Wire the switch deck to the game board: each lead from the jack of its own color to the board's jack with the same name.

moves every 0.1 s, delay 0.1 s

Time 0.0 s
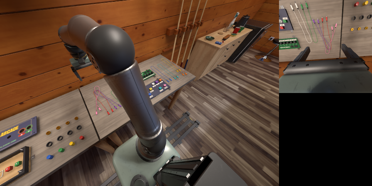C552 R422600363500600500419500441110e485526300 E465552

hold
R507503503
R517507509
R531512516
R542518521
R550521524
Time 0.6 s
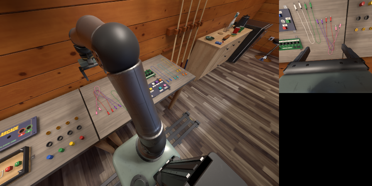C552 R432604369500600500419500441110e488525301 E465552

R553522526
R554523527
R554523527
R554523527
R554522527
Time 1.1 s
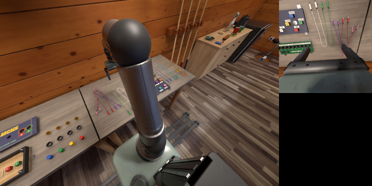C552 R461617383500600500419500441110e494525305 E465552

R554523527
R554523527
R554523527
R553522527
R554523527
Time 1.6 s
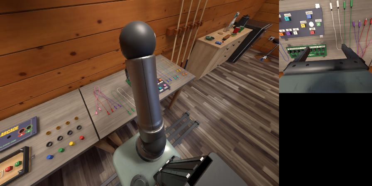C552 R491630399500600500419500441110e499529317 E465552

R554523527
R551521526
R546519523
R537515518
R526511513
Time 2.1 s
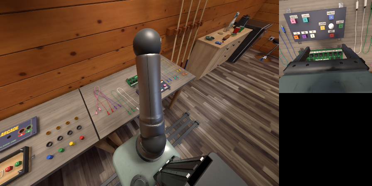C552 R519641413500600499419499441110e506538334 E465552

R516507508
R510504505
R506503503
R504502502
hold
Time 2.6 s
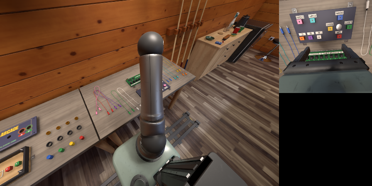C552 R526645416500600500419500441110e510542339 E465552

hold
hold
R493504510
R485509523
R476515535
R471517543
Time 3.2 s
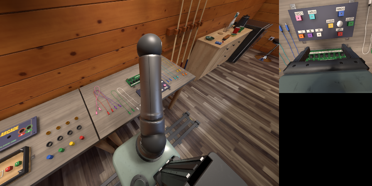C552 R523647421500600500419500441110e509545343 E465552

R470518545
R472517542
R479513532
R486509522
R492505513
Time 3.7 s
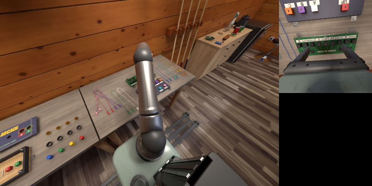C552 R508655443500600499419500441110e504566358 E465552

R495503508
R497502505
R498501504
hold
hold
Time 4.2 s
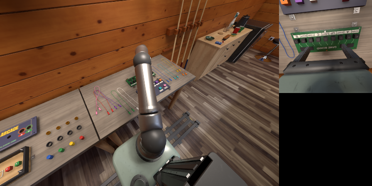C552 R505657448500600500419500441110e503572361 E465552

hold
R499500486497499497493e490492494
R497500469493499494479
R495500452490498492500
R497500441487498489485
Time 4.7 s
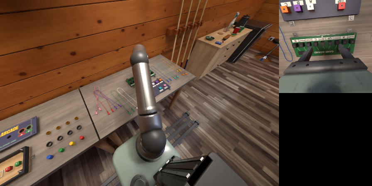C552 R504657439506600493420501440089e500568359 E465552

R496499434485497487500
R495499430484497487484
R495499429483497487500
R495498430483497486485
R495498430483497486500
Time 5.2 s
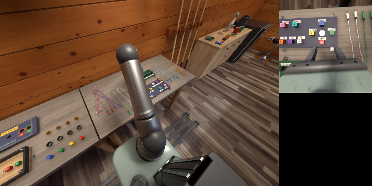C552 R502657401530590467424502435045e487555346 E465552

R495498430484497486488
R495502434484498487500
R496508441484498487497e474507491
R498519456485498488500
R498527472488498490500
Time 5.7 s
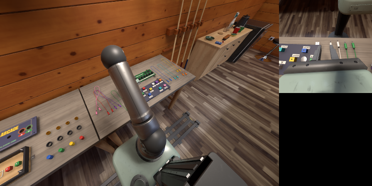C552 R500659367552567447427501431028e474552337 E465552

R499526485491499493500
R499518492495499496500
R500511496497499498500
R500506499
hold
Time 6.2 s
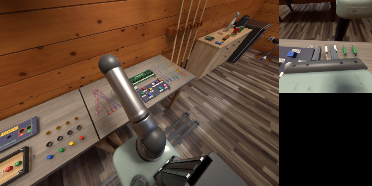C552 R500669360559554441429500429028e466564341 E465552

R500500500
hold
hold
R504511496500500500497
R508522492
R508523491500499500497
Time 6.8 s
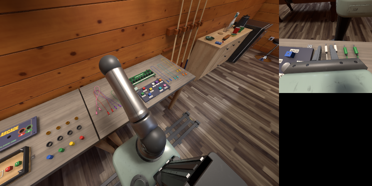C552 R501673359559554440429500430025e466566342 E465552

R506518493
R504511495
R502506498
hold
R500502500500500500476
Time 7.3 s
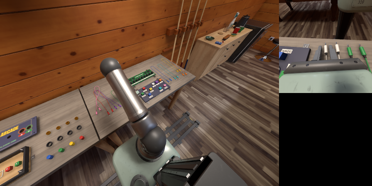C552 R504680356560554441430500429024e465570345 E465552

hold
hold
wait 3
R502491503504500504500
R503478507508500507500
R504465512513501511500
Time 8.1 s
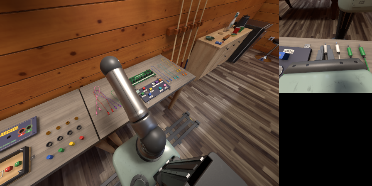C552 R504677357558559443430500429010e466568344 E465552

R505459519517502514500
R508460529520503517500
R509467538522503519500
R511476549524502520500
R512483557525502521500
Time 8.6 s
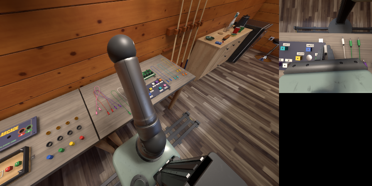C552 R508657373532589469426503433010e485541330 E465552

R513487562526503522500
R513488565527503523500
R514487565527503523500
R516487563526503522500
R525490549524502519500
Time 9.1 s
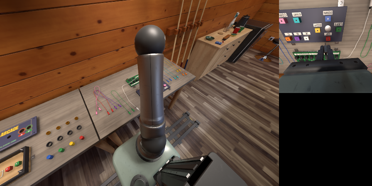C552 R515650407490598516421502438010e508534329 E465552

R535495532520502517500
R540503515515502513500e553508500
R537514504510501509500e546511501
R523527499506500505500e537515507
R512534498503500503500
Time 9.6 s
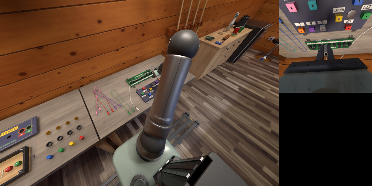C552 R534651420469585543419500441010e536538331 E465552

R503531499
R501523500
R500515500
R499510500
R499506499
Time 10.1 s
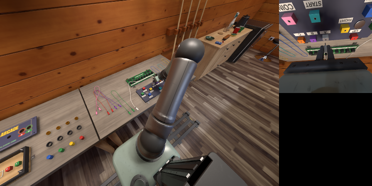C552 R535665419467583544419500441010e546545336 E465552

R500503500
hold
hold
hold
R500503500
R499505500
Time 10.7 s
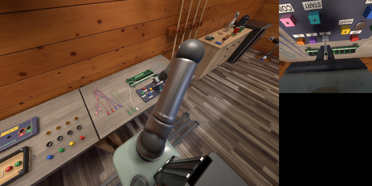C552 R535666419467583544419500441010e547547337 E465552

R499505500
R499505499
R500505500
R500505500
R501504500
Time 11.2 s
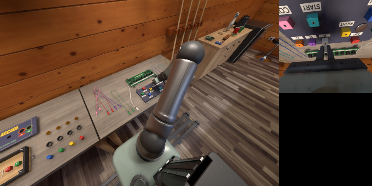C552 R535669419467583544419500441010e549548338 E465552

hold
hold
R501504500
R501507500
R501509500
R501510500
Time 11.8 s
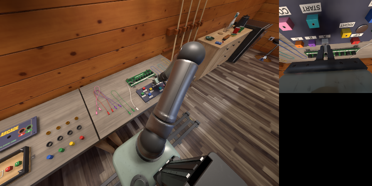C552 R535670419467583545419500441010e550549338 E465552

R501512500
R501512500
R501510500
hold
hold
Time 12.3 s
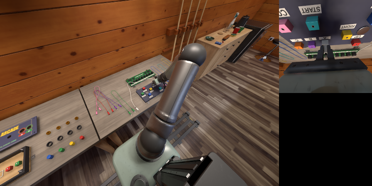C552 R535671420466583545419500441010e552551339 E465552

R501507500
R501503500
R501501500
R501499500
R501498500
hold
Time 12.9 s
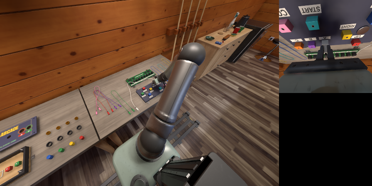C552 R535671419467583544419500441010e551550338 E465552

hold
R500500500
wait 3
R500500500500500500510
hold
hold
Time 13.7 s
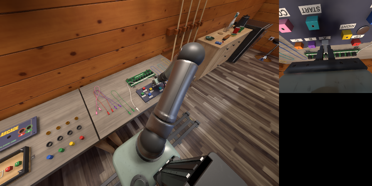C552 R535671419467583544419500441021e551550339 E465552

hold
R501496498
R505485494
R506472491
R503460492499500499500
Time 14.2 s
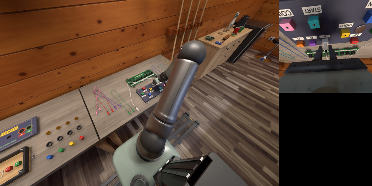C552 R536667417467583544419500441020e550548337 E465552

R494460488494500496500
R479476473485499489500e448474486
R469493460478499483503e444480490
R465503452474499480500e445488494
R464506449472499479500e450495499
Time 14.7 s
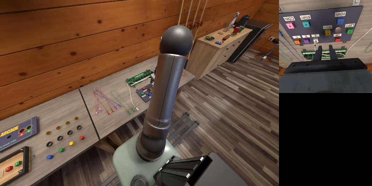C552 R527653403484596522420500440023e528534327 E465552

R464507447470499478500e451502505
R463505447470499477503e450509510
R462504447470499476500e451515513
R463505447470499477500
R464510450471499478500
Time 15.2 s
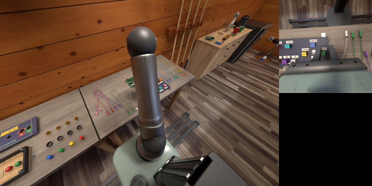C552 R507656374525592469421501439026e502535329 E465552

R467516455473499480500
R473523465477499483500
R482526476483499487500
R489522485489500492500
R494515491493500496500
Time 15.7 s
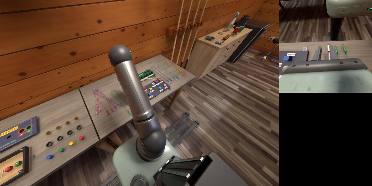C552 R493666354551559438422501437026e480554342 E465552

R498508496496500498500
R499504498
hold
hold
R503511496500499500500
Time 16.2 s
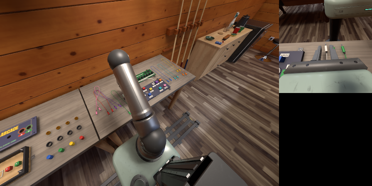C552 R492669353553555435422500437026e476561345 E465552

R507522491500497500497
R507523490500497500500
R506518492500498500500
R504512496
R502506498
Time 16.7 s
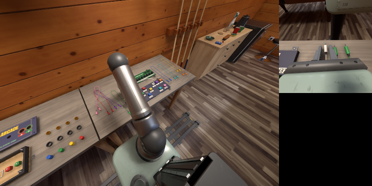C552 R495679349555554437425500434023e474565348 E465552

hold
R501501499500499500477
hold
hold
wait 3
R500490503505501504500
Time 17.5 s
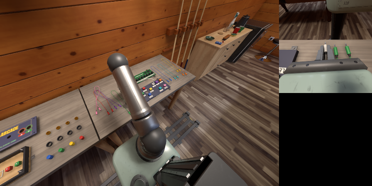C552 R495680349556554437425500433011e474566348 E465552

R499477508510501508500
R497463516515501512500
R495458524519501515500
R495461535522502517500
R494468545523502519500
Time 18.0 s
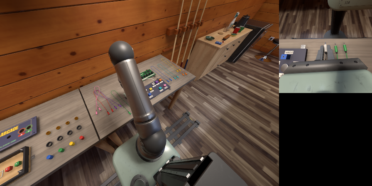C552 R494666355544576451424501435011e484546336 E465552

R493479557524501520500
R492486565526501520500
R491490570527502520500
R491491572527502521500
R491491573527501521500
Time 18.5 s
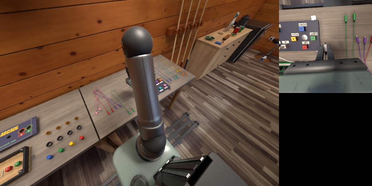C552 R490654387508599492422502438011e499534327 E465552

R492492572527501521500
R493495566525502520500
R494501557521502517500
R496514539515501512500
R498525522509500507500
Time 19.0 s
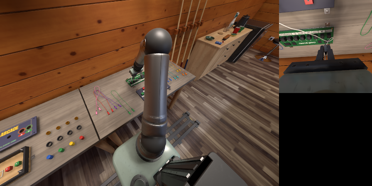C552 R485651424473589537419500441011e517539336 E465552

R498529509504500503500
R498526502
R498519499
R500512499
R500507500
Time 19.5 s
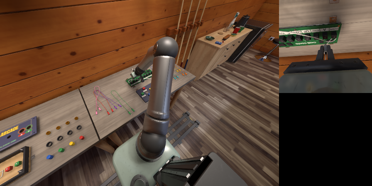C552 R484663430468584545419500441011e527548345 E465552

R500505500
hold
hold
hold
R500503499
R501506498
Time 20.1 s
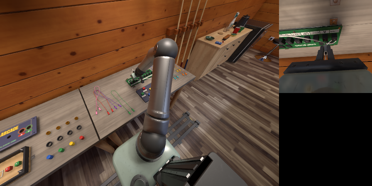C552 R484665430468584544419500441011e527550347 E465552

R501507498
R500508499
R499510500
R499512500
R500514500
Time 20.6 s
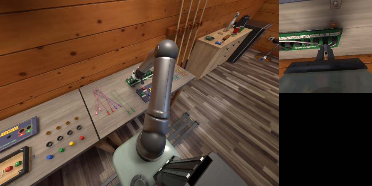C552 R485669429468584545419500441011e528552348 E465552

R500516500
R500516500499500500500
hold
R500508500
R500504500
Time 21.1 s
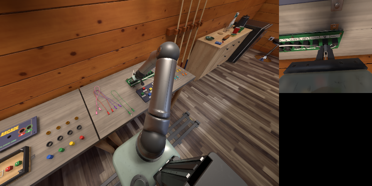C552 R485671430467582546419501441011e531554350 E465552

R500501500
R500499500
hold
hold
R500499500500500500510
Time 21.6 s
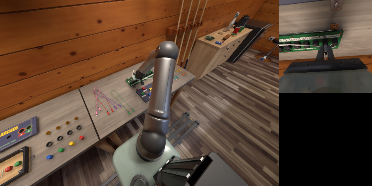C552 R485670429468583545419500441011e529553349 E465552

hold
hold
hold
R502494497
R505483493
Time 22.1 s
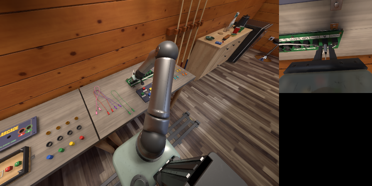C552 R485670429468583545419500441021e529553349 E465552

R506470491499500500500
R503458491498500499500
R499464482492499494500
R497483466484498487500e449475477
R496497454478498482503e446485482
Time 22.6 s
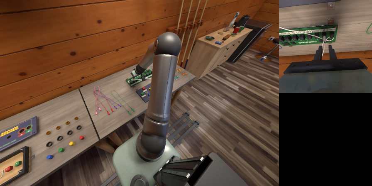C552 R486654423471587540420500441021e522540338 E465552

R498504445473499479500
R498506440471499477504
R499506438471498475500
R499505437470497475506
R498505438470498475500
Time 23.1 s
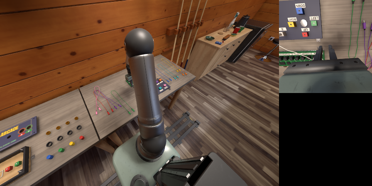C552 R485655393508599494422502437022e497537331 E465552

R497507440470498476500
R497512441472498478500
R497518447475498480500
R497524455480498484500
R497525466485499488500
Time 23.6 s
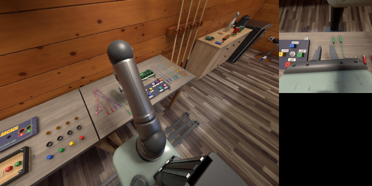C552 R484660361547572449425501434027e480549337 E465552

R498519477490500492500
R498512487494500496500
R499507493
R500504496499500499500
hold
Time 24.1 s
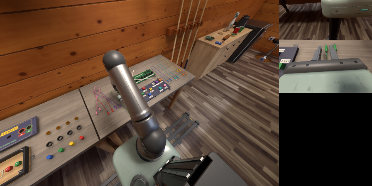C552 R483669350556555438426500433027e472560342 E465552

hold
hold
R504511496
R507522492500499500497
R508523492
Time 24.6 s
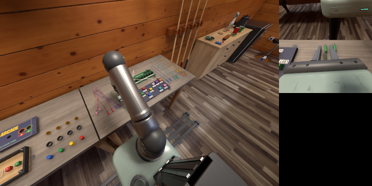C552 R484671348557554438426500433027e471562343 E465552

R506518494
R504511496
R502506498
hold
R501501500500500500476
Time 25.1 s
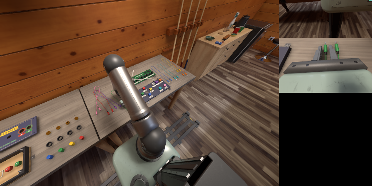C552 R487680345557554439427500432024e470566345 E465552

hold
hold
hold
hold
hold
R501492503505499505500
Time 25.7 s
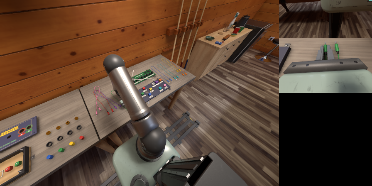C552 R487680345557554438427500432010e470566346 E465552

R502482507511499510500
R503470511516500515500
R504463515520499519500
R507463519522499522500
R510467523523499523500
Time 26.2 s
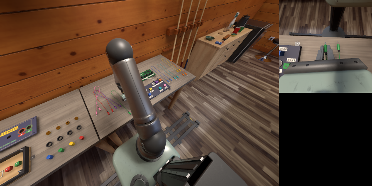C552 R488666351540582458428500431010e482545334 E465552

R514474530524499524500
R517480533524499524500
R518485535524499523500
R519488536523500522500
R519490533521500520500e530494489
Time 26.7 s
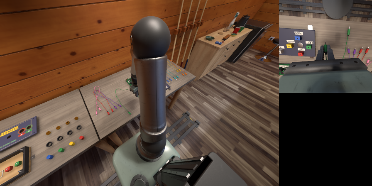C552 R497654368497600501430498429010e507526313 E465552

R517491530518499517500e525497495
R514492526517499515500e526500500
R514499525516499515500e533505508
R513507522514499514500
R509517516510499510500
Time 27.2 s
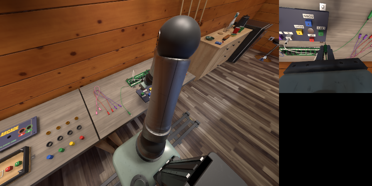C552 R506651384467589532430500428010e523525312 E465552

R504525509506500505500
R500526504503500502500e523517522
R500521501e513513517
R500514499
R500509500
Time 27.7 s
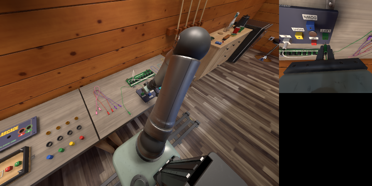C552 R507663387460583538430500428010e539533323 E465552

R500505500
R500503500
R500502500
hold
hold
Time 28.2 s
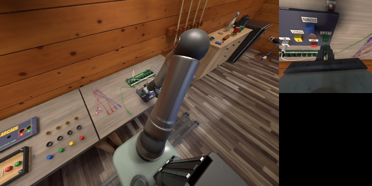C552 R507665387460583538431500428010e540535325 E465552

hold
R499503500
R499505500
R500506500
R500507499
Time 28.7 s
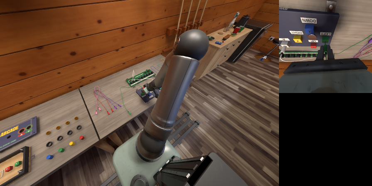C552 R507667387460584538431500428010e540536326 E465552

R500509500
R500512500
R500512500
R500512500
R500510501
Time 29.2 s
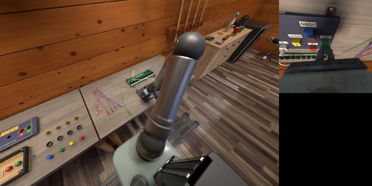C552 R507671387460583539431500428010e541539330 E465552

hold
R500506500
R500503500
R500500500
R500499500e504499498
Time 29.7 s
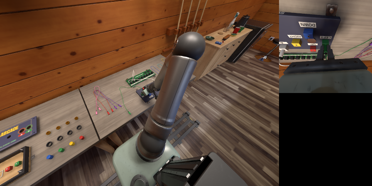C552 R507671387460583539431500428010e541539330 E465552

R500498500e504499498
Re501499499
hold
hold
R500500500
hold
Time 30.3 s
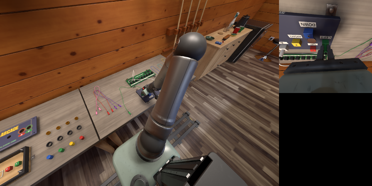C552 R507671387461584538431500428010e542539330 E465552

hold
hold
R500500500500500500510
hold
hold
hold
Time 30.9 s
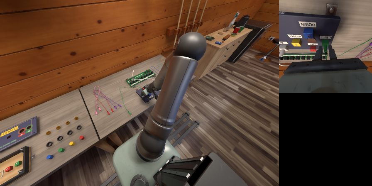C552 R507671387461584538431500428020e542539330 E465552

R501496498
R505486495
R507474494
R505462495
R499463494496500497500
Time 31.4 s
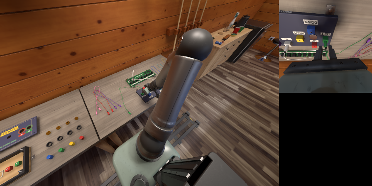C552 R509662385460583538430500428020e541534323 E465552

R493477489490500492500
R490490487487500488503
R489497485485501486500e461494494
R488502484484501485500e467498500
R489505483484501485500e471502505
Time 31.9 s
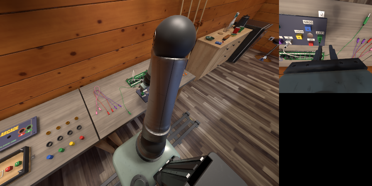C552 R505653378478595520430499428023e521525312 E465552

R487506480482501483500e469505509
R485506476478502479500e464510516
R482505474475502475503
R482503474475501475500
R481504473475501476500
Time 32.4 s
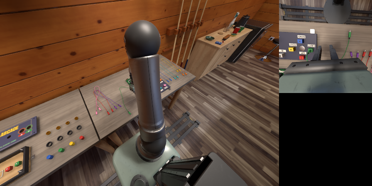C552 R497656366516597481428498431026e502529318 E465552

R479506473476502477500
R476511472478501479500
R474517470480501482500
R473521471484501485500
R475522475488501489500
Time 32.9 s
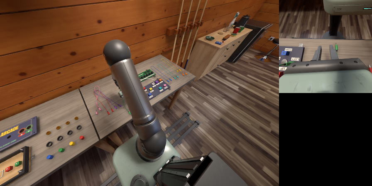C552 R484662350549568446426500432026e479546333 E465552

R481519481491501493500
R487513488494501496500
R493508493497500498500
R496504496499500499500
hold
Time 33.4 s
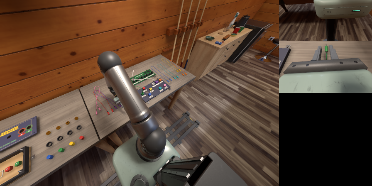C552 R476669343556555438426500433026e468559339 E465552

R499500500500500500500
R500500500
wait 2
R504511496
R508522493500500500497
R509523492
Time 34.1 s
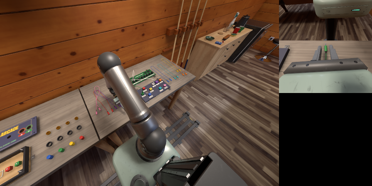C552 R476671342556555438426500433026e467561339 E465552

R507518494500499500500
R504511496
R502506498
hold
R501501500500500500477
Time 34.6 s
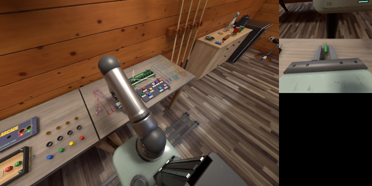C552 R480680339557554438426500432023e465566342 E465552

hold
hold
hold
hold
hold
R501489503503500502500
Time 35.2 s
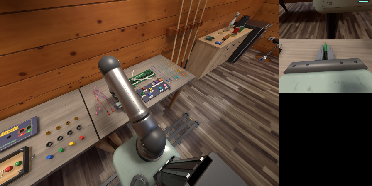C552 R480680339557554438426500432010e465566342 E465552

R501476507507501505500
R502463514511502508500
R503457521514502510500
R505458531516502512500
R506463540518502513500
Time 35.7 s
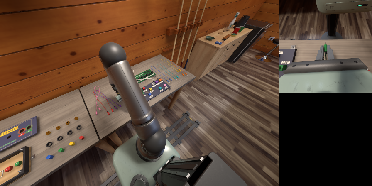C552 R481663347546573449425502434010e475548333 E465552

R507472551519502514500
R508479558520502515500
R508483564521503515500
R509484565522503516500
R512485564522502516500
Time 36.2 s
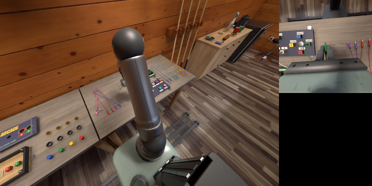C552 R485649377520596479420504439010e491534324 E465552

R516487562522503515500
R524490557521503515500
R533494552521502515500
R538497549520502515500
R537501548519502514500
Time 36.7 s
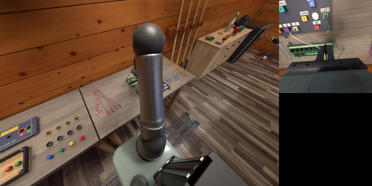C552 R498643409491598519417503445010e506532325 E465552

R527505552516502512500
R515508555514502510500
R503515554511502508500
R498521548509501506500
R495529533506500504500
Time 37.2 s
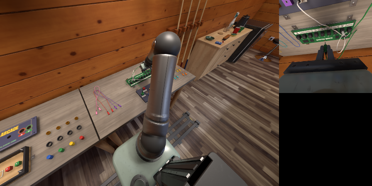C552 R507647438475586543415501448010e525541338 E465552

R497534518503500503500
R497531507
R498525502
R499517499
R500512499
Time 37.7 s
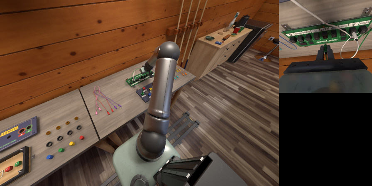C552 R506662446472584547414500448010e531554349 E465552

R499507499
R499504500
hold
hold
hold
R500503498
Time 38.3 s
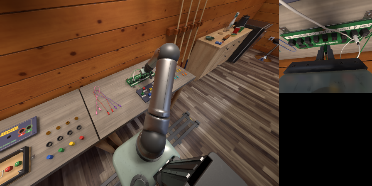C552 R506665445472584547414500448010e532556351 E465552

R500505498
R500507499
R500507500
R500509500
R500511500
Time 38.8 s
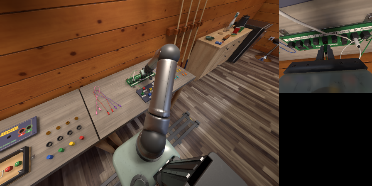C552 R506668445471584547415500448010e533557352 E465552

R500515499
R500516499
R500517500
hold
R500508500
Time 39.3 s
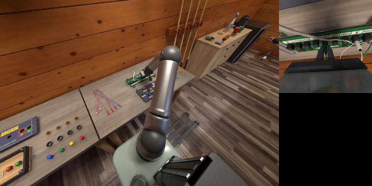C552 R506671446471583548415500448010e536560353 E465552

R500503499
R500500499
R500498499
hold
R500498499500500500500
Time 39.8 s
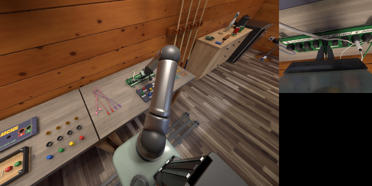C552 R506671445471583547414500448010e535559352 E465552

hold
hold
R500500500
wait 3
R500500500500500500510
hold
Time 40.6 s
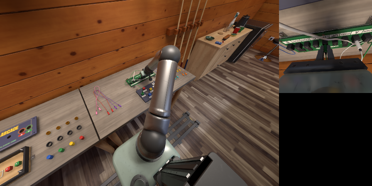C552 R506671445471583547414500448010e535559353 E465552

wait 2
R500499499
R502490496
R504478492
R503465490499500499500
R498458490497499498500
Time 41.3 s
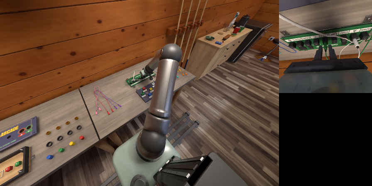C552 R507666443472583547414500448020e535555350 E465552

R486470479491497492500e461473482
R474490462484494484503e441479486
R466503452480493479500
R466508448478493478500
R465510446476492477500
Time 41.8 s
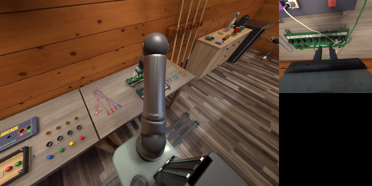C552 R498654427487595527419506441023e511543340 E465552

R464510445476492475503
R464509444476492475500
R464508444476492475500
R464508445476492476500
R462508445476492477500
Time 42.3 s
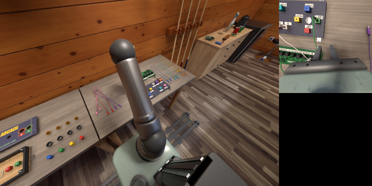C552 R479658397531594486433510426026e481548337 E465552

R462511447478492479500
R463515449481493481500
R467517454484495484500
R472517462488496488500
R480513473492497492500
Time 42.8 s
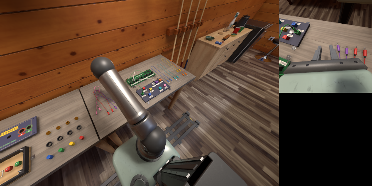C552 R459665369566565462447503415026e458566336 E465552

R486509482495498495500
R492506490497499497500
R496503495498500499500
R499501498
hold
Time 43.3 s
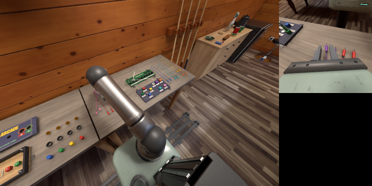C552 R452669359573555459450500413026e451574334 E465552

hold
R505511497500501500500
R510522494500502500497
R510522494500502500500
R508517496500502500500
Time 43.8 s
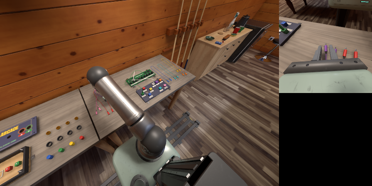C552 R455674358572554457449500414023e451576335 E465552

R505511497
R503506499
hold
R500501500500500500477
hold
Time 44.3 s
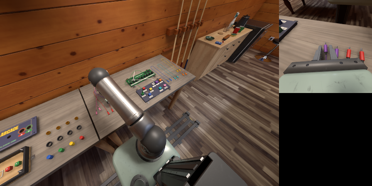C552 R457680357571554456447500415023e450578337 E465552

hold
hold
hold
hold
hold
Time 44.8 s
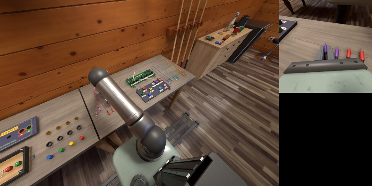C552 R457680357571554456447500415011e450579337 E465552

hold
hold
R502490502502501503500
R505477504505502506500
R509464508509502509500
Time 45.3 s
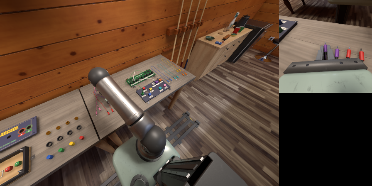C552 R457678357570556456447500415011e452576336 E465552

R512458513511503511500
R518459520513504513500
R523465527514504515500
R529473534515504516500
R534480540516504517500
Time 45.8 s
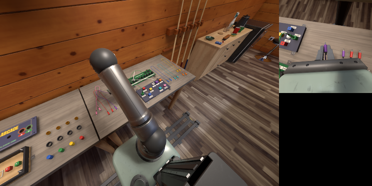C552 R465658366552579467441505419011e468549329 E465552

R537486544517504517500
R538488545517505517500
R540489545517505518500
R541491545517504518500
R543493544517504517500
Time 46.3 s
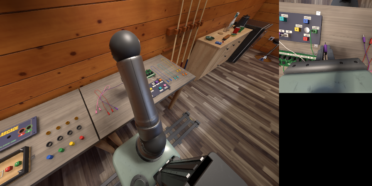C552 R486649390520598492432508427011e491536326 E465552

R544495543516504516500
R545497541516504516500
R546499541516505517500
R547499540515504517500
R549499538515504516500
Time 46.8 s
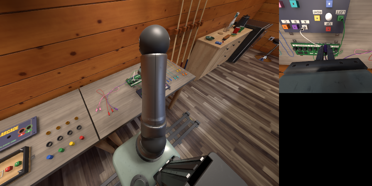C552 R510647414489597521424505435011e514534330 E465552

R550500529513504514500
R551501518511503511500
R548507507508501508500
R540516499505501505500e536514501
R525526498
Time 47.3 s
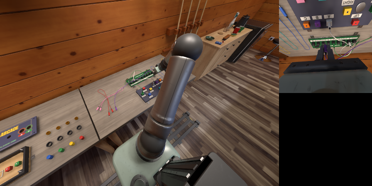C552 R538648427470585543420501441011e543541332 E465552

R511532499501500501500
R504529500
R501522500
R499514500
R500509500
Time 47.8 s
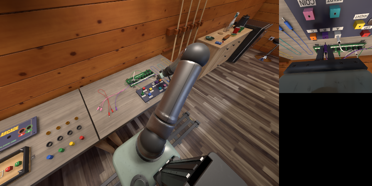C552 R545662427468583545419500441011e554550336 E465552

R500506499
R499504500
hold
R500500500
hold
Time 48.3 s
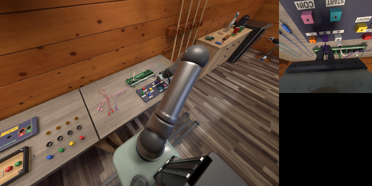C552 R545666427468583545419500441011e555552338 E465552

hold
hold
hold
hold
hold
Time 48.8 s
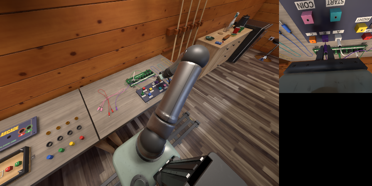C552 R545666427468583545419500441011e555552337 E465552

hold
hold
R500503500
R500505499
R500506499
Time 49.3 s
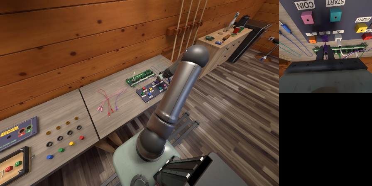C552 R545666427468583545419500441011e556552338 E465552

R500507500
R500510500
R500511500
R500513500
R500512500
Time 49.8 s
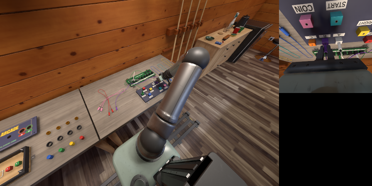C552 R545670427467583545419500441011e558555339 E465552

R500513500
hold
R500506500
R500503500
R500500500
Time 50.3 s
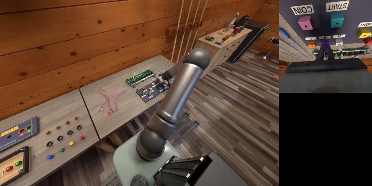C552 R545671427467583546419500441011e559556339 E465552

R500499500
R500498500
hold
hold
R500500500
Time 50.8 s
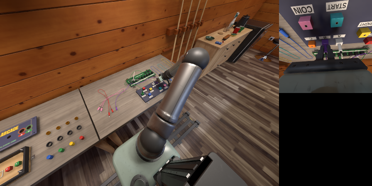C552 R545671426468583545419500441011e558555339 E465552

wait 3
R500500500500500500510
R500500500500500500509
hold
hold
R501496498
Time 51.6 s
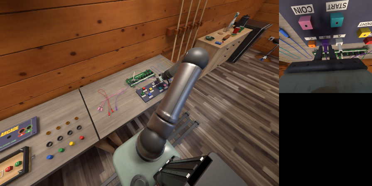C552 R545671427468583545419500441020e558555339 E465552

R504486494
R506473492
R503462493499500500500
R493462491496501498500
R476476483489502495500
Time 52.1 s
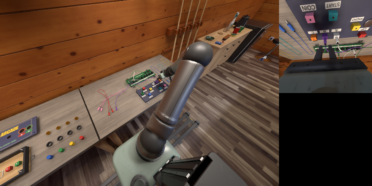C552 R546657423468584544419500442020e554548334 E465552

R462491474483503492503
R453502468480503490500
R449507464478504489500
R448509463477504488500
R448509463477504488500
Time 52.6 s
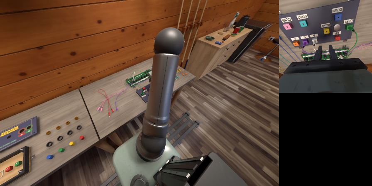C552 R523655407485598514415495447023e524537332 E465552

R448508463477504489500
R448507463476504489503
R448506463476504488500
R448506463477503488503
R448505463477503489500
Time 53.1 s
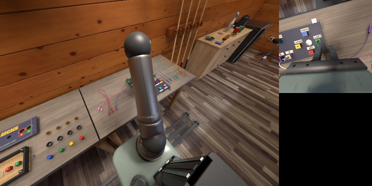C552 R495658386507596472410494457027e498541335 E465552

R448505463477504489500
R448506464478504490500
R448509465479504490500
R449513467481504491500
R453515470483503492500
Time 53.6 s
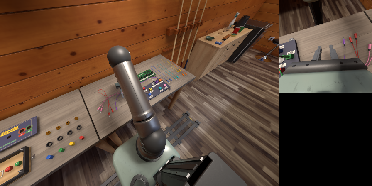C552 R466662366522573435406497465027e478555342 E465552

R461515474486502494500
R470513480490502496500
R480509487493502497500
R488506493496501498500
R493504496
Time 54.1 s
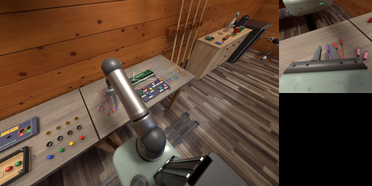C552 R449669355526556421405500469027e466571346 E465552

R497502498499500500500
hold
hold
hold
R502511494500499500500
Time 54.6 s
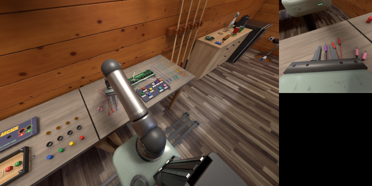C552 R448670354526554420405500469027e465573346 E465552

R505522489500497500497
R505523489500497500500
R504518491500497500500
R502511494
R501506497
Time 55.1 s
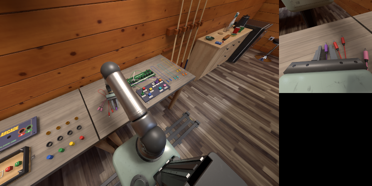C552 R450679349530554421407500464024e463577347 E465552

hold
R500501500500500500476
hold
hold
hold
hold
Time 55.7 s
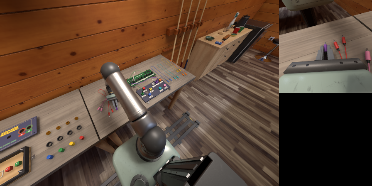C552 R450680349530554421407500464011e462578347 E465552

hold
R501489502503500502500
R503476505506499503500
R508463511509498505500
R511457517512498506500e516454478
R518457524514498507500
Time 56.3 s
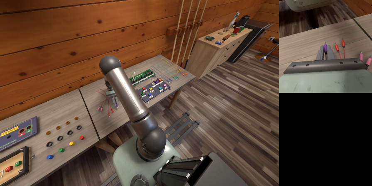C552 R453668353528564428407498462011e466566343 E465552

R523463530515498508500
R530472538515498508500
R535479544516497508500
R537484547518497509500
R538485548518497509500
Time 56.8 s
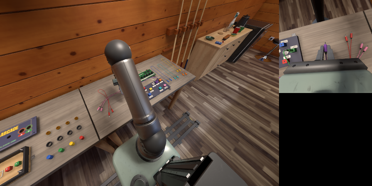C552 R468651373518586452410495457011e480546334 E465552

R540486549518498509500
R540488549518498509500
R542490547518497509500
R544492545517497509500
R546495543517498509500
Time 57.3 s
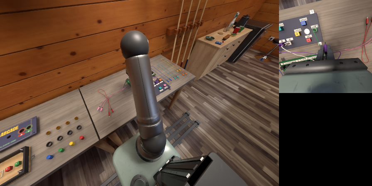C552 R490644400503599484413494451011e496539333 E465552

R547498542517498509500
R548499541517498509500
R549499541517498508500
R549499541517497508500
R548500540516497509500
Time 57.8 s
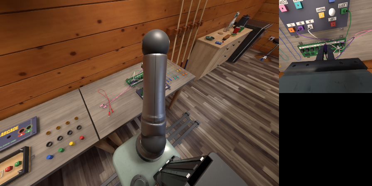C552 R517643423486598515416496446011e514539336 E465552

R544500543516498509500
R537501546515498508500
R523505551512499506500
R512509555510499505500
R502515552507499504500
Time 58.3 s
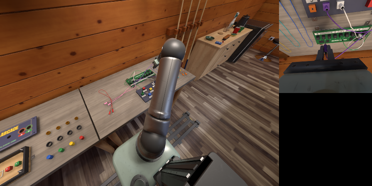C552 R536644449472588538418499442011e534550345 E465552

R497521544505499504500
R495529530504500502500
R496533517502500501500
R496529507501500501500
R498524502
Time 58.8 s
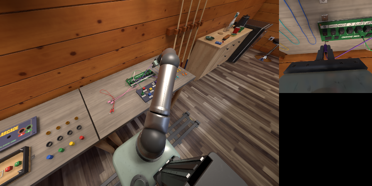C552 R536658466468584544419500441011e539571358 E465552

R499516499
R499510499
R499506500
R500504500
hold
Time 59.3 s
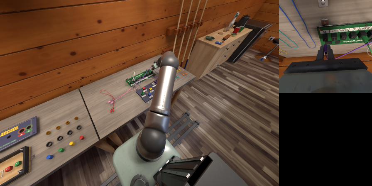C552 R536665467468583545419500441011e540576360 E465552

hold
hold
R500502499
R500505499
R500507499
R500508500
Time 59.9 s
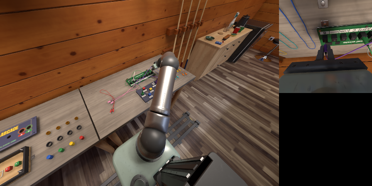C552 R536666466468583545419500441011e540576360 E465552

R500509500
R500511500
R500514500
R500515500
R500513500
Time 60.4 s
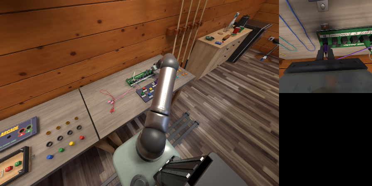C552 R536670466467583545419500441011e541579362 E465552

hold
R500508500
R500503500
R500501500
R500499500
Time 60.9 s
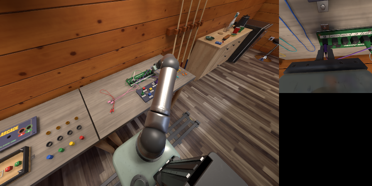C552 R536670466467583545419500441011e542579361 E465552

R500498500
hold
hold
R500498500500500500510
R500498500500500500509
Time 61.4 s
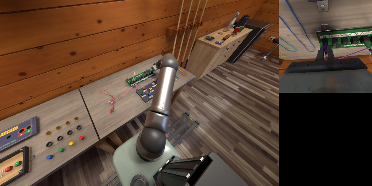C552 R536670466468584544419500441011e541579361 E465552

hold
hold
R502495497
R505484493e499484493
R505470491e496476490
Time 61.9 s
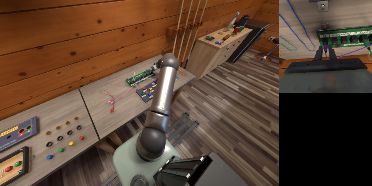C552 R536668465468583545419500441020e541577361 E465552

R500459492498501500500e492472488
R488464485493504500500
R472481471485508501500
R459497460479512501503
R454505454476515500500
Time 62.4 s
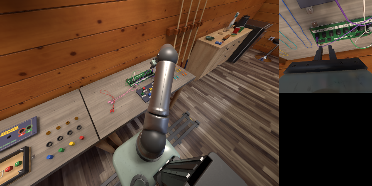C552 R529653455470589534414491450020e533562355 E465552

R452508451475515500500
R451508450474515501500
R451508450474515501500
R450508450474515501500
R449507450474515501503
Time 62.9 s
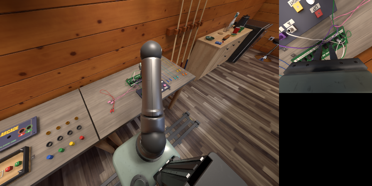C552 R503656427474597498405474485023e513554351 E465552

R449506450474515501500
R449505450473515501500
R449505451473515501500
R448506452474515502500
R448506451475515502500e480507501
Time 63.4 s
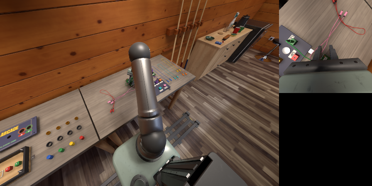C552 R475659400467586460406476526026e500555350 E465552

R449508453476515501503
R450513454476514501500
R455515459478512501500
R462517465482510501500
R470515474487508501500
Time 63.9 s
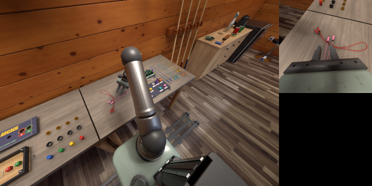C552 R449665375453563438417493556029e490561351 E465552

R481510483492506501500
R490506491495503501500
R495503495
R497502498499501500500
hold
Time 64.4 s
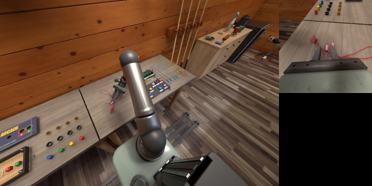C552 R441669368447555435422500563029e487565354 E465552

hold
hold
hold
R496506498502505498488
R492513495503509497500
R491517492503508498500
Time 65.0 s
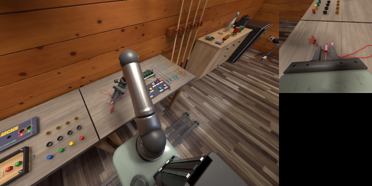C552 R440671367445557439426500567016e487565353 E465552

R492519492502505499500
R494516494501503499500
R495511497
R497506498
R499504499
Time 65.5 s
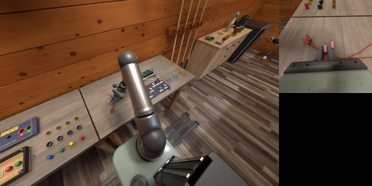C552 R436679364442559444431500572017e485566354 E465552

R500502499
R500500500500500500483
hold
hold
hold
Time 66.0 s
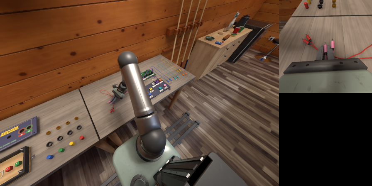C552 R436680364442559444431500572010e485567354 E465552

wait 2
R503489501503498500500
R507476503506495499500
R513463505510493499500
R519457509514491499500
R527458514517489498500
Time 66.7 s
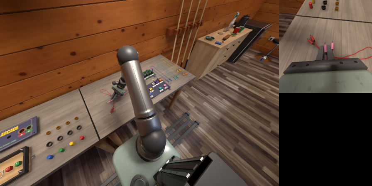C552 R440668366447566447425492566010e487558348 E465552

R534465519518488498500
R543474525519487498500
R550482530520486498500
R552486534521486497500
R554488535522486497500
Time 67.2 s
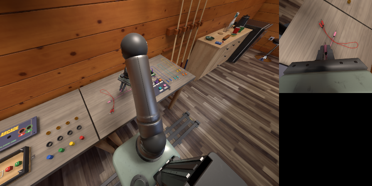C552 R463652379460584464412475539010e495542336 E465552

R554490536522486498500
R554492537521486498500
R553494538521486497500
R553496538521487497500e517499501
R552498539520488498500
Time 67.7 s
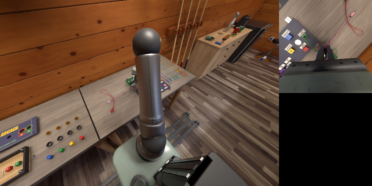C552 R493647400470595492405470502010e506537333 E465552

R552499541520487498500
R552500541520487498500
R551499539520488498500
R551499533519488498500
R552499525519488498500
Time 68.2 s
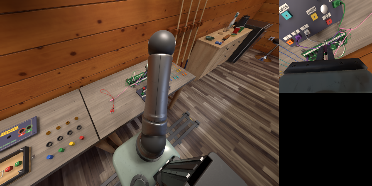C552 R521647422471594521408478469010e520540337 E465552

R552500512517489498500
R552500499515490499500
R552500485514491499500
R551502475512493499500
R544507474510494499500
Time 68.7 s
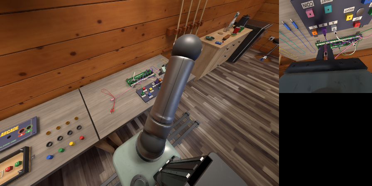C552 R550647423467585542415493447010e541542333 E465552

R535516478508494499500
R523525486505496500500e524512499
R512530493e518515506
R503529498
R501523499500500499500
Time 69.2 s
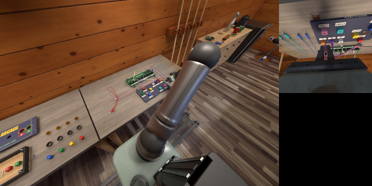C552 R564659415465581548419499442010e557546329 E465552

R500516500
R500510500
R500506500
R500503500
R500501500
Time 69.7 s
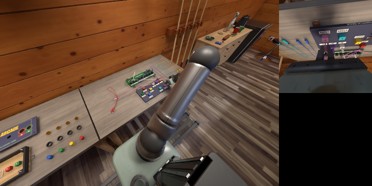C552 R564665415465581548419500441010e561550332 E465552

hold
hold
R500503500
R500505499
R500507499
R500507499
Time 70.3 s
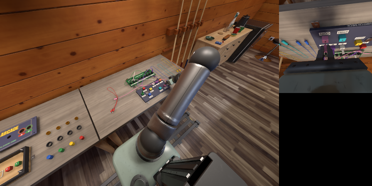C552 R564667415465581548419500441010e562551332 E465552

R500509500
R500511500
R500512500
R500512500500500500500
R500511500
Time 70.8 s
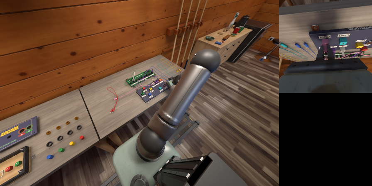C552 R564671415465580548419500441010e564554333 E465552

hold
R500506500
R500503500
R500500500
R500499500
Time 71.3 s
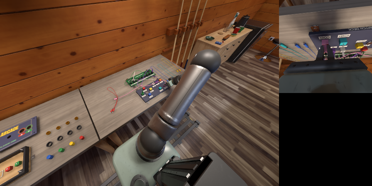C552 R564671415465580548419500441010e565554333 E465552

hold
R501498500
hold
hold
R500500500
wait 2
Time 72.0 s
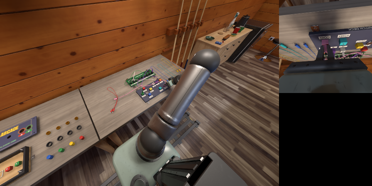C552 R564671415465580548419500441010e564554333 E465552

hold
R500500500500500500510
hold
hold
hold
R501496498
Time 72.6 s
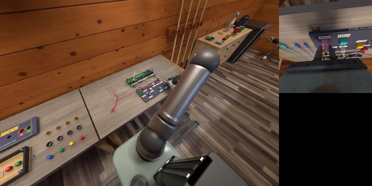C552 R564671415465580548419500441020e564554333 E465552

R505486493
R506473491
R503460493
R492459494498502500500
R473471489495506499500
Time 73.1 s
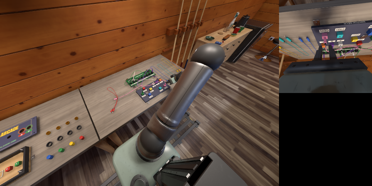C552 R566657411465581548419500442020e560546328 E465552

R456486483492509499500
R447496479490511499500
R443501477489512499500
R441502476488512499500
R441502476488512499500
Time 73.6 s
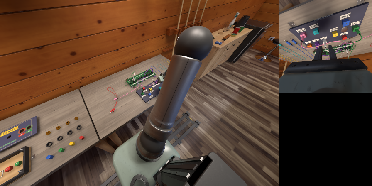C552 R539652400476589539409493459020e539532321 E465552

R441502476489512498500
R441502476489512498500
R441501476488513499500
R440502476488513499500
R440502476489512499500
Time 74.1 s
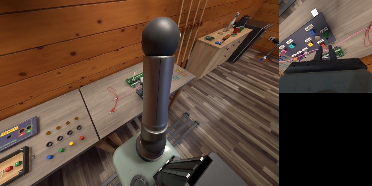C552 R507653387486596524402490484020e513527316 E465552

R440502475489513499497
R441503474489513499500
R442506472489512499500
R445509469490511499500
R448512466490511500500
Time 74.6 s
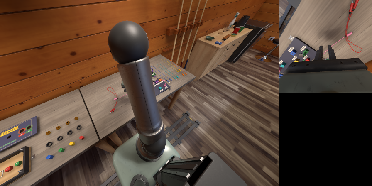C552 R475655372493600506401492509017e493527311 E465552

R451517462491510500500
R454520460492509500500
R456522458492509499500
R459522460492509499500
R463519465493507500500
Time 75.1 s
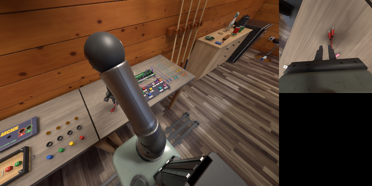C552 R449665350495599491404497528017e478532309 E465552

R472515472495505500500e480510497
R481510481497504500500e486507497
R489506489498502500500e492504499
R494503495498501501500e497502500
R497501498e499501501
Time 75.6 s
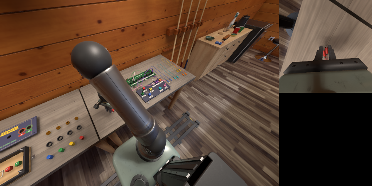C552 R438672338494599484406500535017e468537308 E465552

hold
R500500500
hold
hold
R501511501500500500497
R502521501
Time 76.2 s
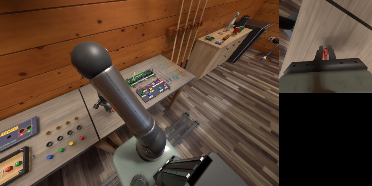C552 R437672338493598484407500536017e468537308 E465552

R502521501
R501515501
R500509500
R500505500
R500502500
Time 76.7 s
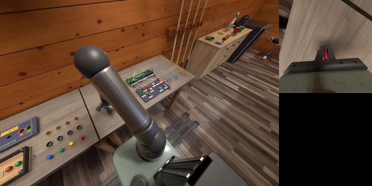C552 R438681338494598484407500536014e464542314 E465552

R500501500500500500486
R500500500
hold
hold
hold
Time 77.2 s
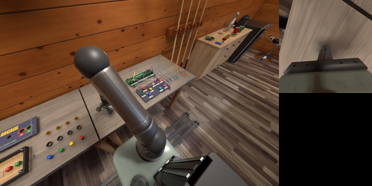C552 R438681338494598484407500536002e464542314 E465552

hold
R499488501500498500500
R497474503500496500500
R495460504500494500500
R493452502500491500500
R488460490500486500500
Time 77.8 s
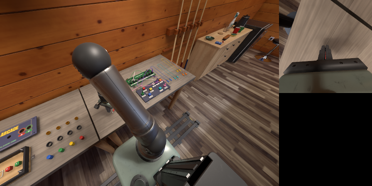C552 R437671339494598483405500530002e468537308 E465552

R484476478500481499500
R482498470500479499500
R484515468500481500500
R490529476500486500500
R497535486500491500500
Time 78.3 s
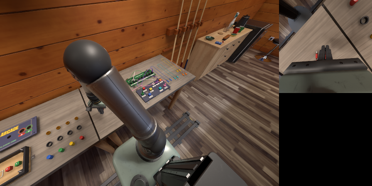C552 R429662327501598483400500497002e469533300 E465552

R500534492500495501500
R501530495500497501500
R502522496500498500500
R501513498500499500500
R501507499
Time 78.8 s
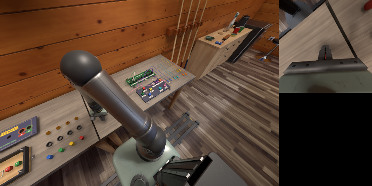C552 R429679322502598483401500487002e460541305 E465552

hold
R500501500
R500501500500499500520
hold
R500500500500500500500
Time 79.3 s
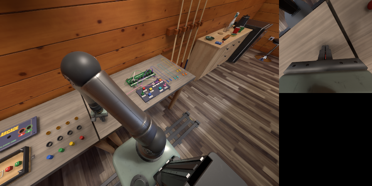C552 R429681322502599483401500486003e459543306 E465552

hold
hold
hold
hold
R500487501499502501503
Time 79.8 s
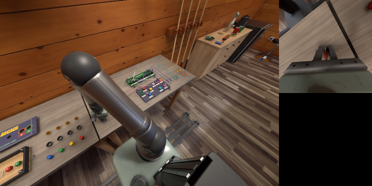C552 R429681322502599483401500486022e459543306 E465552

R500474504497505502506
R502466510494510503500
R504466518491515505500
R510477530487521508500
R516491540484526510500
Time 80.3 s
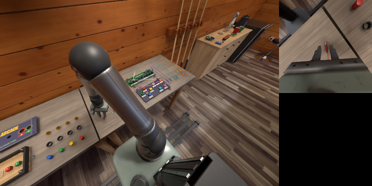C552 R430668327494597475400494501028e470536307 E465552

R518499546482528510500
R518499547482529510500
R518499548483529511500e522519541
R518499548483529511500
R518499548483529510500
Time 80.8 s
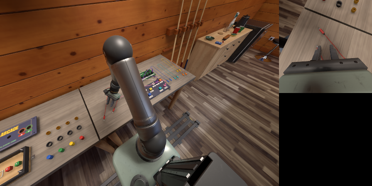C552 R439665351458581458418486555028e483542330 E465552

R518500548483528510500
R514504539486524509500
R510508529488520508500
R506510517492514505500
R503509509495509503500
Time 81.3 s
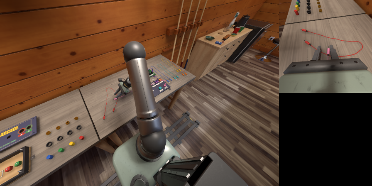C552 R447666374427559466455496589028e495554348 E465552

R500506504498505502500
R500504502499503501500
hold
hold
hold
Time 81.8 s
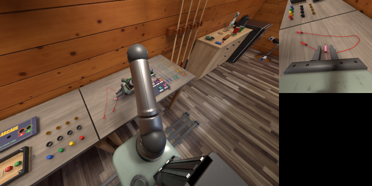C552 R447669377422554470465500593028e497558352 E465552

R495511497500500500497
R489522495
R488523495500500500497
R492518495
R495511497500501500500
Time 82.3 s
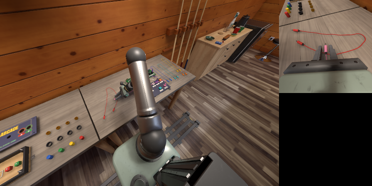C552 R443677375422554470464500593024e495563354 E465552

R497506499
hold
R500501500500500500476
hold
hold
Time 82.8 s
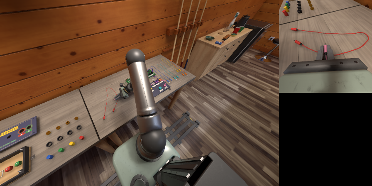C552 R442680374421554470465500594010e494565356 E465552

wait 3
R502488502504496499500
R506475505509492498500
R511462508515487498500
R516455511519483498500
R523456515521481497500
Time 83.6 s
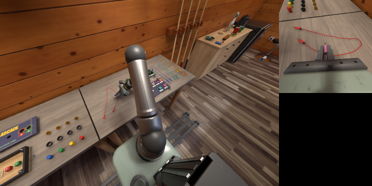C552 R445670376426560469454488588010e495556350 E465552

R530461518523479497500
R539470522525478497500
R545476524526477497500
R548481526526476496500
R549483527526476496500
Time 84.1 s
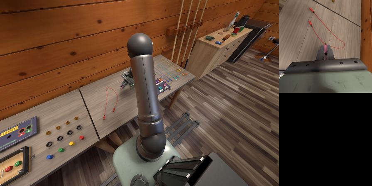C552 R463650387441577474424459550010e501542338 E465552

R550486530526477496500
R551489533527477496500
R551493535527476496500e516499501
R552496537527476496500
R553499539526477497500
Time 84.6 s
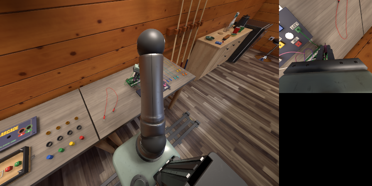C552 R491643405455589493412454488010e510538335 E465552

R552500541526477497500
R547501544526478497500
R539502546524479497500
R527505552521482497500
R515509557518485498500
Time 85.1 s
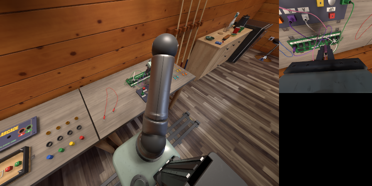C552 R518643429457589518428478435010e525545342 E465552

R505515554515488498500
R500521546512491499500
R497528531508494500500
R498534517504497500500
R498531507
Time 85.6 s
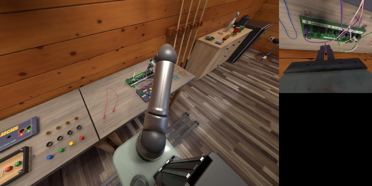C552 R522653454454584530443499418010e533564356 E465552

R498524502
R499516500
R499510499
R499506499
R499504500
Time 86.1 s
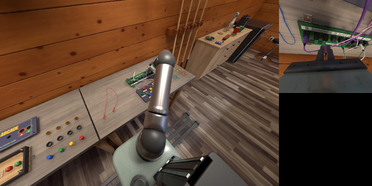C552 R521664456454583531444500417010e534572360 E465552

hold
R500501500
hold
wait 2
R499502499
R499504499
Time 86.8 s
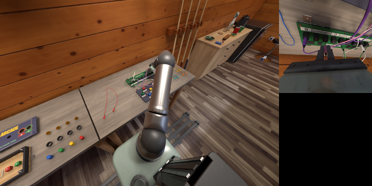C552 R521666456454583531444500417010e534572360 E465552

R500505500
R500505500
R500505500
R500505500
R500505500
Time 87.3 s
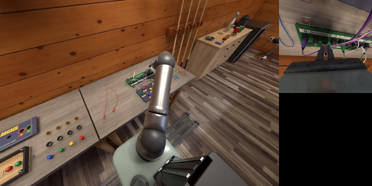C552 R521668456454583531444500417010e535573361 E465552

hold
hold
R500505500
R500507500
R499509500e496504503
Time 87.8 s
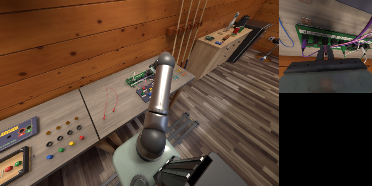C552 R521669456454583531444500417010e535574361 E465552

R499511501
R499514500
R499517500
R499516501
hold
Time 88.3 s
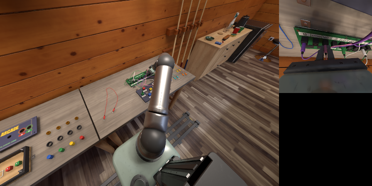C552 R521671456453583532444500417010e535576362 E465552

hold
R499508500
R499504500
R499501500
R499499500
R500498500
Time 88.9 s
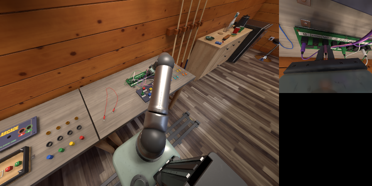C552 R521671456454583531444500417011e534575362 E465552

hold
hold
R500500500
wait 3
R500500500500500500510
hold
hold
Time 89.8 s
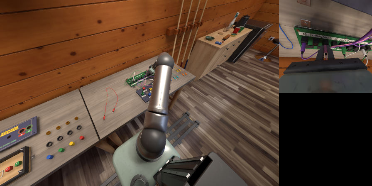C552 R521671456454583531444500417020e534575362 E465552

hold
R502496499
R506485496
R507472494
R504460494
R495460489496502498500
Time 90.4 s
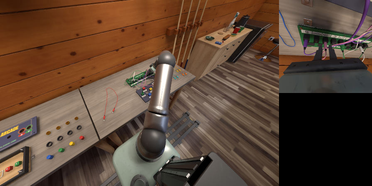C552 R523665454454583531444500417021e535570359 E465552

R482475474488507495500
R469492461482510493500
R463503453478512491500
R461507448476514490503
R460508446476514490500
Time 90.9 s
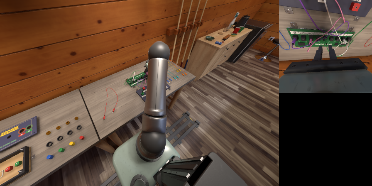C552 R512654438466593515432487427021e519555351 E465552

R459508445476514490500
R459508446475514490500e456499492
R458507446475513490500
R458506446475513490500
R458506445475514490503
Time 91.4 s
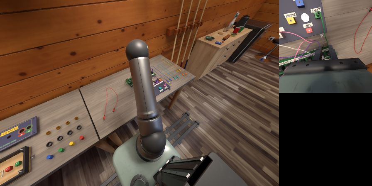C552 R490657408484596478413476457024e496551346 E465552

R458506445475514490500
R458506446476514490503
R457506447476513490500
R457509448477513491500
R458512449478512492500e475518501
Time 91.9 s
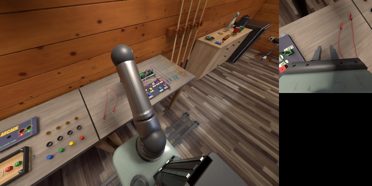C552 R467660379491580441402483492028e480556344 E465552

R461515453480511493500e476520501
R466516461484509494500
R474514469488507496500
R483510480492505497500
R489507489496503498500
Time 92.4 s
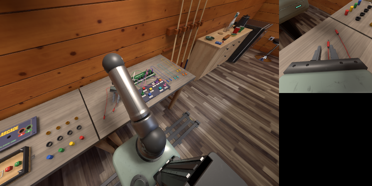C552 R448667355487558420401497514028e469565344 E465552

R494504494498501499500
R497501497499501500500
R499500499
hold
hold
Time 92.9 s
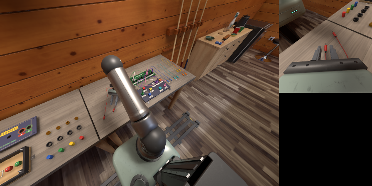C552 R445669351485555418402500518028e468567344 E465552

R500512494500501500497
R499522489500502500500
R499523488500502500500
R499518491
R500511494500501500500
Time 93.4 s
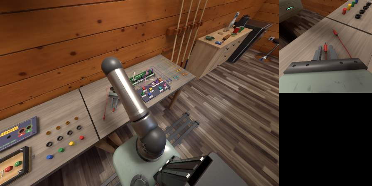C552 R444676347484555418402500520025e466570346 E465552

R500506497
hold
R500501500500500500475
hold
R499501500
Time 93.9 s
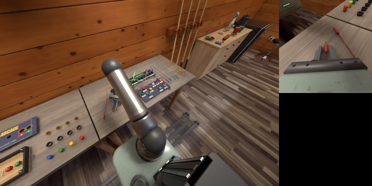C552 R444680346483554418402500521011e466572346 E465552

hold
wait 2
R502489503505498502500
R505477506511495503500
R511464510517493504500
R516458515521490505500
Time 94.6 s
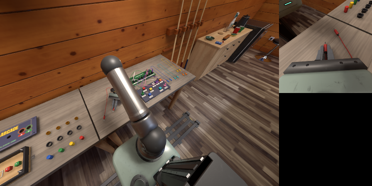C552 R445675347484560422402496517010e467565343 E465552

R525461521524488506500e519450463
R532469527526488506500
R539479533527488506500
R546486539529487507500
R550491542529487507500
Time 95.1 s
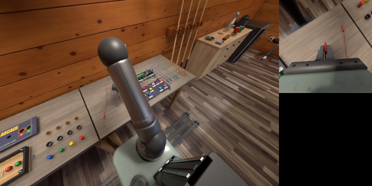C552 R460656360488588455402482491010e480540325 E465552

R551493543529487506500
R550493543529487506500
R549492543529487507500
R547492541528487507500
R544492538527488507500
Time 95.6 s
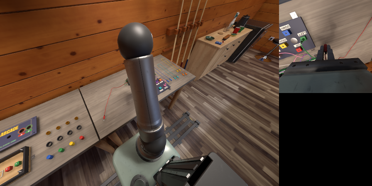C552 R488652384480598504412483456010e500529319 E465552

R540495534524489506500
R537501531522490505500e540505511
R528512524517492504500
R517523514511495502500
R507526507506498501500
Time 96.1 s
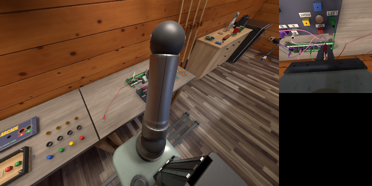C552 R509652402466586538423498436010e521531324 E465552

R502524502
R500518501
R499512500
R499507500
R500505500
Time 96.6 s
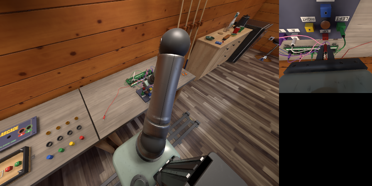C552 R511663404464583542424500435010e529537332 E465552

hold
hold
hold
hold
hold
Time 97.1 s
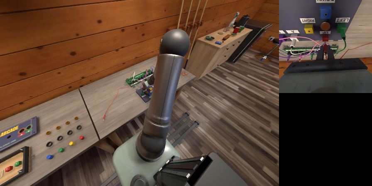C552 R511665404464583542424500435010e530538333 E465552

hold
hold
hold
R499503499
R499506499
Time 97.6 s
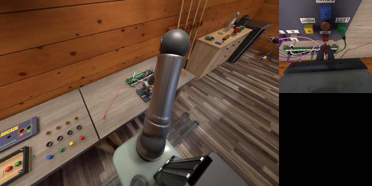C552 R511665404464583542424500435010e530538333 E465552

R500507500
R500507500
R500509500
R500511500
R500512500
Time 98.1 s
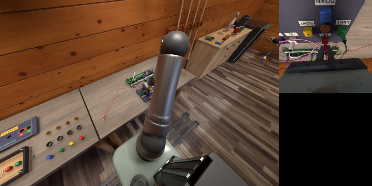C552 R510668404464583542424500435010e531540335 E465552

R500512500
R500513500
hold
R500505500
R500502500
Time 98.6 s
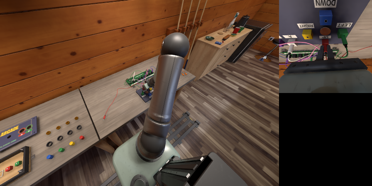C552 R510670404463582543424500435010e532542337 E465552

R500500500
R500498500
hold
hold
R500500500
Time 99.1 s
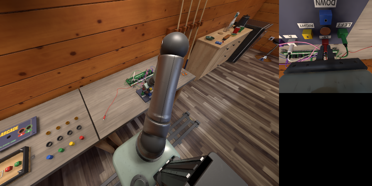C552 R510670404464584542424500435010e531541336 E465552

hold
hold
hold
R500500500500500500510
hold
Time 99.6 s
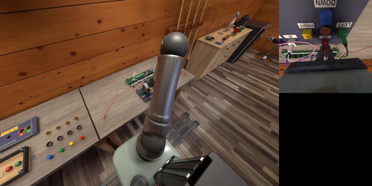C552 R510670404464583542424500435010e531541337 E465552

hold
hold
R500499499
R503491496
R506480493
R505467493499500500500
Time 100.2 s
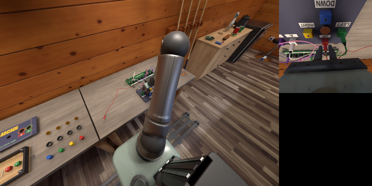C552 R511667402464584542424500435020e531540335 E465552

R500459493498500500500
R487469487492502497500
R473487478485505494500
R464499474481506492503
R463504471480507491500
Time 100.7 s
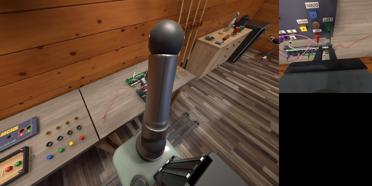C552 R504653394471591530421495439021e519529321 E465552

R462507470479507491500
R457508466476508490500
R453508462473509489500
R450508459473510488500
R450507459473510488503e455521509
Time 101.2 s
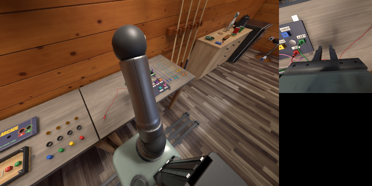C552 R481657375491599489412487455023e493531320 E465552

R449506460472509489500e457526512
R449506461472509490500
R449507461474509490500
R449508461475509490500
R450511462477508491500
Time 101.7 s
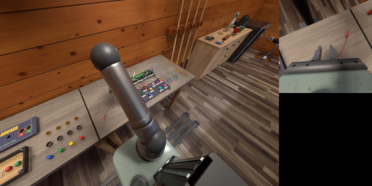C552 R453660353506582443403491477026e470545326 E465552

R452514465479507493500
R458515470483506494500
R465515476487505495500
R476511483491503498500
R485507490495502499500e490514501
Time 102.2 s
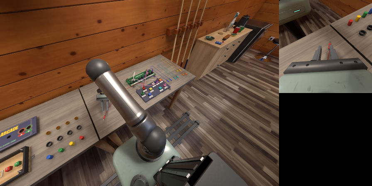C552 R431668336508558419401500489026e456564332 E465552

R492504495
R496503497499501500500
hold
R499500500
hold
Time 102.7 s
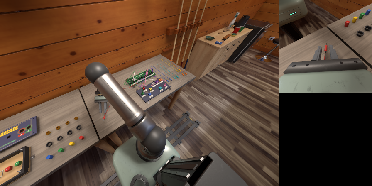C552 R427669334507555417400500491026e453568332 E465552

hold
R502505498500506500500
R503511494500512500500
R503517492500512500500
R501519490500508500497
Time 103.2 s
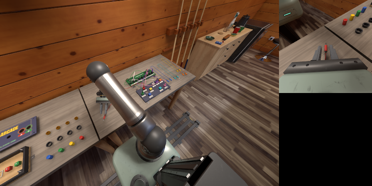C552 R428672332498555416400500503026e454568333 E465552

R500517491500504500497
R500512494
R500507496
R500504498
hold
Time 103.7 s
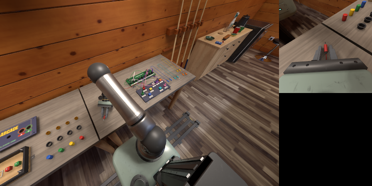C552 R428679329494555416400500508023e454570335 E465552

R500500500500500500477
hold
hold
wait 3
R502488503503499501500
R505475507507497502500
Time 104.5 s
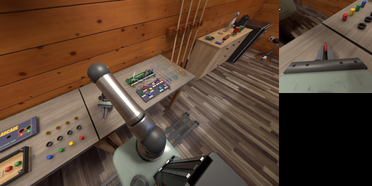C552 R428679328494555416400500508010e454571335 E465552

R509462513512496503500
R513456519515495504500
R521458527518493505500
R527467534520493505500e524463477
R534477542521492505500e523471483
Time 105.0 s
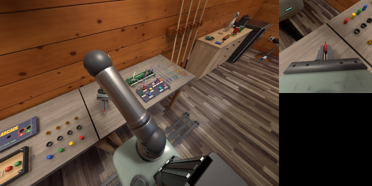C552 R435660338495573432400492498010e464549324 E465552

R540485547521492505500e524477490
R543489551522492506500e526481493
R544490552523492506500
R544490553523492505500
R543490553522492506500
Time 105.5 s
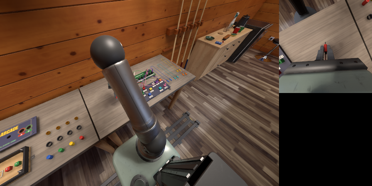C552 R456651364493594466403485479010e478536318 E465552

R543490553522492506500
R543489553523492506500
R543489552523492506500
R545490551523493506500
R546493549522493506500
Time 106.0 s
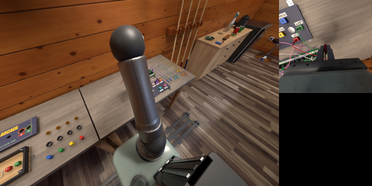C552 R480645394483598506410487458010e493531319 E465552

R544496547521493505500
R533501551518494505500e527510524
R520506556515495504500
R507514558512496503500
R499519553509497503500
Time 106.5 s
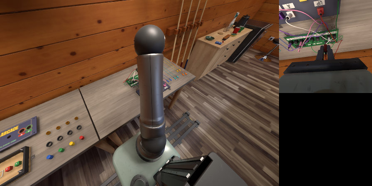C552 R500644422472589537417497444010e509535330 E465552

R496527538506498503500
R496532522504499502500
R497530509
R497526503
R498518500
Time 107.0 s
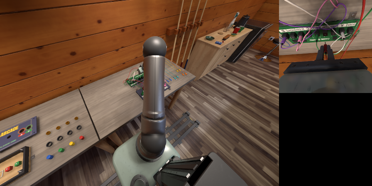C552 R500658440468583545419500441010e515549346 E465552

R499512499
R499507499
R499504500
R499502500
hold
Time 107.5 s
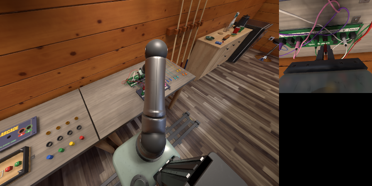C552 R499664440467583545419500441010e517552349 E465552

R500500500
hold
R500500500
R500502500
R500504500
R500505500
R500505500
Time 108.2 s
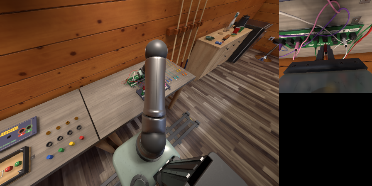C552 R499666440467583545419500441010e518553350 E465552

R500505500
R500505500
R500504500
hold
hold
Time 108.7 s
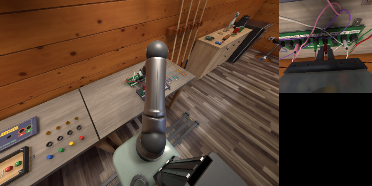C552 R499668440467583545419500441010e519554351 E465552

R501505500
R501507500
R500509500
R500510500
R501514500
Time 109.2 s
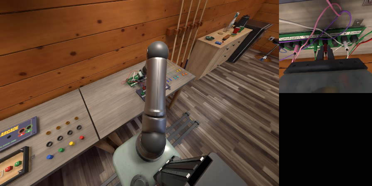C552 R499669440467583545419500441010e520555352 E465552

R501516499
R501516499
hold
hold
R500508499
R500504499
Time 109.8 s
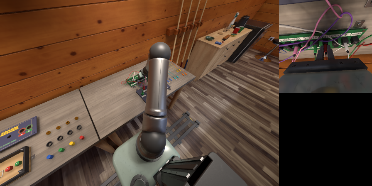C552 R499670440466582546419500441010e522556352 E465552

R500501499
R501499500
R501498500
hold
hold
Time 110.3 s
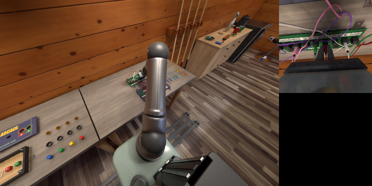C552 R499670440467583544419500441010e520555352 E465552

R500500500500500500500
hold
hold
hold
R500500500500500500510
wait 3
R501496498
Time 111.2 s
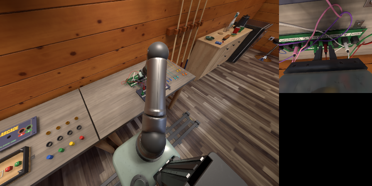C552 R499670440467583544419500441020e520555352 E465552

R504485494
R506472491500500499500
R503460491499500499500
R493459487496500497500
R479470473491500493500
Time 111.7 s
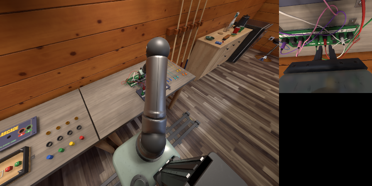C552 R501659437468584544419500441020e518547345 E465552

R467484460486500490503
R462491452482500488500
R460495448481500487503
R459495447481500486500
R459495447481500486500e455501477
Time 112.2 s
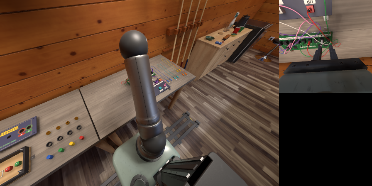C552 R484649415484597521419500441024e493538330 E465552

R459494447481500486500
R459494447481500486500
R460494448481500486500
R463494451482500487503
R469494460485500490500
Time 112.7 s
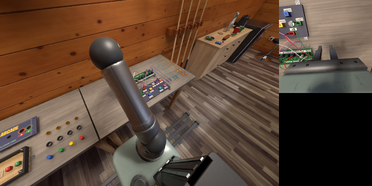C552 R463645386510599487419500441024e473539319 E465552

R478496472489500493500
R487499484493500496500
R493500492497500498500
R498500497
hold
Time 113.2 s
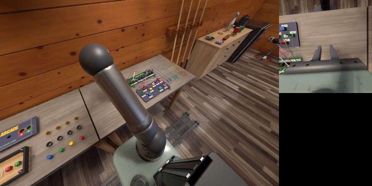C552 R452643372522593470419500441027e466542317 E465552

R500500500
hold
B500499500
B500496500
B500490500
B500483500
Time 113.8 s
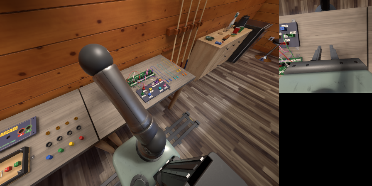C552 R452643372522593470419500441027e466542316 E465552

B500477500
B500472500
B500467500
B500461500
B500456501
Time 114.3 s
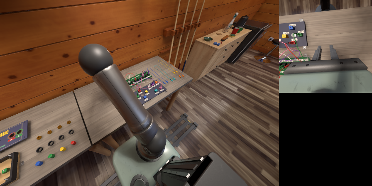C552 R452643372522593470419500441027e465542315 E465552

B500451501
B500447500
B500444500
B500440500
B500437500
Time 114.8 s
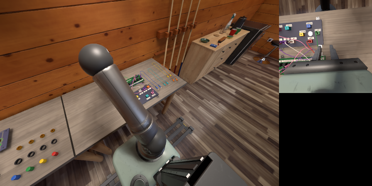C552 R452643372522593470419500441027e464542315 E465552

B500434500
B500432501
B500430501
B500429500
B500428500
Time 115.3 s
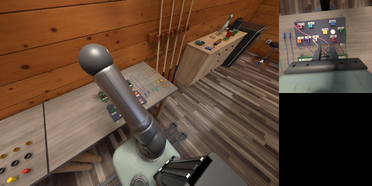C552 R452643372522593470419500441027e463542314 E465552

B500428500
B500429501
B499429501
B499431500
B500432500
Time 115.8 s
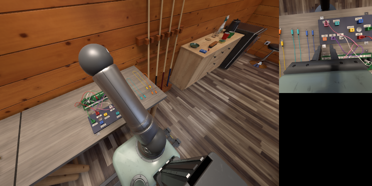C552 R452643372522593470419500441027e463542314 E465552

B500434500
B500437500
B500441500
B500444501
B500448501
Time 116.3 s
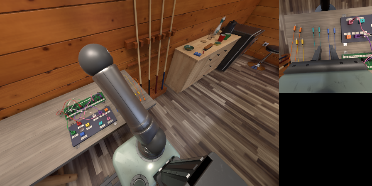C552 R452643372522593470419500441027e464542315 E465552

B499453500
B499457500
B500462500
B500468500
B500473500
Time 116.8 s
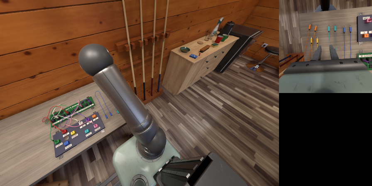C552 R452643372522593470419500441027e465542315 E465552

B500478500
B500484500
B500491500
hold
hold
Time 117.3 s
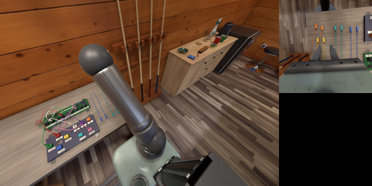C552 R452643372522593470419500441027e466542316 E465552

hold
hold
hold
E508501
E531503
E563506
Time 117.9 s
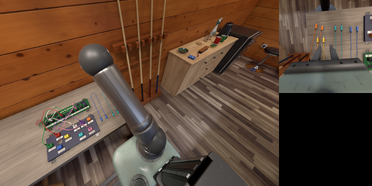C552 R453643372522593470419500442027e467542317 E465552

E595509
E618511
E626511
E617510
E593508
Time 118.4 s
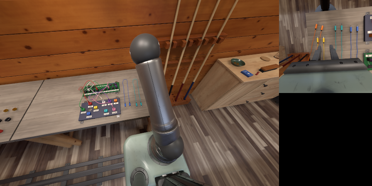C555 R525642379505593463401500487027e511541324 E493554

E558505
hold
hold
hold
hold
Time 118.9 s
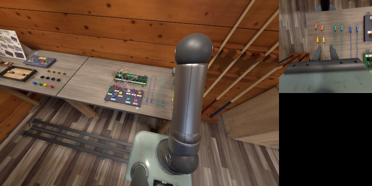C556 R571642364493593464402500520027e540541316 E512556

hold
hold
R487503498496500501500
R471507497492500502500
R455512496487501503500
R444514494483501504500
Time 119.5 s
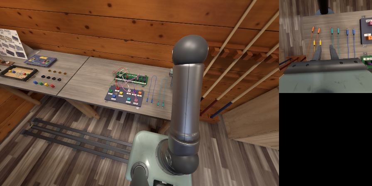C556 R563644363491589456402500521027e538543317 E512556

R438516493482501505500
R436516493481501505500
R438519493481501505500e477534522
R444523494483501504500
R458529495486501504500
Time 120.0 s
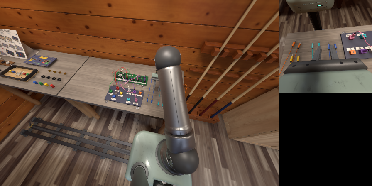C556 R530653358484568428403500522027e527557328 E512556

R473533497489501503500
R486528499493501502500
R494519499496501501500
R498511499498501501500
R499506500
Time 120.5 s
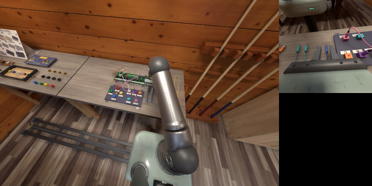C556 R519667357480555419403500524027e523574337 E512556

hold
hold
hold
R498512495500499500500
R497523490500498500497
R497523489
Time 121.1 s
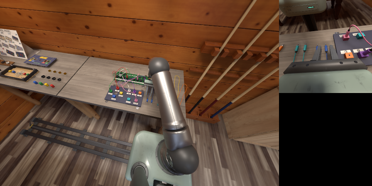C556 R518670356480555419403500523027e522576338 E512556

R498517491500499500500
R498511494
R499506497
hold
R500500500501500500476
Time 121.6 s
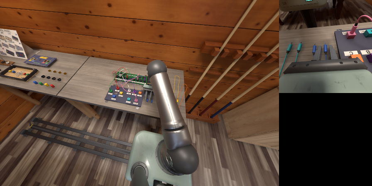C556 R517678352482554418402500522024e521580339 E512556

hold
hold
hold
hold
hold
R497489501504500499500
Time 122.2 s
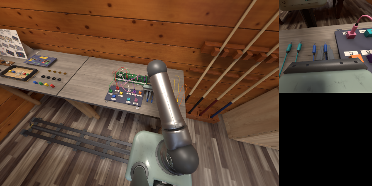C556 R517678352482555418402500522010e521579339 E512556

R493476502509500498500
R488464504514499497500e486454473
R482458508518499496500
R474460513522500495500
R467466520525500494500
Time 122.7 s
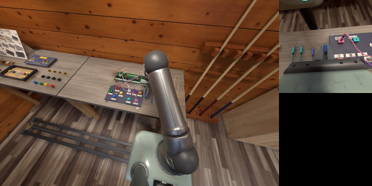C556 R510662355486574434402500521010e516561328 E512556

R458476527526500493500
R452484532527500493500
R449487537529500494500
R447488537529500494500
R447489533529500494500e466497472
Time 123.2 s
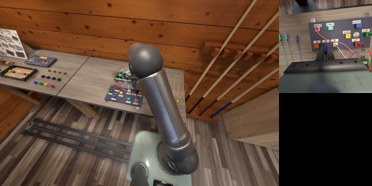C556 R485650371496598480402500521010e505546309 E512556

R449491525528500494500e464500468
R452492510527500494500
R455495495524500494500
R459497476522500495500
R463501464520500495500
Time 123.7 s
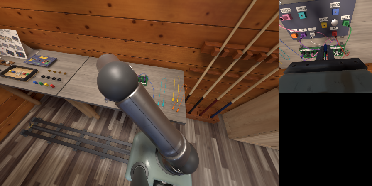C556 R458646377506595529402500521010e487545290 E512556

R468505461517500496500
R473513465514500497500
R483523476510500497500
R491530486505500498500
R496529495
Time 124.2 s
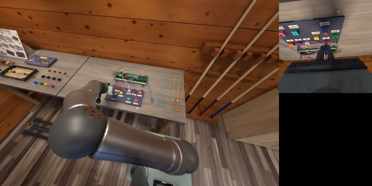C556 R444653359512584553402500521010e471551262 E512556

R499523499
R500516500500500500500
R500511500
R500506499
R500503500
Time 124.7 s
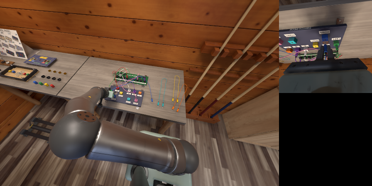C556 R444663358512584554402500521010e465558262 E512556

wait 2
R500500500
hold
R500501500
R501502500
R501504501
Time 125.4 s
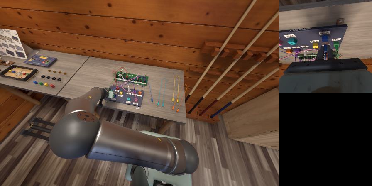C556 R444664358512584554402500521010e465558262 E512556

R500505501
R500505500
R500505499
R500505500
R500504500
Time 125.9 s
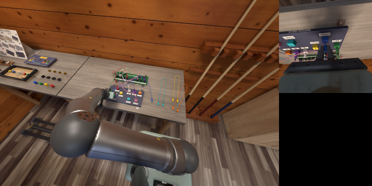C556 R444666359512584554402500521010e464560262 E512556

hold
hold
R500504500500500500500
R500507500
R500509500
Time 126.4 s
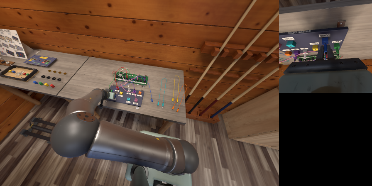C556 R444667359512583554402500521010e464560263 E512556

R501509500
R500511500
R500512500
hold
hold
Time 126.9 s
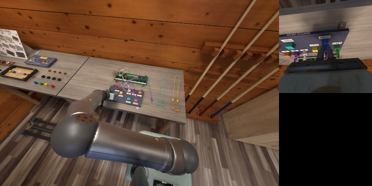C556 R443669359512583555402500521010e462562263 E512556

R501506500
R501503500
R501501500
R501499500
R500498500
hold
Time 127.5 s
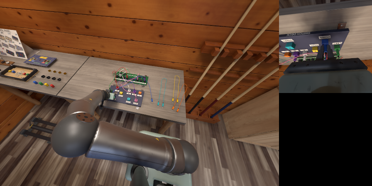C556 R444669359512583554402500521010e463562262 E512556

hold
R500500500
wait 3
R500500500500500500510
hold
hold
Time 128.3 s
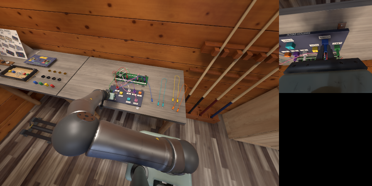C556 R444669359512584554402500521012e463561263 E512556

hold
R500496498
R499485493
R498473490
R501462493499500500500
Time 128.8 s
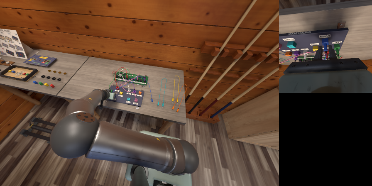C556 R443666357512584554402500521020e464559261 E512556

R511462498494499500500
R531476501485498501500
R547492502478498502503
R555501502473497502500e548474553
R558505501471496503500e545485553
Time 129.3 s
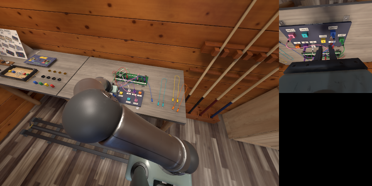C556 R455652356509593536402503519021e482541271 E512556

R560505501470496504500e541494552
R563504501469496503500
R563505501469496503500
R563505501469496503504
R563503501469496503500
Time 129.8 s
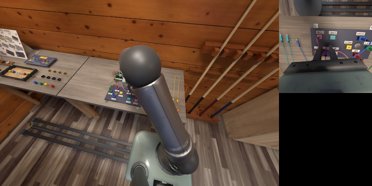C556 R489654357504598481401505508023e503539299 E512556

R561503501469496502500
R557508501470496502500
R548515500472497502500e518549548
R534523499475497502500e512553541
R521526499481497502500
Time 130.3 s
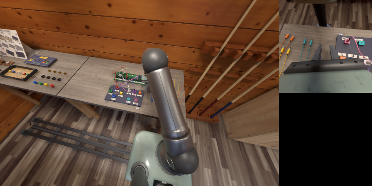C556 R520658358503573431400502499027e515559327 E512556

R511522499487498501500
R505514499492499500500
R502508499
R501504500499500500500
R500501500499500500500
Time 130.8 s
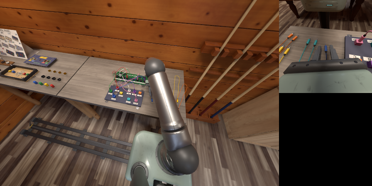C556 R527667357504555417400500495027e518577337 E512556

hold
hold
R500512494
R501522488500500500497
R501523487
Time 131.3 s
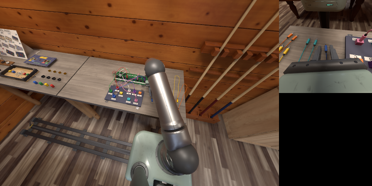C556 R527670356504554416400500495027e518578338 E512556

R500518490
R500511494
R500506497
hold
R500501500500500500476
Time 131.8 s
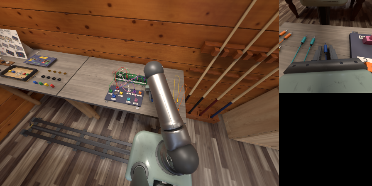C556 R527678352504554416400500495024e517581339 E512556

hold
hold
hold
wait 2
R497489502504501499500
R493476505509502499500
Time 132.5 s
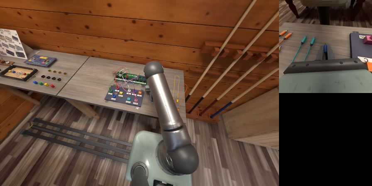C556 R528678352504554416400500495011e517581339 E512556

R489463509514503498500
R484458513517504497500e490452471
R474460517520504496500
R465466520521504496500
R456476525523505496500
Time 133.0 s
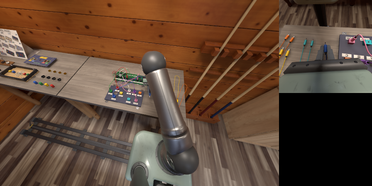C556 R519660358503575434400505502011e513559326 E512556

R449484528525506495500
R445488530525506495500
R443489531526505496500
R443490531526505496500e470496474
R443489531526506496500e467502475
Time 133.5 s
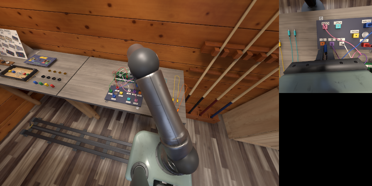C556 R491650373505597474402509516011e502549310 E512556

R443489531526506495500
R444488532526505495500
R446490534525505495500
R451493538524505496500
R459498545521504496500
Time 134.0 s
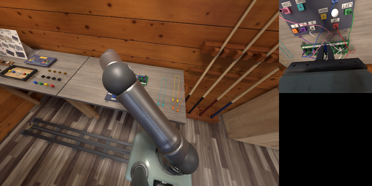C556 R460643390513597521405506530011e483554299 E512556

R468504551518503496500
R477514551514502497500
R484522545511502498500
R492529531507501499500
R497535517503500499500
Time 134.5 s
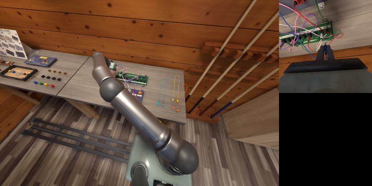C556 R442647415520585548407501538011e473580308 E512556

R500531508
R501525503501500500500
R501517500
R501511500
R501507500
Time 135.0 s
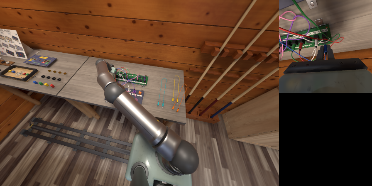C556 R441661419521583552407500538011e472592312 E512556

R501503500
hold
R500501500
hold
R500500500
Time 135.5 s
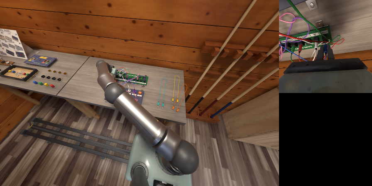C556 R441663419521583551407500538011e472593312 E512556

R500500500
R500503500
R500506500
R500507500
R500507500
R500509500
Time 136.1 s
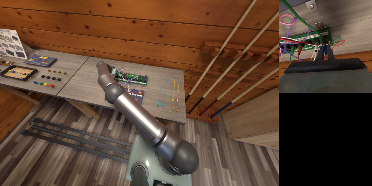C556 R441666419521583551407500538011e472594312 E512556

R500512500
R500513500
R500514500
R500512500
hold
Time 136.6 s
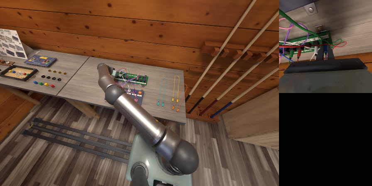C556 R441669419521583552407500538011e471596313 E512556

R501508500
R501504500
R500501500
R500499500
R500498500
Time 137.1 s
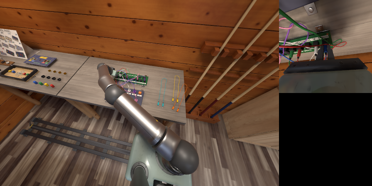C556 R441669419521583552407500538011e471596312 E512556

hold
hold
R500498500500500500510
hold
hold
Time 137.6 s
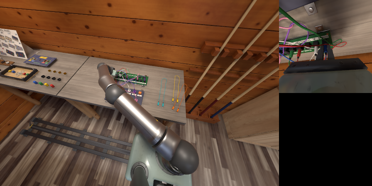C556 R442669419521583551407500538012e472595313 E512556

hold
R499495497
R497485492
R498471490
R500460493499500500500e500475490
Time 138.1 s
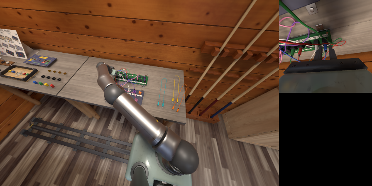C556 R441665418521583551407500538021e471592311 E512556

R512462490494500502500e506467493
R529478480487499504500
R544492471482499506500
R550502465479499507500
R553506463478498507503
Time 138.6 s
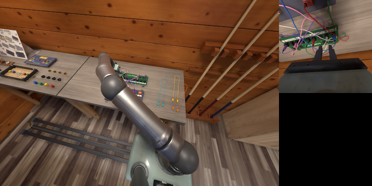C556 R452651409515592537407501537021e477571307 E512556

R554505462477498507500
R554505462477498507500
R554505462477499507500
R554504462477499508500
R554503463477498508500e534493514
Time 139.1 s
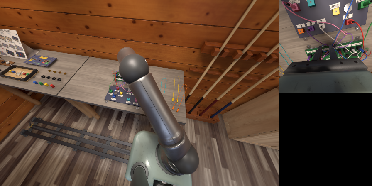C556 R482653388502600496405503533024e498553312 E512556

R555502463476498507503
R555502463476498507500
R556502463477499507500
R555503464477499507500
R553507465477498507500
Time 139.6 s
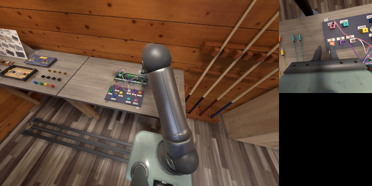C556 R512654368489589455404502528027e516550320 E512556

R550515467477498507500
R542521472479498507500e521530527
R533524479483499506500e516533525
R524522484487499504500
R516516490492499502500
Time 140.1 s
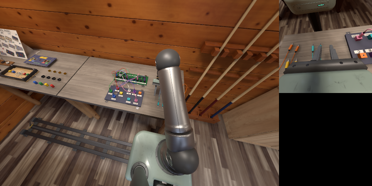C556 R537663351481562424403500525027e529563333 E512556

R508510494495499501500
R504506497
R502502499499500500500
hold
hold
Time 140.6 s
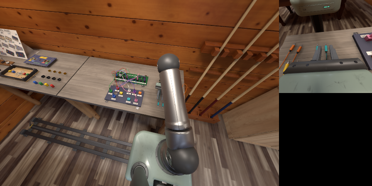C556 R541668348480555419403500524027e532570337 E512556

hold
R498512495
R497523489500501500497
R497523489
R498517491500501500500
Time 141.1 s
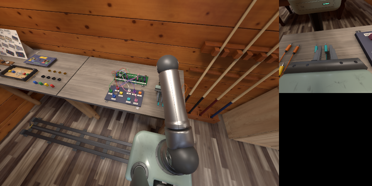C556 R541674345479554419403500525024e532572338 E512556

R498511494
R499506497
hold
R500501500501500500476
hold
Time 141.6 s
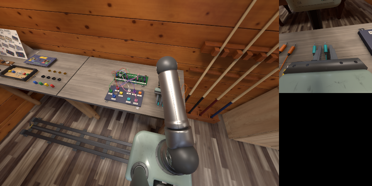C556 R540678343479554419403500525024e532575339 E512556

hold
hold
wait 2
R497490501504500499500
R493477502509500498500
R489464505515500496500
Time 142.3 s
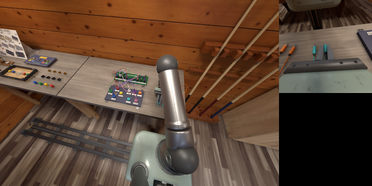C556 R539675343480558421403500525010e532572338 E512556

R485458510519500495500
R479458517522499494500
R475463525525499494500e482455455
R470471535527499493500
R465477543529500493500
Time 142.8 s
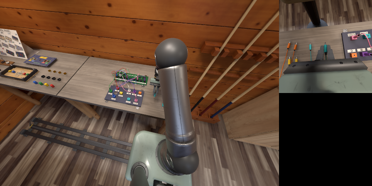C556 R528654353488587452403499524010e524545317 E512556

R461481547530500493500
R459484546530499493500
R453490537529499493500
R448496523528500493500
R451499499525500494500
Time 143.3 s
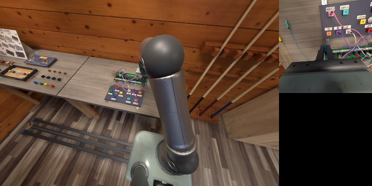C556 R505646375500600505403499523010e514535300 E512556

R457500479522499494500
R465501467519499495500
R470501463517500496500e478493453
R473505464515500496500e475500455
R475512467513500496500e463512454
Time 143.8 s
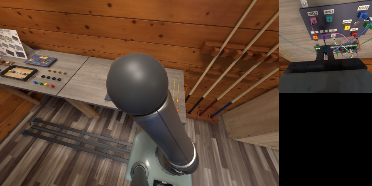C556 R484646361509590542402499522010e500531276 E512556

R480520474510500497500e458521461
R488527485506500499500
R495529494503500499500
R498526498
R499519498
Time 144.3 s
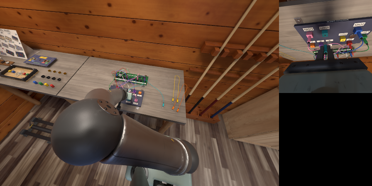C556 R477658352512583554402501521010e481540261 E512556

R501512500
R500507500
R500504500
R500502500
hold
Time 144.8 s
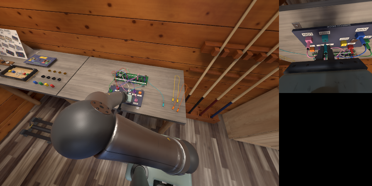C556 R477663351512583554402500521010e476545262 E512556

hold
R500503500
R500506499
R499507500
R500507500
R500509500
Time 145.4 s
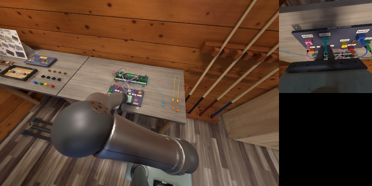C556 R477666351512583554402500521010e475546263 E512556

R500511499
R500513500
R500512500
R500512500
hold
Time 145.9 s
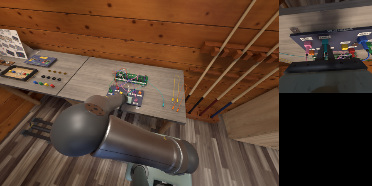C556 R477669352512583555402500521010e472550263 E512556

R500506499
R500503499
R500501499
R500499499
hold
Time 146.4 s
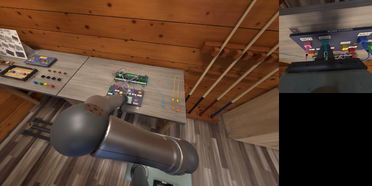C556 R477669351512583555402500521010e472549263 E512556

hold
R500500500500500500500
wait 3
R500500500500500500510
hold
hold
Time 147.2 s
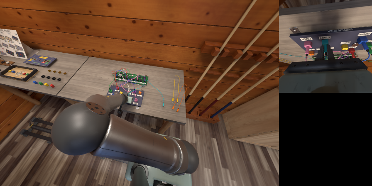C556 R477669351512583554402500521010e472549263 E512556

hold
R500496498
R499486493
R498474490499500500500
R500462492
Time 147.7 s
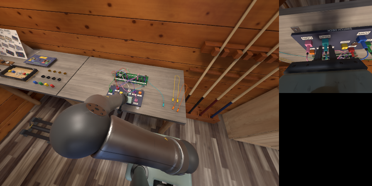C556 R477666350512583554402500521020e474547261 E512556

R507462496495500501500
R520476498486500503500e554464527
R532490500480501505503e559470543
R534498499478501505500e552480543
R533502498478500505500e538490537
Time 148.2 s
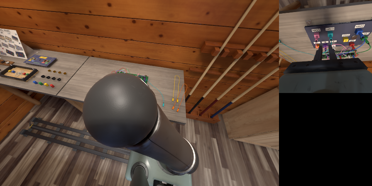C556 R484651348509592538402500522024e498530268 E512556

R533504498478500505500e525498533
R540505497473500506500e519505537
R547505497468500508500e517513547
R551505497466500509503
R552504496466500508504
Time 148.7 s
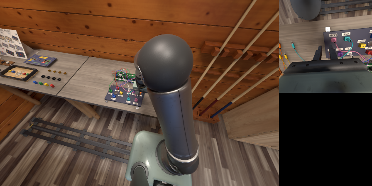C556 R506653346498599490402500522023e512530290 E512556

R551505497467500507500
R551507498469500507500
R551513498472500507500
R549519499475500506500
R542522500480500504500
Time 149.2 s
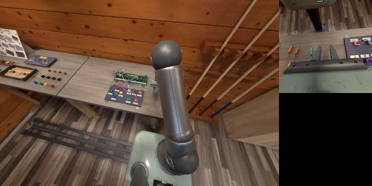C556 R534657346485575436402499522027e523550322 E512556

R533521500486500503500e517542530
R523516499491500502500
R514511500495500501500
R508506500497500500500
R504503500
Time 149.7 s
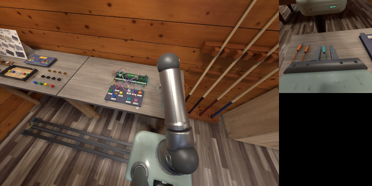C556 R550667346481556419403499522027e532569337 E512556

hold
hold
R501511495500501500500
R502522489500502500497
R500523489
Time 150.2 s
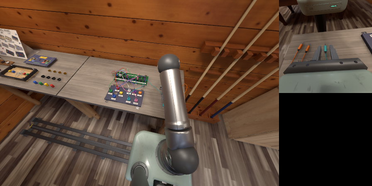C556 R551669345481555419403500523027e533572338 E512556

R498518491
R499511494
R500506497
hold
R500501500500500500475
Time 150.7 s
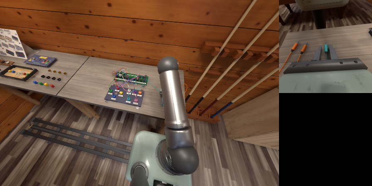C556 R551678341480555419403500524024e534575340 E512556

hold
hold
hold
hold
hold
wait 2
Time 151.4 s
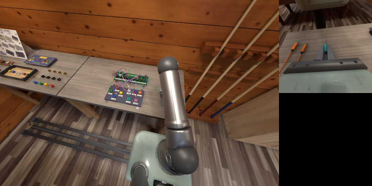C556 R551678341480554419403500524010e534575340 E512556

hold
hold
R497489502503501499500
R494476505507500498500
R490463510512500497500
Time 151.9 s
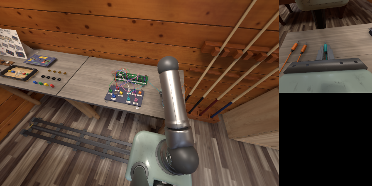C556 R551676341480556420403500525010e533573338 E512556

R485457514515500496500e485451468
R479457520518499496500e482453464
R473462526520499495500
R466470533521500495500
R460477538522500495500
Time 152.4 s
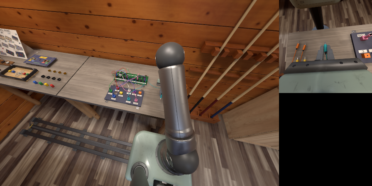C556 R541655350485579440403500524010e526549321 E512556

R456481541523500494500
R453483541524500494500
R451485539523499495500
R449488535523499495500e474493478
R446493530523500495500
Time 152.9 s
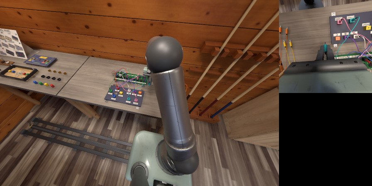C556 R516644372495598480403500523010e515539307 E512556

R443495526523500495500
R442498523522499494500
R441499521521499494500
R442501523521500495500
R448502528520500496500
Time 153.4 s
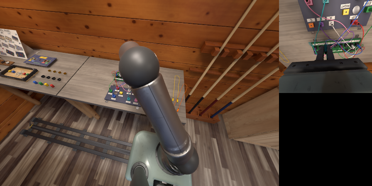C556 R484641386505598521402500522010e498540296 E512556

R457505537517499496500
R467508546514499496500e465540511
R477515548511500497500e473543519
R484521543509500498500
R492529530506500499500
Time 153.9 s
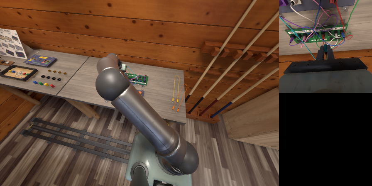C556 R462645406511587549402500521010e479558298 E512556

R497534516503500499500
R500530507
R502523503
R502516500
R501511499
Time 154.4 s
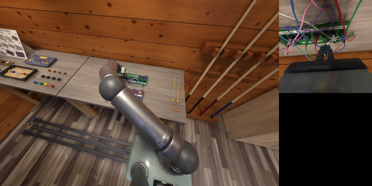C556 R459659415512583554402500521010e475572305 E512556

R500506500
R500503500
R500502500
hold
hold
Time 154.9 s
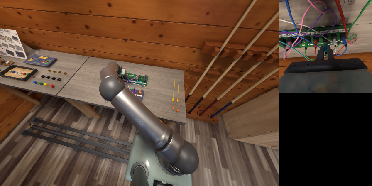C556 R459663415512583554402500521010e474574306 E512556

hold
R501502500
R500504500
R500505500
R500505500
R500506500
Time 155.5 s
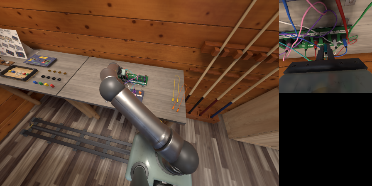C556 R459664415512584554402500521010e474575306 E512556

R500506500
hold
hold
R500504500
R500507500
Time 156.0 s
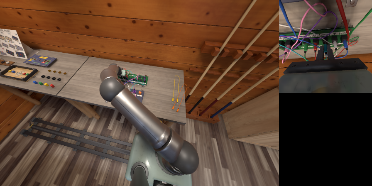C556 R459666415512583554402500521010e473576306 E512556

R500509500
R500510500
R500513500
R501516500
R501514500
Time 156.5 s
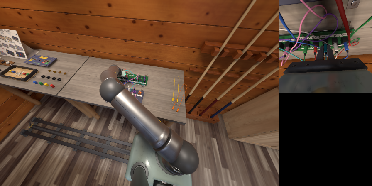C556 R459669416512583555402500521010e473577307 E512556

hold
hold
R500508500
R500504500
R500501500
R501499500
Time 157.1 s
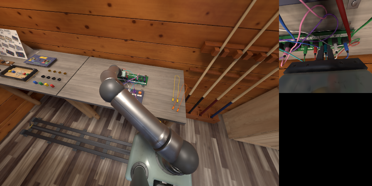C556 R459668415512583555402500521010e473577306 E512556

R500498500
hold
hold
R500500500
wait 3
R500500500500500500510
hold
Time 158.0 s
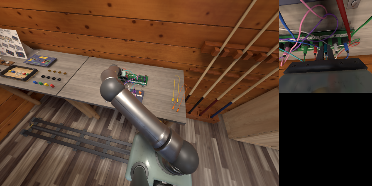C556 R459669415512584554402500521010e473577307 E512556

hold
hold
R500496498
R499486493
R499473490
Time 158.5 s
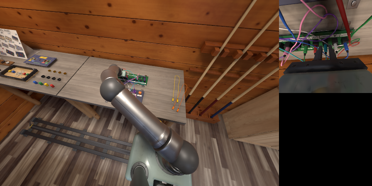C556 R459668415512584554402500521020e473576306 E512556

R500461492
R510461492496500501500
R528476486489500502500
R545492481484500503500
R554502476481500504500
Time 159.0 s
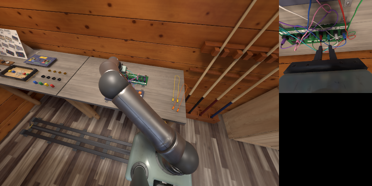C556 R465651409511587547402500521020e480561303 E512556

R557506473479499505503
R558507472478499505500
R559507473478500504500e538490518
R559507473478500504500e535496518
R559507472478499504500e535500519
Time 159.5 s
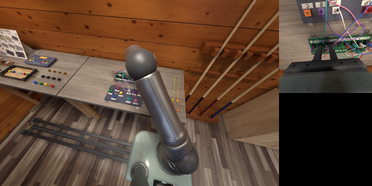C556 R496654395503599511402501520023e503549312 E512556

R560506472478499505500e534504520
R558505472478500505503
R559505473478500504500
R559505473478499504500
R559504473479499504500
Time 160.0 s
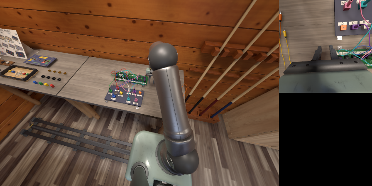C556 R528656380495595470402500519026e522551322 E512556

R558504474479500504500
R558506474479500504500
R557509475479499503500e528532522
R556512475480499503500
R551514477482500503500
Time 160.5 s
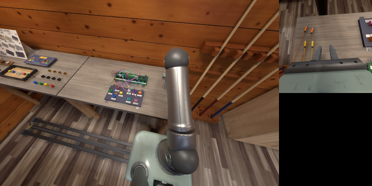C556 R561659366489575435402500518026e539564335 E512556

R545515481486500503500
R534514486489499502500
R523510490492499501500
R513506494496500500500
R507503497498500500500
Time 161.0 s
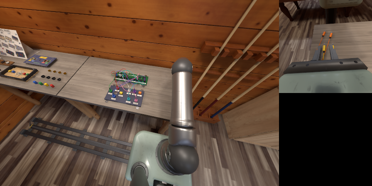C556 R583667357486556418401500517026e553581341 E512556

R504502499
hold
hold
R497510493500505500490
R495519486500509500500
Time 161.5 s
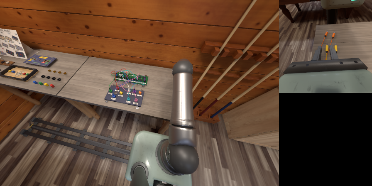C556 R585667356486554417401500517026e555583342 E512556

R496520486500506500500
R497516491500502500500
R498511495
R500505497
R501502499
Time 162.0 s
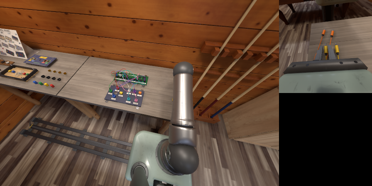C556 R583676350479554419403500525016e556585343 E512556

R503500499
R505500499
R506500499
R504502499
R501504499
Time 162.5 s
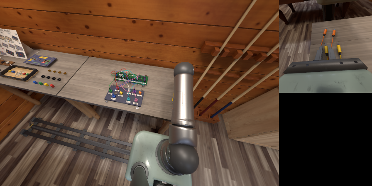C556 R585677350479554419403500525016e557585342 E512556

hold
R500501500500500500484
hold
hold
hold
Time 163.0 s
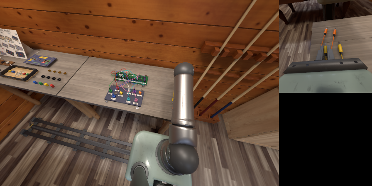C556 R585678349479554419403500525011e558586343 E512556

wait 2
R497489501504500499500e492485497
R493476502507500498500
R487463504511500497500
R481457506514500497500
R472458509516499496500
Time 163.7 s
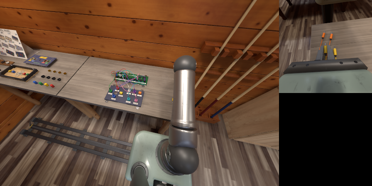C556 R581666351481565427403500525011e553573339 E512556

R463467512517499496500
R453477516519500495500
R446485519520500495500
R442490521520500495500e467470469
R441492522521500495500e468475468
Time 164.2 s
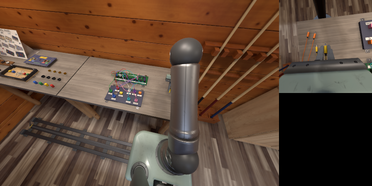C556 R557652359488588454403500524011e538546321 E512556

R440492522521499495500e471477468
R440491522521499495500e473481469
R440491522521500495500
R440492521521500495500
R439493521520499495500
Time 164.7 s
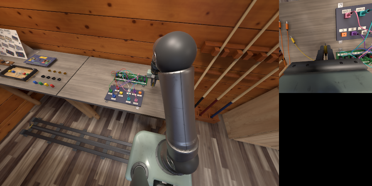C556 R523647371498600493403500523011e522535304 E512556

R439495521520499496500
R439497520520499496500
R439498518520500495500
R440499513519500495500e452513477
R442499505517499496500
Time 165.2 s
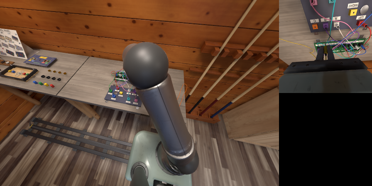C556 R489645381506595530402500522011e504535293 E512556

R446499490515499496500
R451502477513500497500
R459508471509500498500
R469516472506500498500
R481526480504500499500
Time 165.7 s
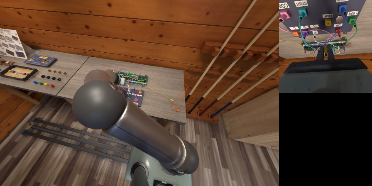C556 R463647371511585551402500521011e481543274 E512556

R489532489
R496530497
R499524499500500500500
R500517499
R500510500
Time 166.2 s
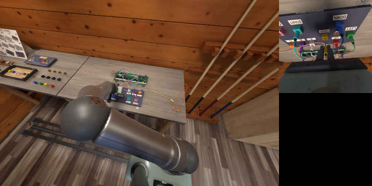C556 R458662367512584554402500521011e470553270 E512556

R501506500
R500504500
hold
hold
hold
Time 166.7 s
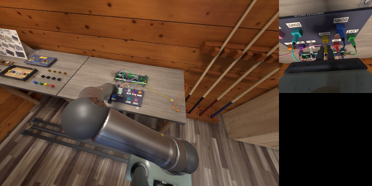C556 R458664367512584554402500521011e469555270 E512556

hold
hold
R500503500
R500506500
R500507500
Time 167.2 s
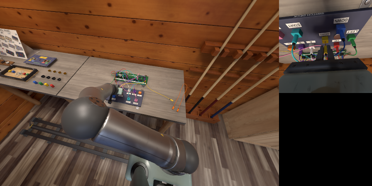C556 R458665367512584554402500521011e469555271 E512556

R500507500
R500509500
R500511500
R500511500
R500511500
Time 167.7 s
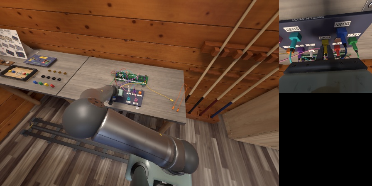C556 R458669367512583554402500521011e467558272 E512556

R500510500
hold
R500506500
R500503500
R500500500
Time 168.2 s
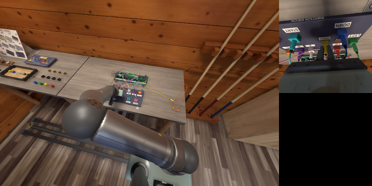C556 R458670367512583555402500521011e466559271 E512556

R500498500
hold
hold
R500500500
hold
hold
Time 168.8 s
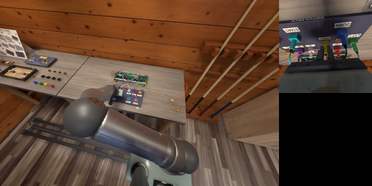C556 R458670367512584553402500521011e467558272 E512556

hold
R500500500500500500510
R500500500500500500509
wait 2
R500496498
R499485493
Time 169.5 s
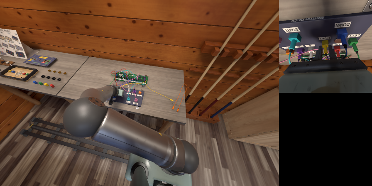C556 R458670367512584554402500521020e467558272 E512556

R499473490
R501461493500500499500
R509460497496497498500
R526473496488492495500
R544490496480489492503
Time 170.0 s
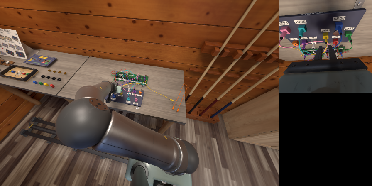C556 R460654364512585552402502519020e475547267 E512556

R555502494475486490500
R562507493472483489500
R564508493471483489500
R565508493471483489500e523505537
R565507493471483489500
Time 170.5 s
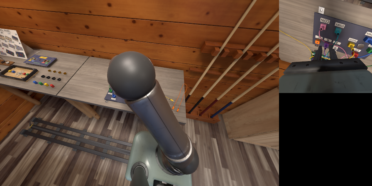C556 R490654361520597513403522486023e498536288 E512556

R565507493471483488504
R566506494471482488500
R565506495472483489500
R565507495473484489500
R564509496475484489500
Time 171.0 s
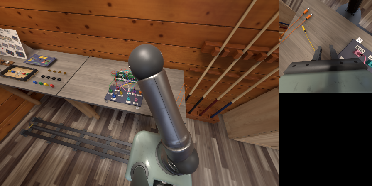C556 R526657357543586472421522443027e505545308 E512556

R562512497477485490500e502530530
R558515498480488492500
R549516498484490493500
R538514498489493495500
R524510499493495497500
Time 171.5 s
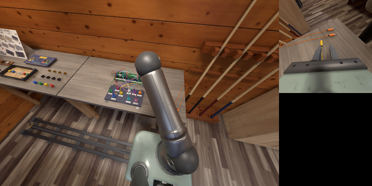C556 R559664356565561455441504420027e508560324 E512556

R515506500496497498500
R507503500
R503502500499499499500
hold
hold
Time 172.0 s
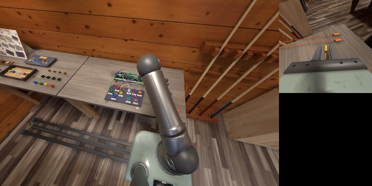C556 R567667356570554454445500416027e509565328 E512556

hold
R505511497501502500500
R510522494501503500497
R510523493500503500500
R507518494500503500500
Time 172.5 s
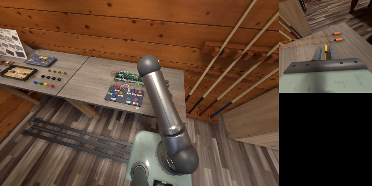C556 R569672354569554453443500418027e510568330 E512556

R505511497
R503506499
hold
R500501499500500500476
hold
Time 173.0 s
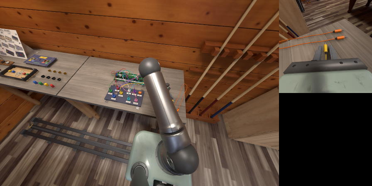C556 R571678353568554451441500419024e511572333 E512556

hold
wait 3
R497490502505503503500
R494477505510506505500
R489465509516509507500
R482460513520511508500e510452470
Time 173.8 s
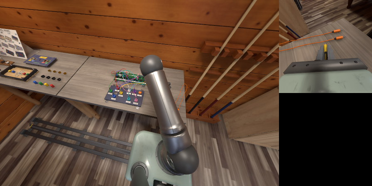C556 R570673354564561452437504422011e513566330 E512556

R475461518524513510500e509455467
R468468524526514511500
R460478532527515511500
R453486537527515512500
R449490540528515512500
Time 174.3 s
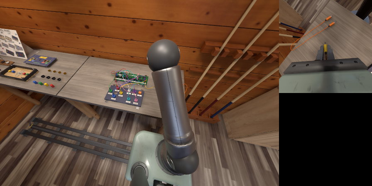C556 R554655365539588474418521447011e518543314 E512556

R448492541529516512500
R448493542529515512500
R448493542529515512500
R448491542529515513500
R449492541528515512500
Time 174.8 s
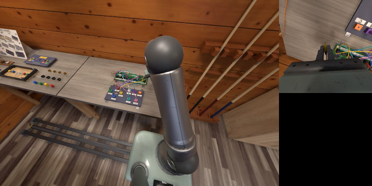C556 R526650388516597517403519485011e515538305 E512556

R457499536525513510500
R465508529520510508500
R479520518513506505500
R489528509507503502500
R496528503503501501500
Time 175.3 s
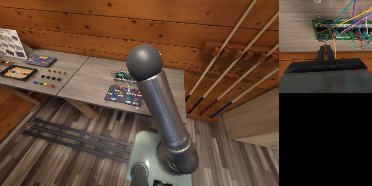C556 R504651405507585552401501512011e503543305 E512556

R499522501
R501515500
R500510500
R500506500
R500504500
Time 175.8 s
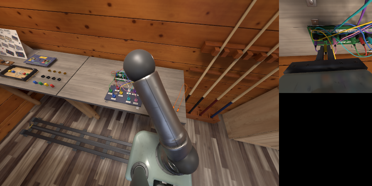C556 R503662406507583555401500512011e500549309 E512556

hold
hold
hold
R500503499
R500506499
R500507500
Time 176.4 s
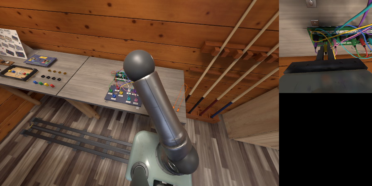C556 R503663406507584555401500512011e500550310 E512556

R500507500
R500509500
R500512500
R500514500
R500515500
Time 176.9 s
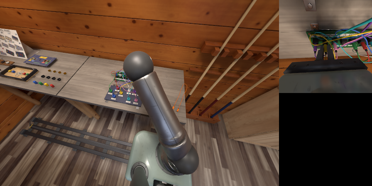C556 R503667406507583555401500512011e499552312 E512556

R500513500
R500512499
R500508499
R500504499
R500501499
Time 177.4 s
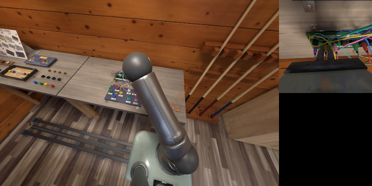C556 R503668406507582556401500512011e498553313 E512556

R500498499
hold
hold
R500500500500500500500
hold
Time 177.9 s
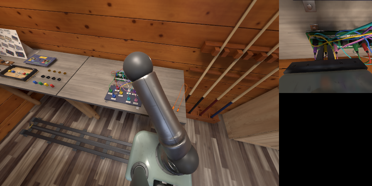C556 R503668406507583555401500512011e499553312 E512556

hold
hold
R500500500500500500510
R500500500500500500509
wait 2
R500495498
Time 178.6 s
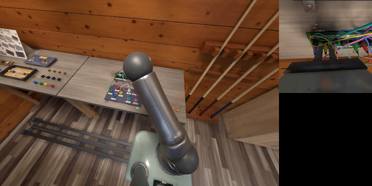C556 R503668406507583555401500512020e499553312 E512556

R499485492
R499473489499500500500
R501462491
R509463489494502502500
R523479478484504506500
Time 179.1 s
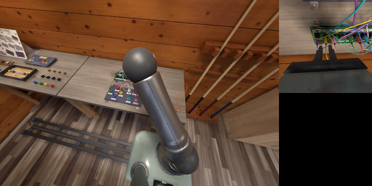C556 R504655402507584553401500513020e501545305 E512556

R537495468475506509503
R544505460470507511500
R545509455468506512500
R546510454467506512500
R546509455466507512503e531514525
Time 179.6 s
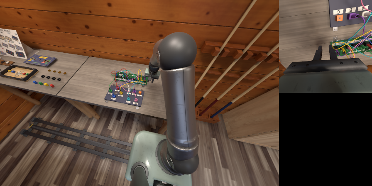C556 R525654382493600506404492526023e524537308 E512556

R546509455466508512500
R547509455467507512500
R547509456468507512500
R546510457470506511500
R545513459474505509500
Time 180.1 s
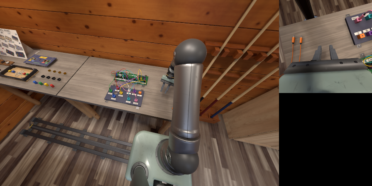C556 R551658358470582451410494544026e542548322 E512556

R543516463478505508503
R537516469483504506500
R528514476488502504500
R518510484493501502500
R511506491496501501500
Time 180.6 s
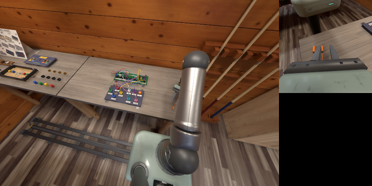C556 R570666341457557430414499551029e559564333 E512556

R506503495497500501500
R503502498
R501501499
hold
hold
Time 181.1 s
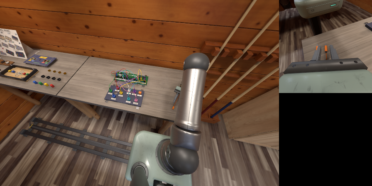C556 R573667339457554428414500552029e561567334 E512556

R497511496500501500497e497506504
R494522491
R493523490500501500500
R495518492
R497512495
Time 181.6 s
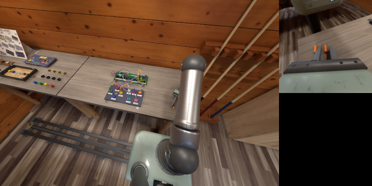C556 R571675335456554429415500553026e561571336 E512556

R498506498
hold
R500501500500501500474
hold
hold
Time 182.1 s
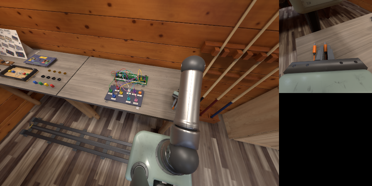C556 R570678334455554429416500553011e561572337 E512556

hold
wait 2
R497490502505499498500
R494478504510498495500
R490466506515498492500
R485460510519497491500
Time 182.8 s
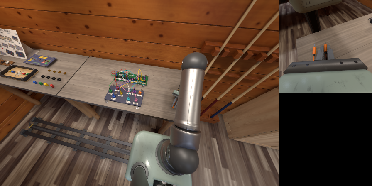C556 R569673335458561433415499552011e558565334 E512556

R477461513523497490500
R469468516524497489500
R460477520525496488500
R453485524526496487500
R449490525527496487500
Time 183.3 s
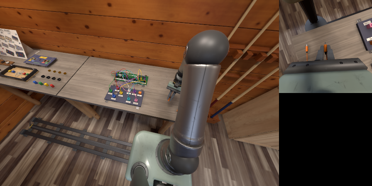C556 R554655343477590464411495545011e543535308 E512556

R447492526527496488500
R446492527527496488500
R447492526527497487500
R452492523524497489500e470497477
R458492521521497491500e471501483
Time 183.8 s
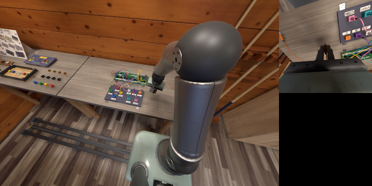C556 R525650357502599513407496536011e527525288 E512556

R462495520520497491500e463505487
R462502518519498491500e448513488
R467510515516498493500e438521488
R479520510511498495500e442526493
R490526505506499497500e453527500
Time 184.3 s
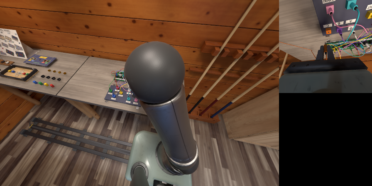C556 R504650366515587548405499530011e503530280 E512556

R497525503
R499519501
R501513500
R501509499
R501505500
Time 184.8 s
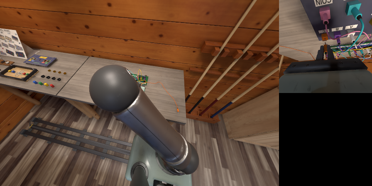C556 R501661368516583553404500529011e487541281 E512556

R500503500
hold
hold
hold
hold
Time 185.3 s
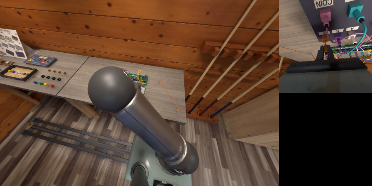C556 R501663368516584552404500529011e486542282 E512556

hold
R500503500
R500506501
R499507501
R500507500
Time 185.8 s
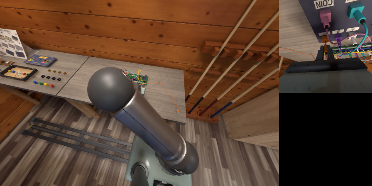C556 R501664368516584552404500529011e485543283 E512556

R500509499
R500511500
R500511500500500500500
R500511500
R500509500
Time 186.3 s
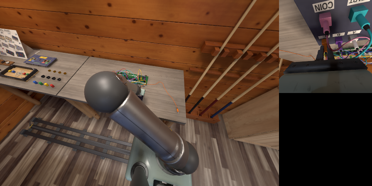C556 R501668368516583553404500530011e481547284 E512556

R500509500
R500506500
R500503500
R500500500
R500499500
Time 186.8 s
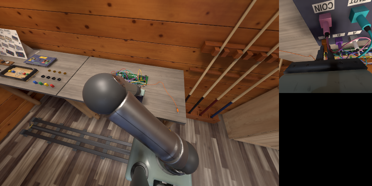C556 R501668368516583554404500530011e480548283 E512556

R500498500
hold
hold
R500500500
hold
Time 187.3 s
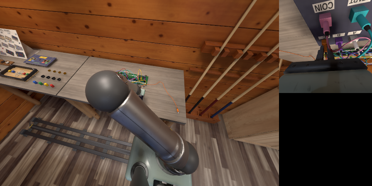C556 R501668368516584552404500529011e482547284 E512556

hold
hold
R500500500500500500510
hold
hold
hold
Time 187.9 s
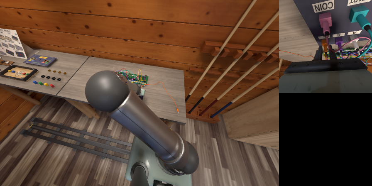C556 R501668368516584553404500529021e481547284 E512556

R500496498
R498486493
R498473490
R500461493499500500500
R506463494495500500500
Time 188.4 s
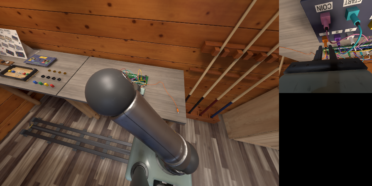C556 R500660365516584552404500529021e486541280 E512556

R515480492489498501500
R523494491485497502500e558480520
R527498490482497502503e549488519
R529502487479496502500e542494520
R532506486477495503500e533499522
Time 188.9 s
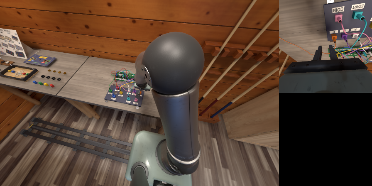C556 R511651360513594530403505525024e514527284 E512556

R536509484475495503500
R542509480471494503500
R548508478467493504500
R550508478465493505503
R551508478465493504500
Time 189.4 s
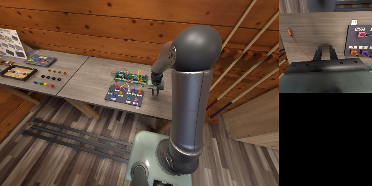C556 R534655350506597478401508510025e530530300 E512556

R552508478467493503500
R553509478469493503500
R553512479472494503500
R551515481477496502500
R545515484482497501500
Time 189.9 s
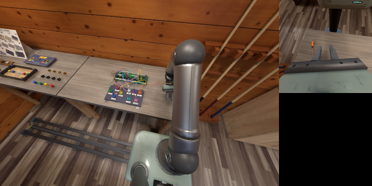C556 R562661339506569428400503494027e542549323 E512556

R537514488487497501500
R525510492492498500500
R515506495496499500500
R507503498498499500500
R504502499
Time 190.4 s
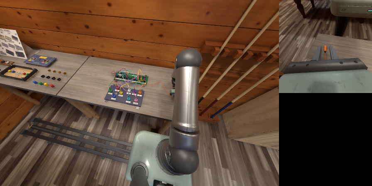C556 R578667334508555417400500491027e550562333 E512556

hold
hold
hold
R500511494500502500500
R500522489500504500497
R501523489500504500500
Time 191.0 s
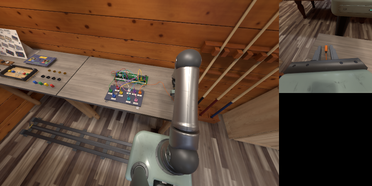C556 R578669333507555417400500491027e551564334 E512556

R500518491500503500500
R500511494500502500500
R500506497
R500502499500501500500
R500501500500501500476
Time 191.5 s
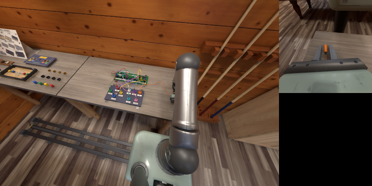C556 R578677328503554416400500496024e553568336 E512556

hold
hold
hold
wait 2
R497489502504500500500e494486493
R494476505508501499500
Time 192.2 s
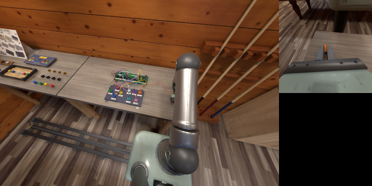C556 R579677329502554416400500497010e553569337 E512556

R489464509512501499500
R485458515515502499500
R477459520518502498500
R469465525520502498500
R460475531521503498500
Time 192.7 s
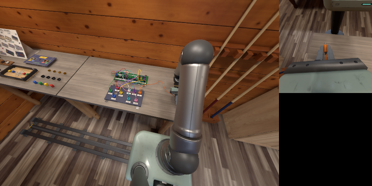C556 R571659335502574432400503500010e547546321 E512556

R455483535522503498500
R451488538523503498500
R449489540523503498500
R448489540523503498500
R448488540524503498500
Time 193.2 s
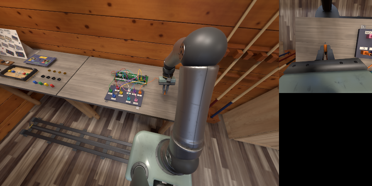C556 R546649354503595468400505507010e538533306 E512556

R448488540524503498500
R449488540524503498500
R448489537524503498500
R446491533523503498500
R445495530522502497500
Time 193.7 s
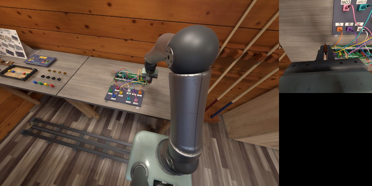C556 R517642376506599513401504515010e526530297 E512556

R447499530521502497500
R457504538518502498500e455519504
R468509548514501499500
R478515550511501499500
R486521543509501499500
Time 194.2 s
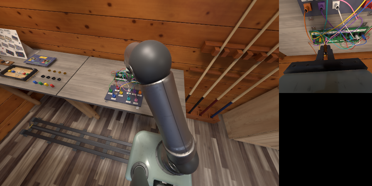C556 R490643396510588546402501520010e505538298 E512556

R492529529506500499500
R498533516503500499500
R500530507
R501524503
R502516500
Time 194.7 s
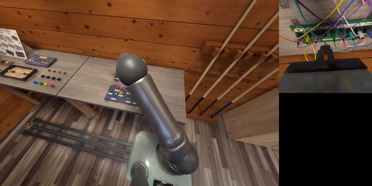C556 R485657409511584554402500521010e494552308 E512556

R502510500
R501507500
R500504500
R500501500
hold
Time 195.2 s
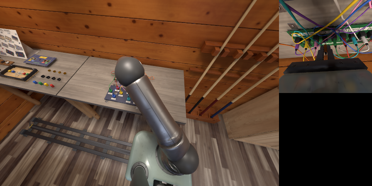C556 R486663410511584554402500521010e492556310 E512556

hold
R500503500
R500506500
R501507500
R501507500
R500510500
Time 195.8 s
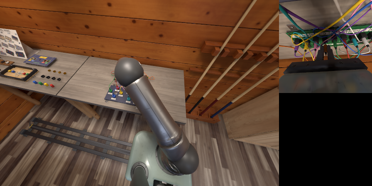C556 R486665410511584554402500521010e491557310 E512556

R500512500
R500514500
R500515500
R500514500
hold
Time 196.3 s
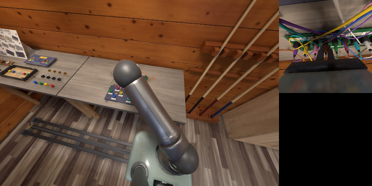C556 R485668410511583555402500521010e489560311 E512556

R500508500
R500503500
R501500500
R501498500
hold
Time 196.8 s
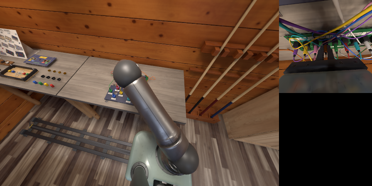C556 R486668410511583554402500521010e490559311 E512556

hold
R500500500
hold
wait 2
R500500500500500500510
hold
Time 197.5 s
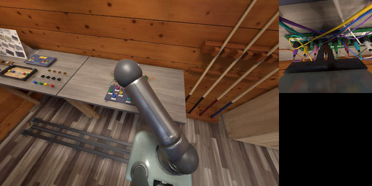C556 R486668410511584554402500521010e490559311 E512556

hold
hold
R500495497
R499484492
R498470490500500500503
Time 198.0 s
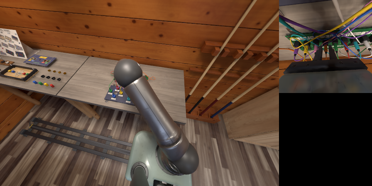C556 R486667409511584553402500521020e490558311 E512556

R500458492498500500500
R508455490492501501523
R522461482481501504500
R532468473471500507526
R537471468465500508500
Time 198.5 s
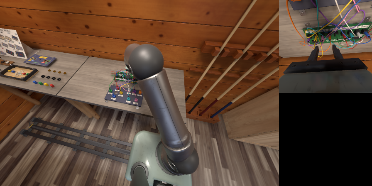C556 R492645401509593536402501522060e505543306 E512556

R536473466464500509524
R534474467465500509500
R532475471468499508511
R524481478475499506500
R516488485483500504500
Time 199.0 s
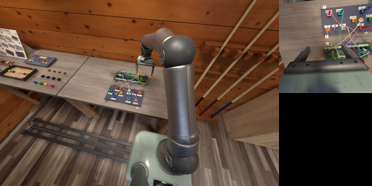C556 R510631384495597476402500521108e528541314 E512556

R508494491490500502500
R504497496
R501500499498500500500
hold
hold
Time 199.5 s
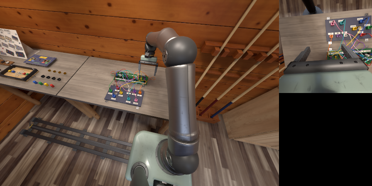C556 R514628381492593463402500521108e531544318 E512556

hold
hold
hold
hold
hold
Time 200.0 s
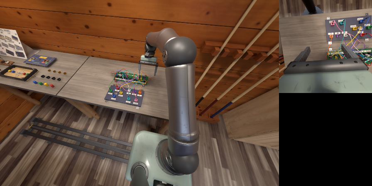C556 R514628381492593463402500521108e531544318 E512556

hold
hold
hold
hold
hold
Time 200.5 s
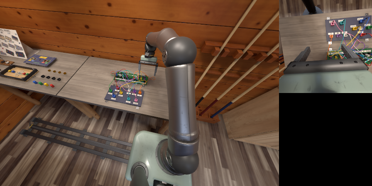C556 R514628381492593463402500521108e531544318 E512556

done
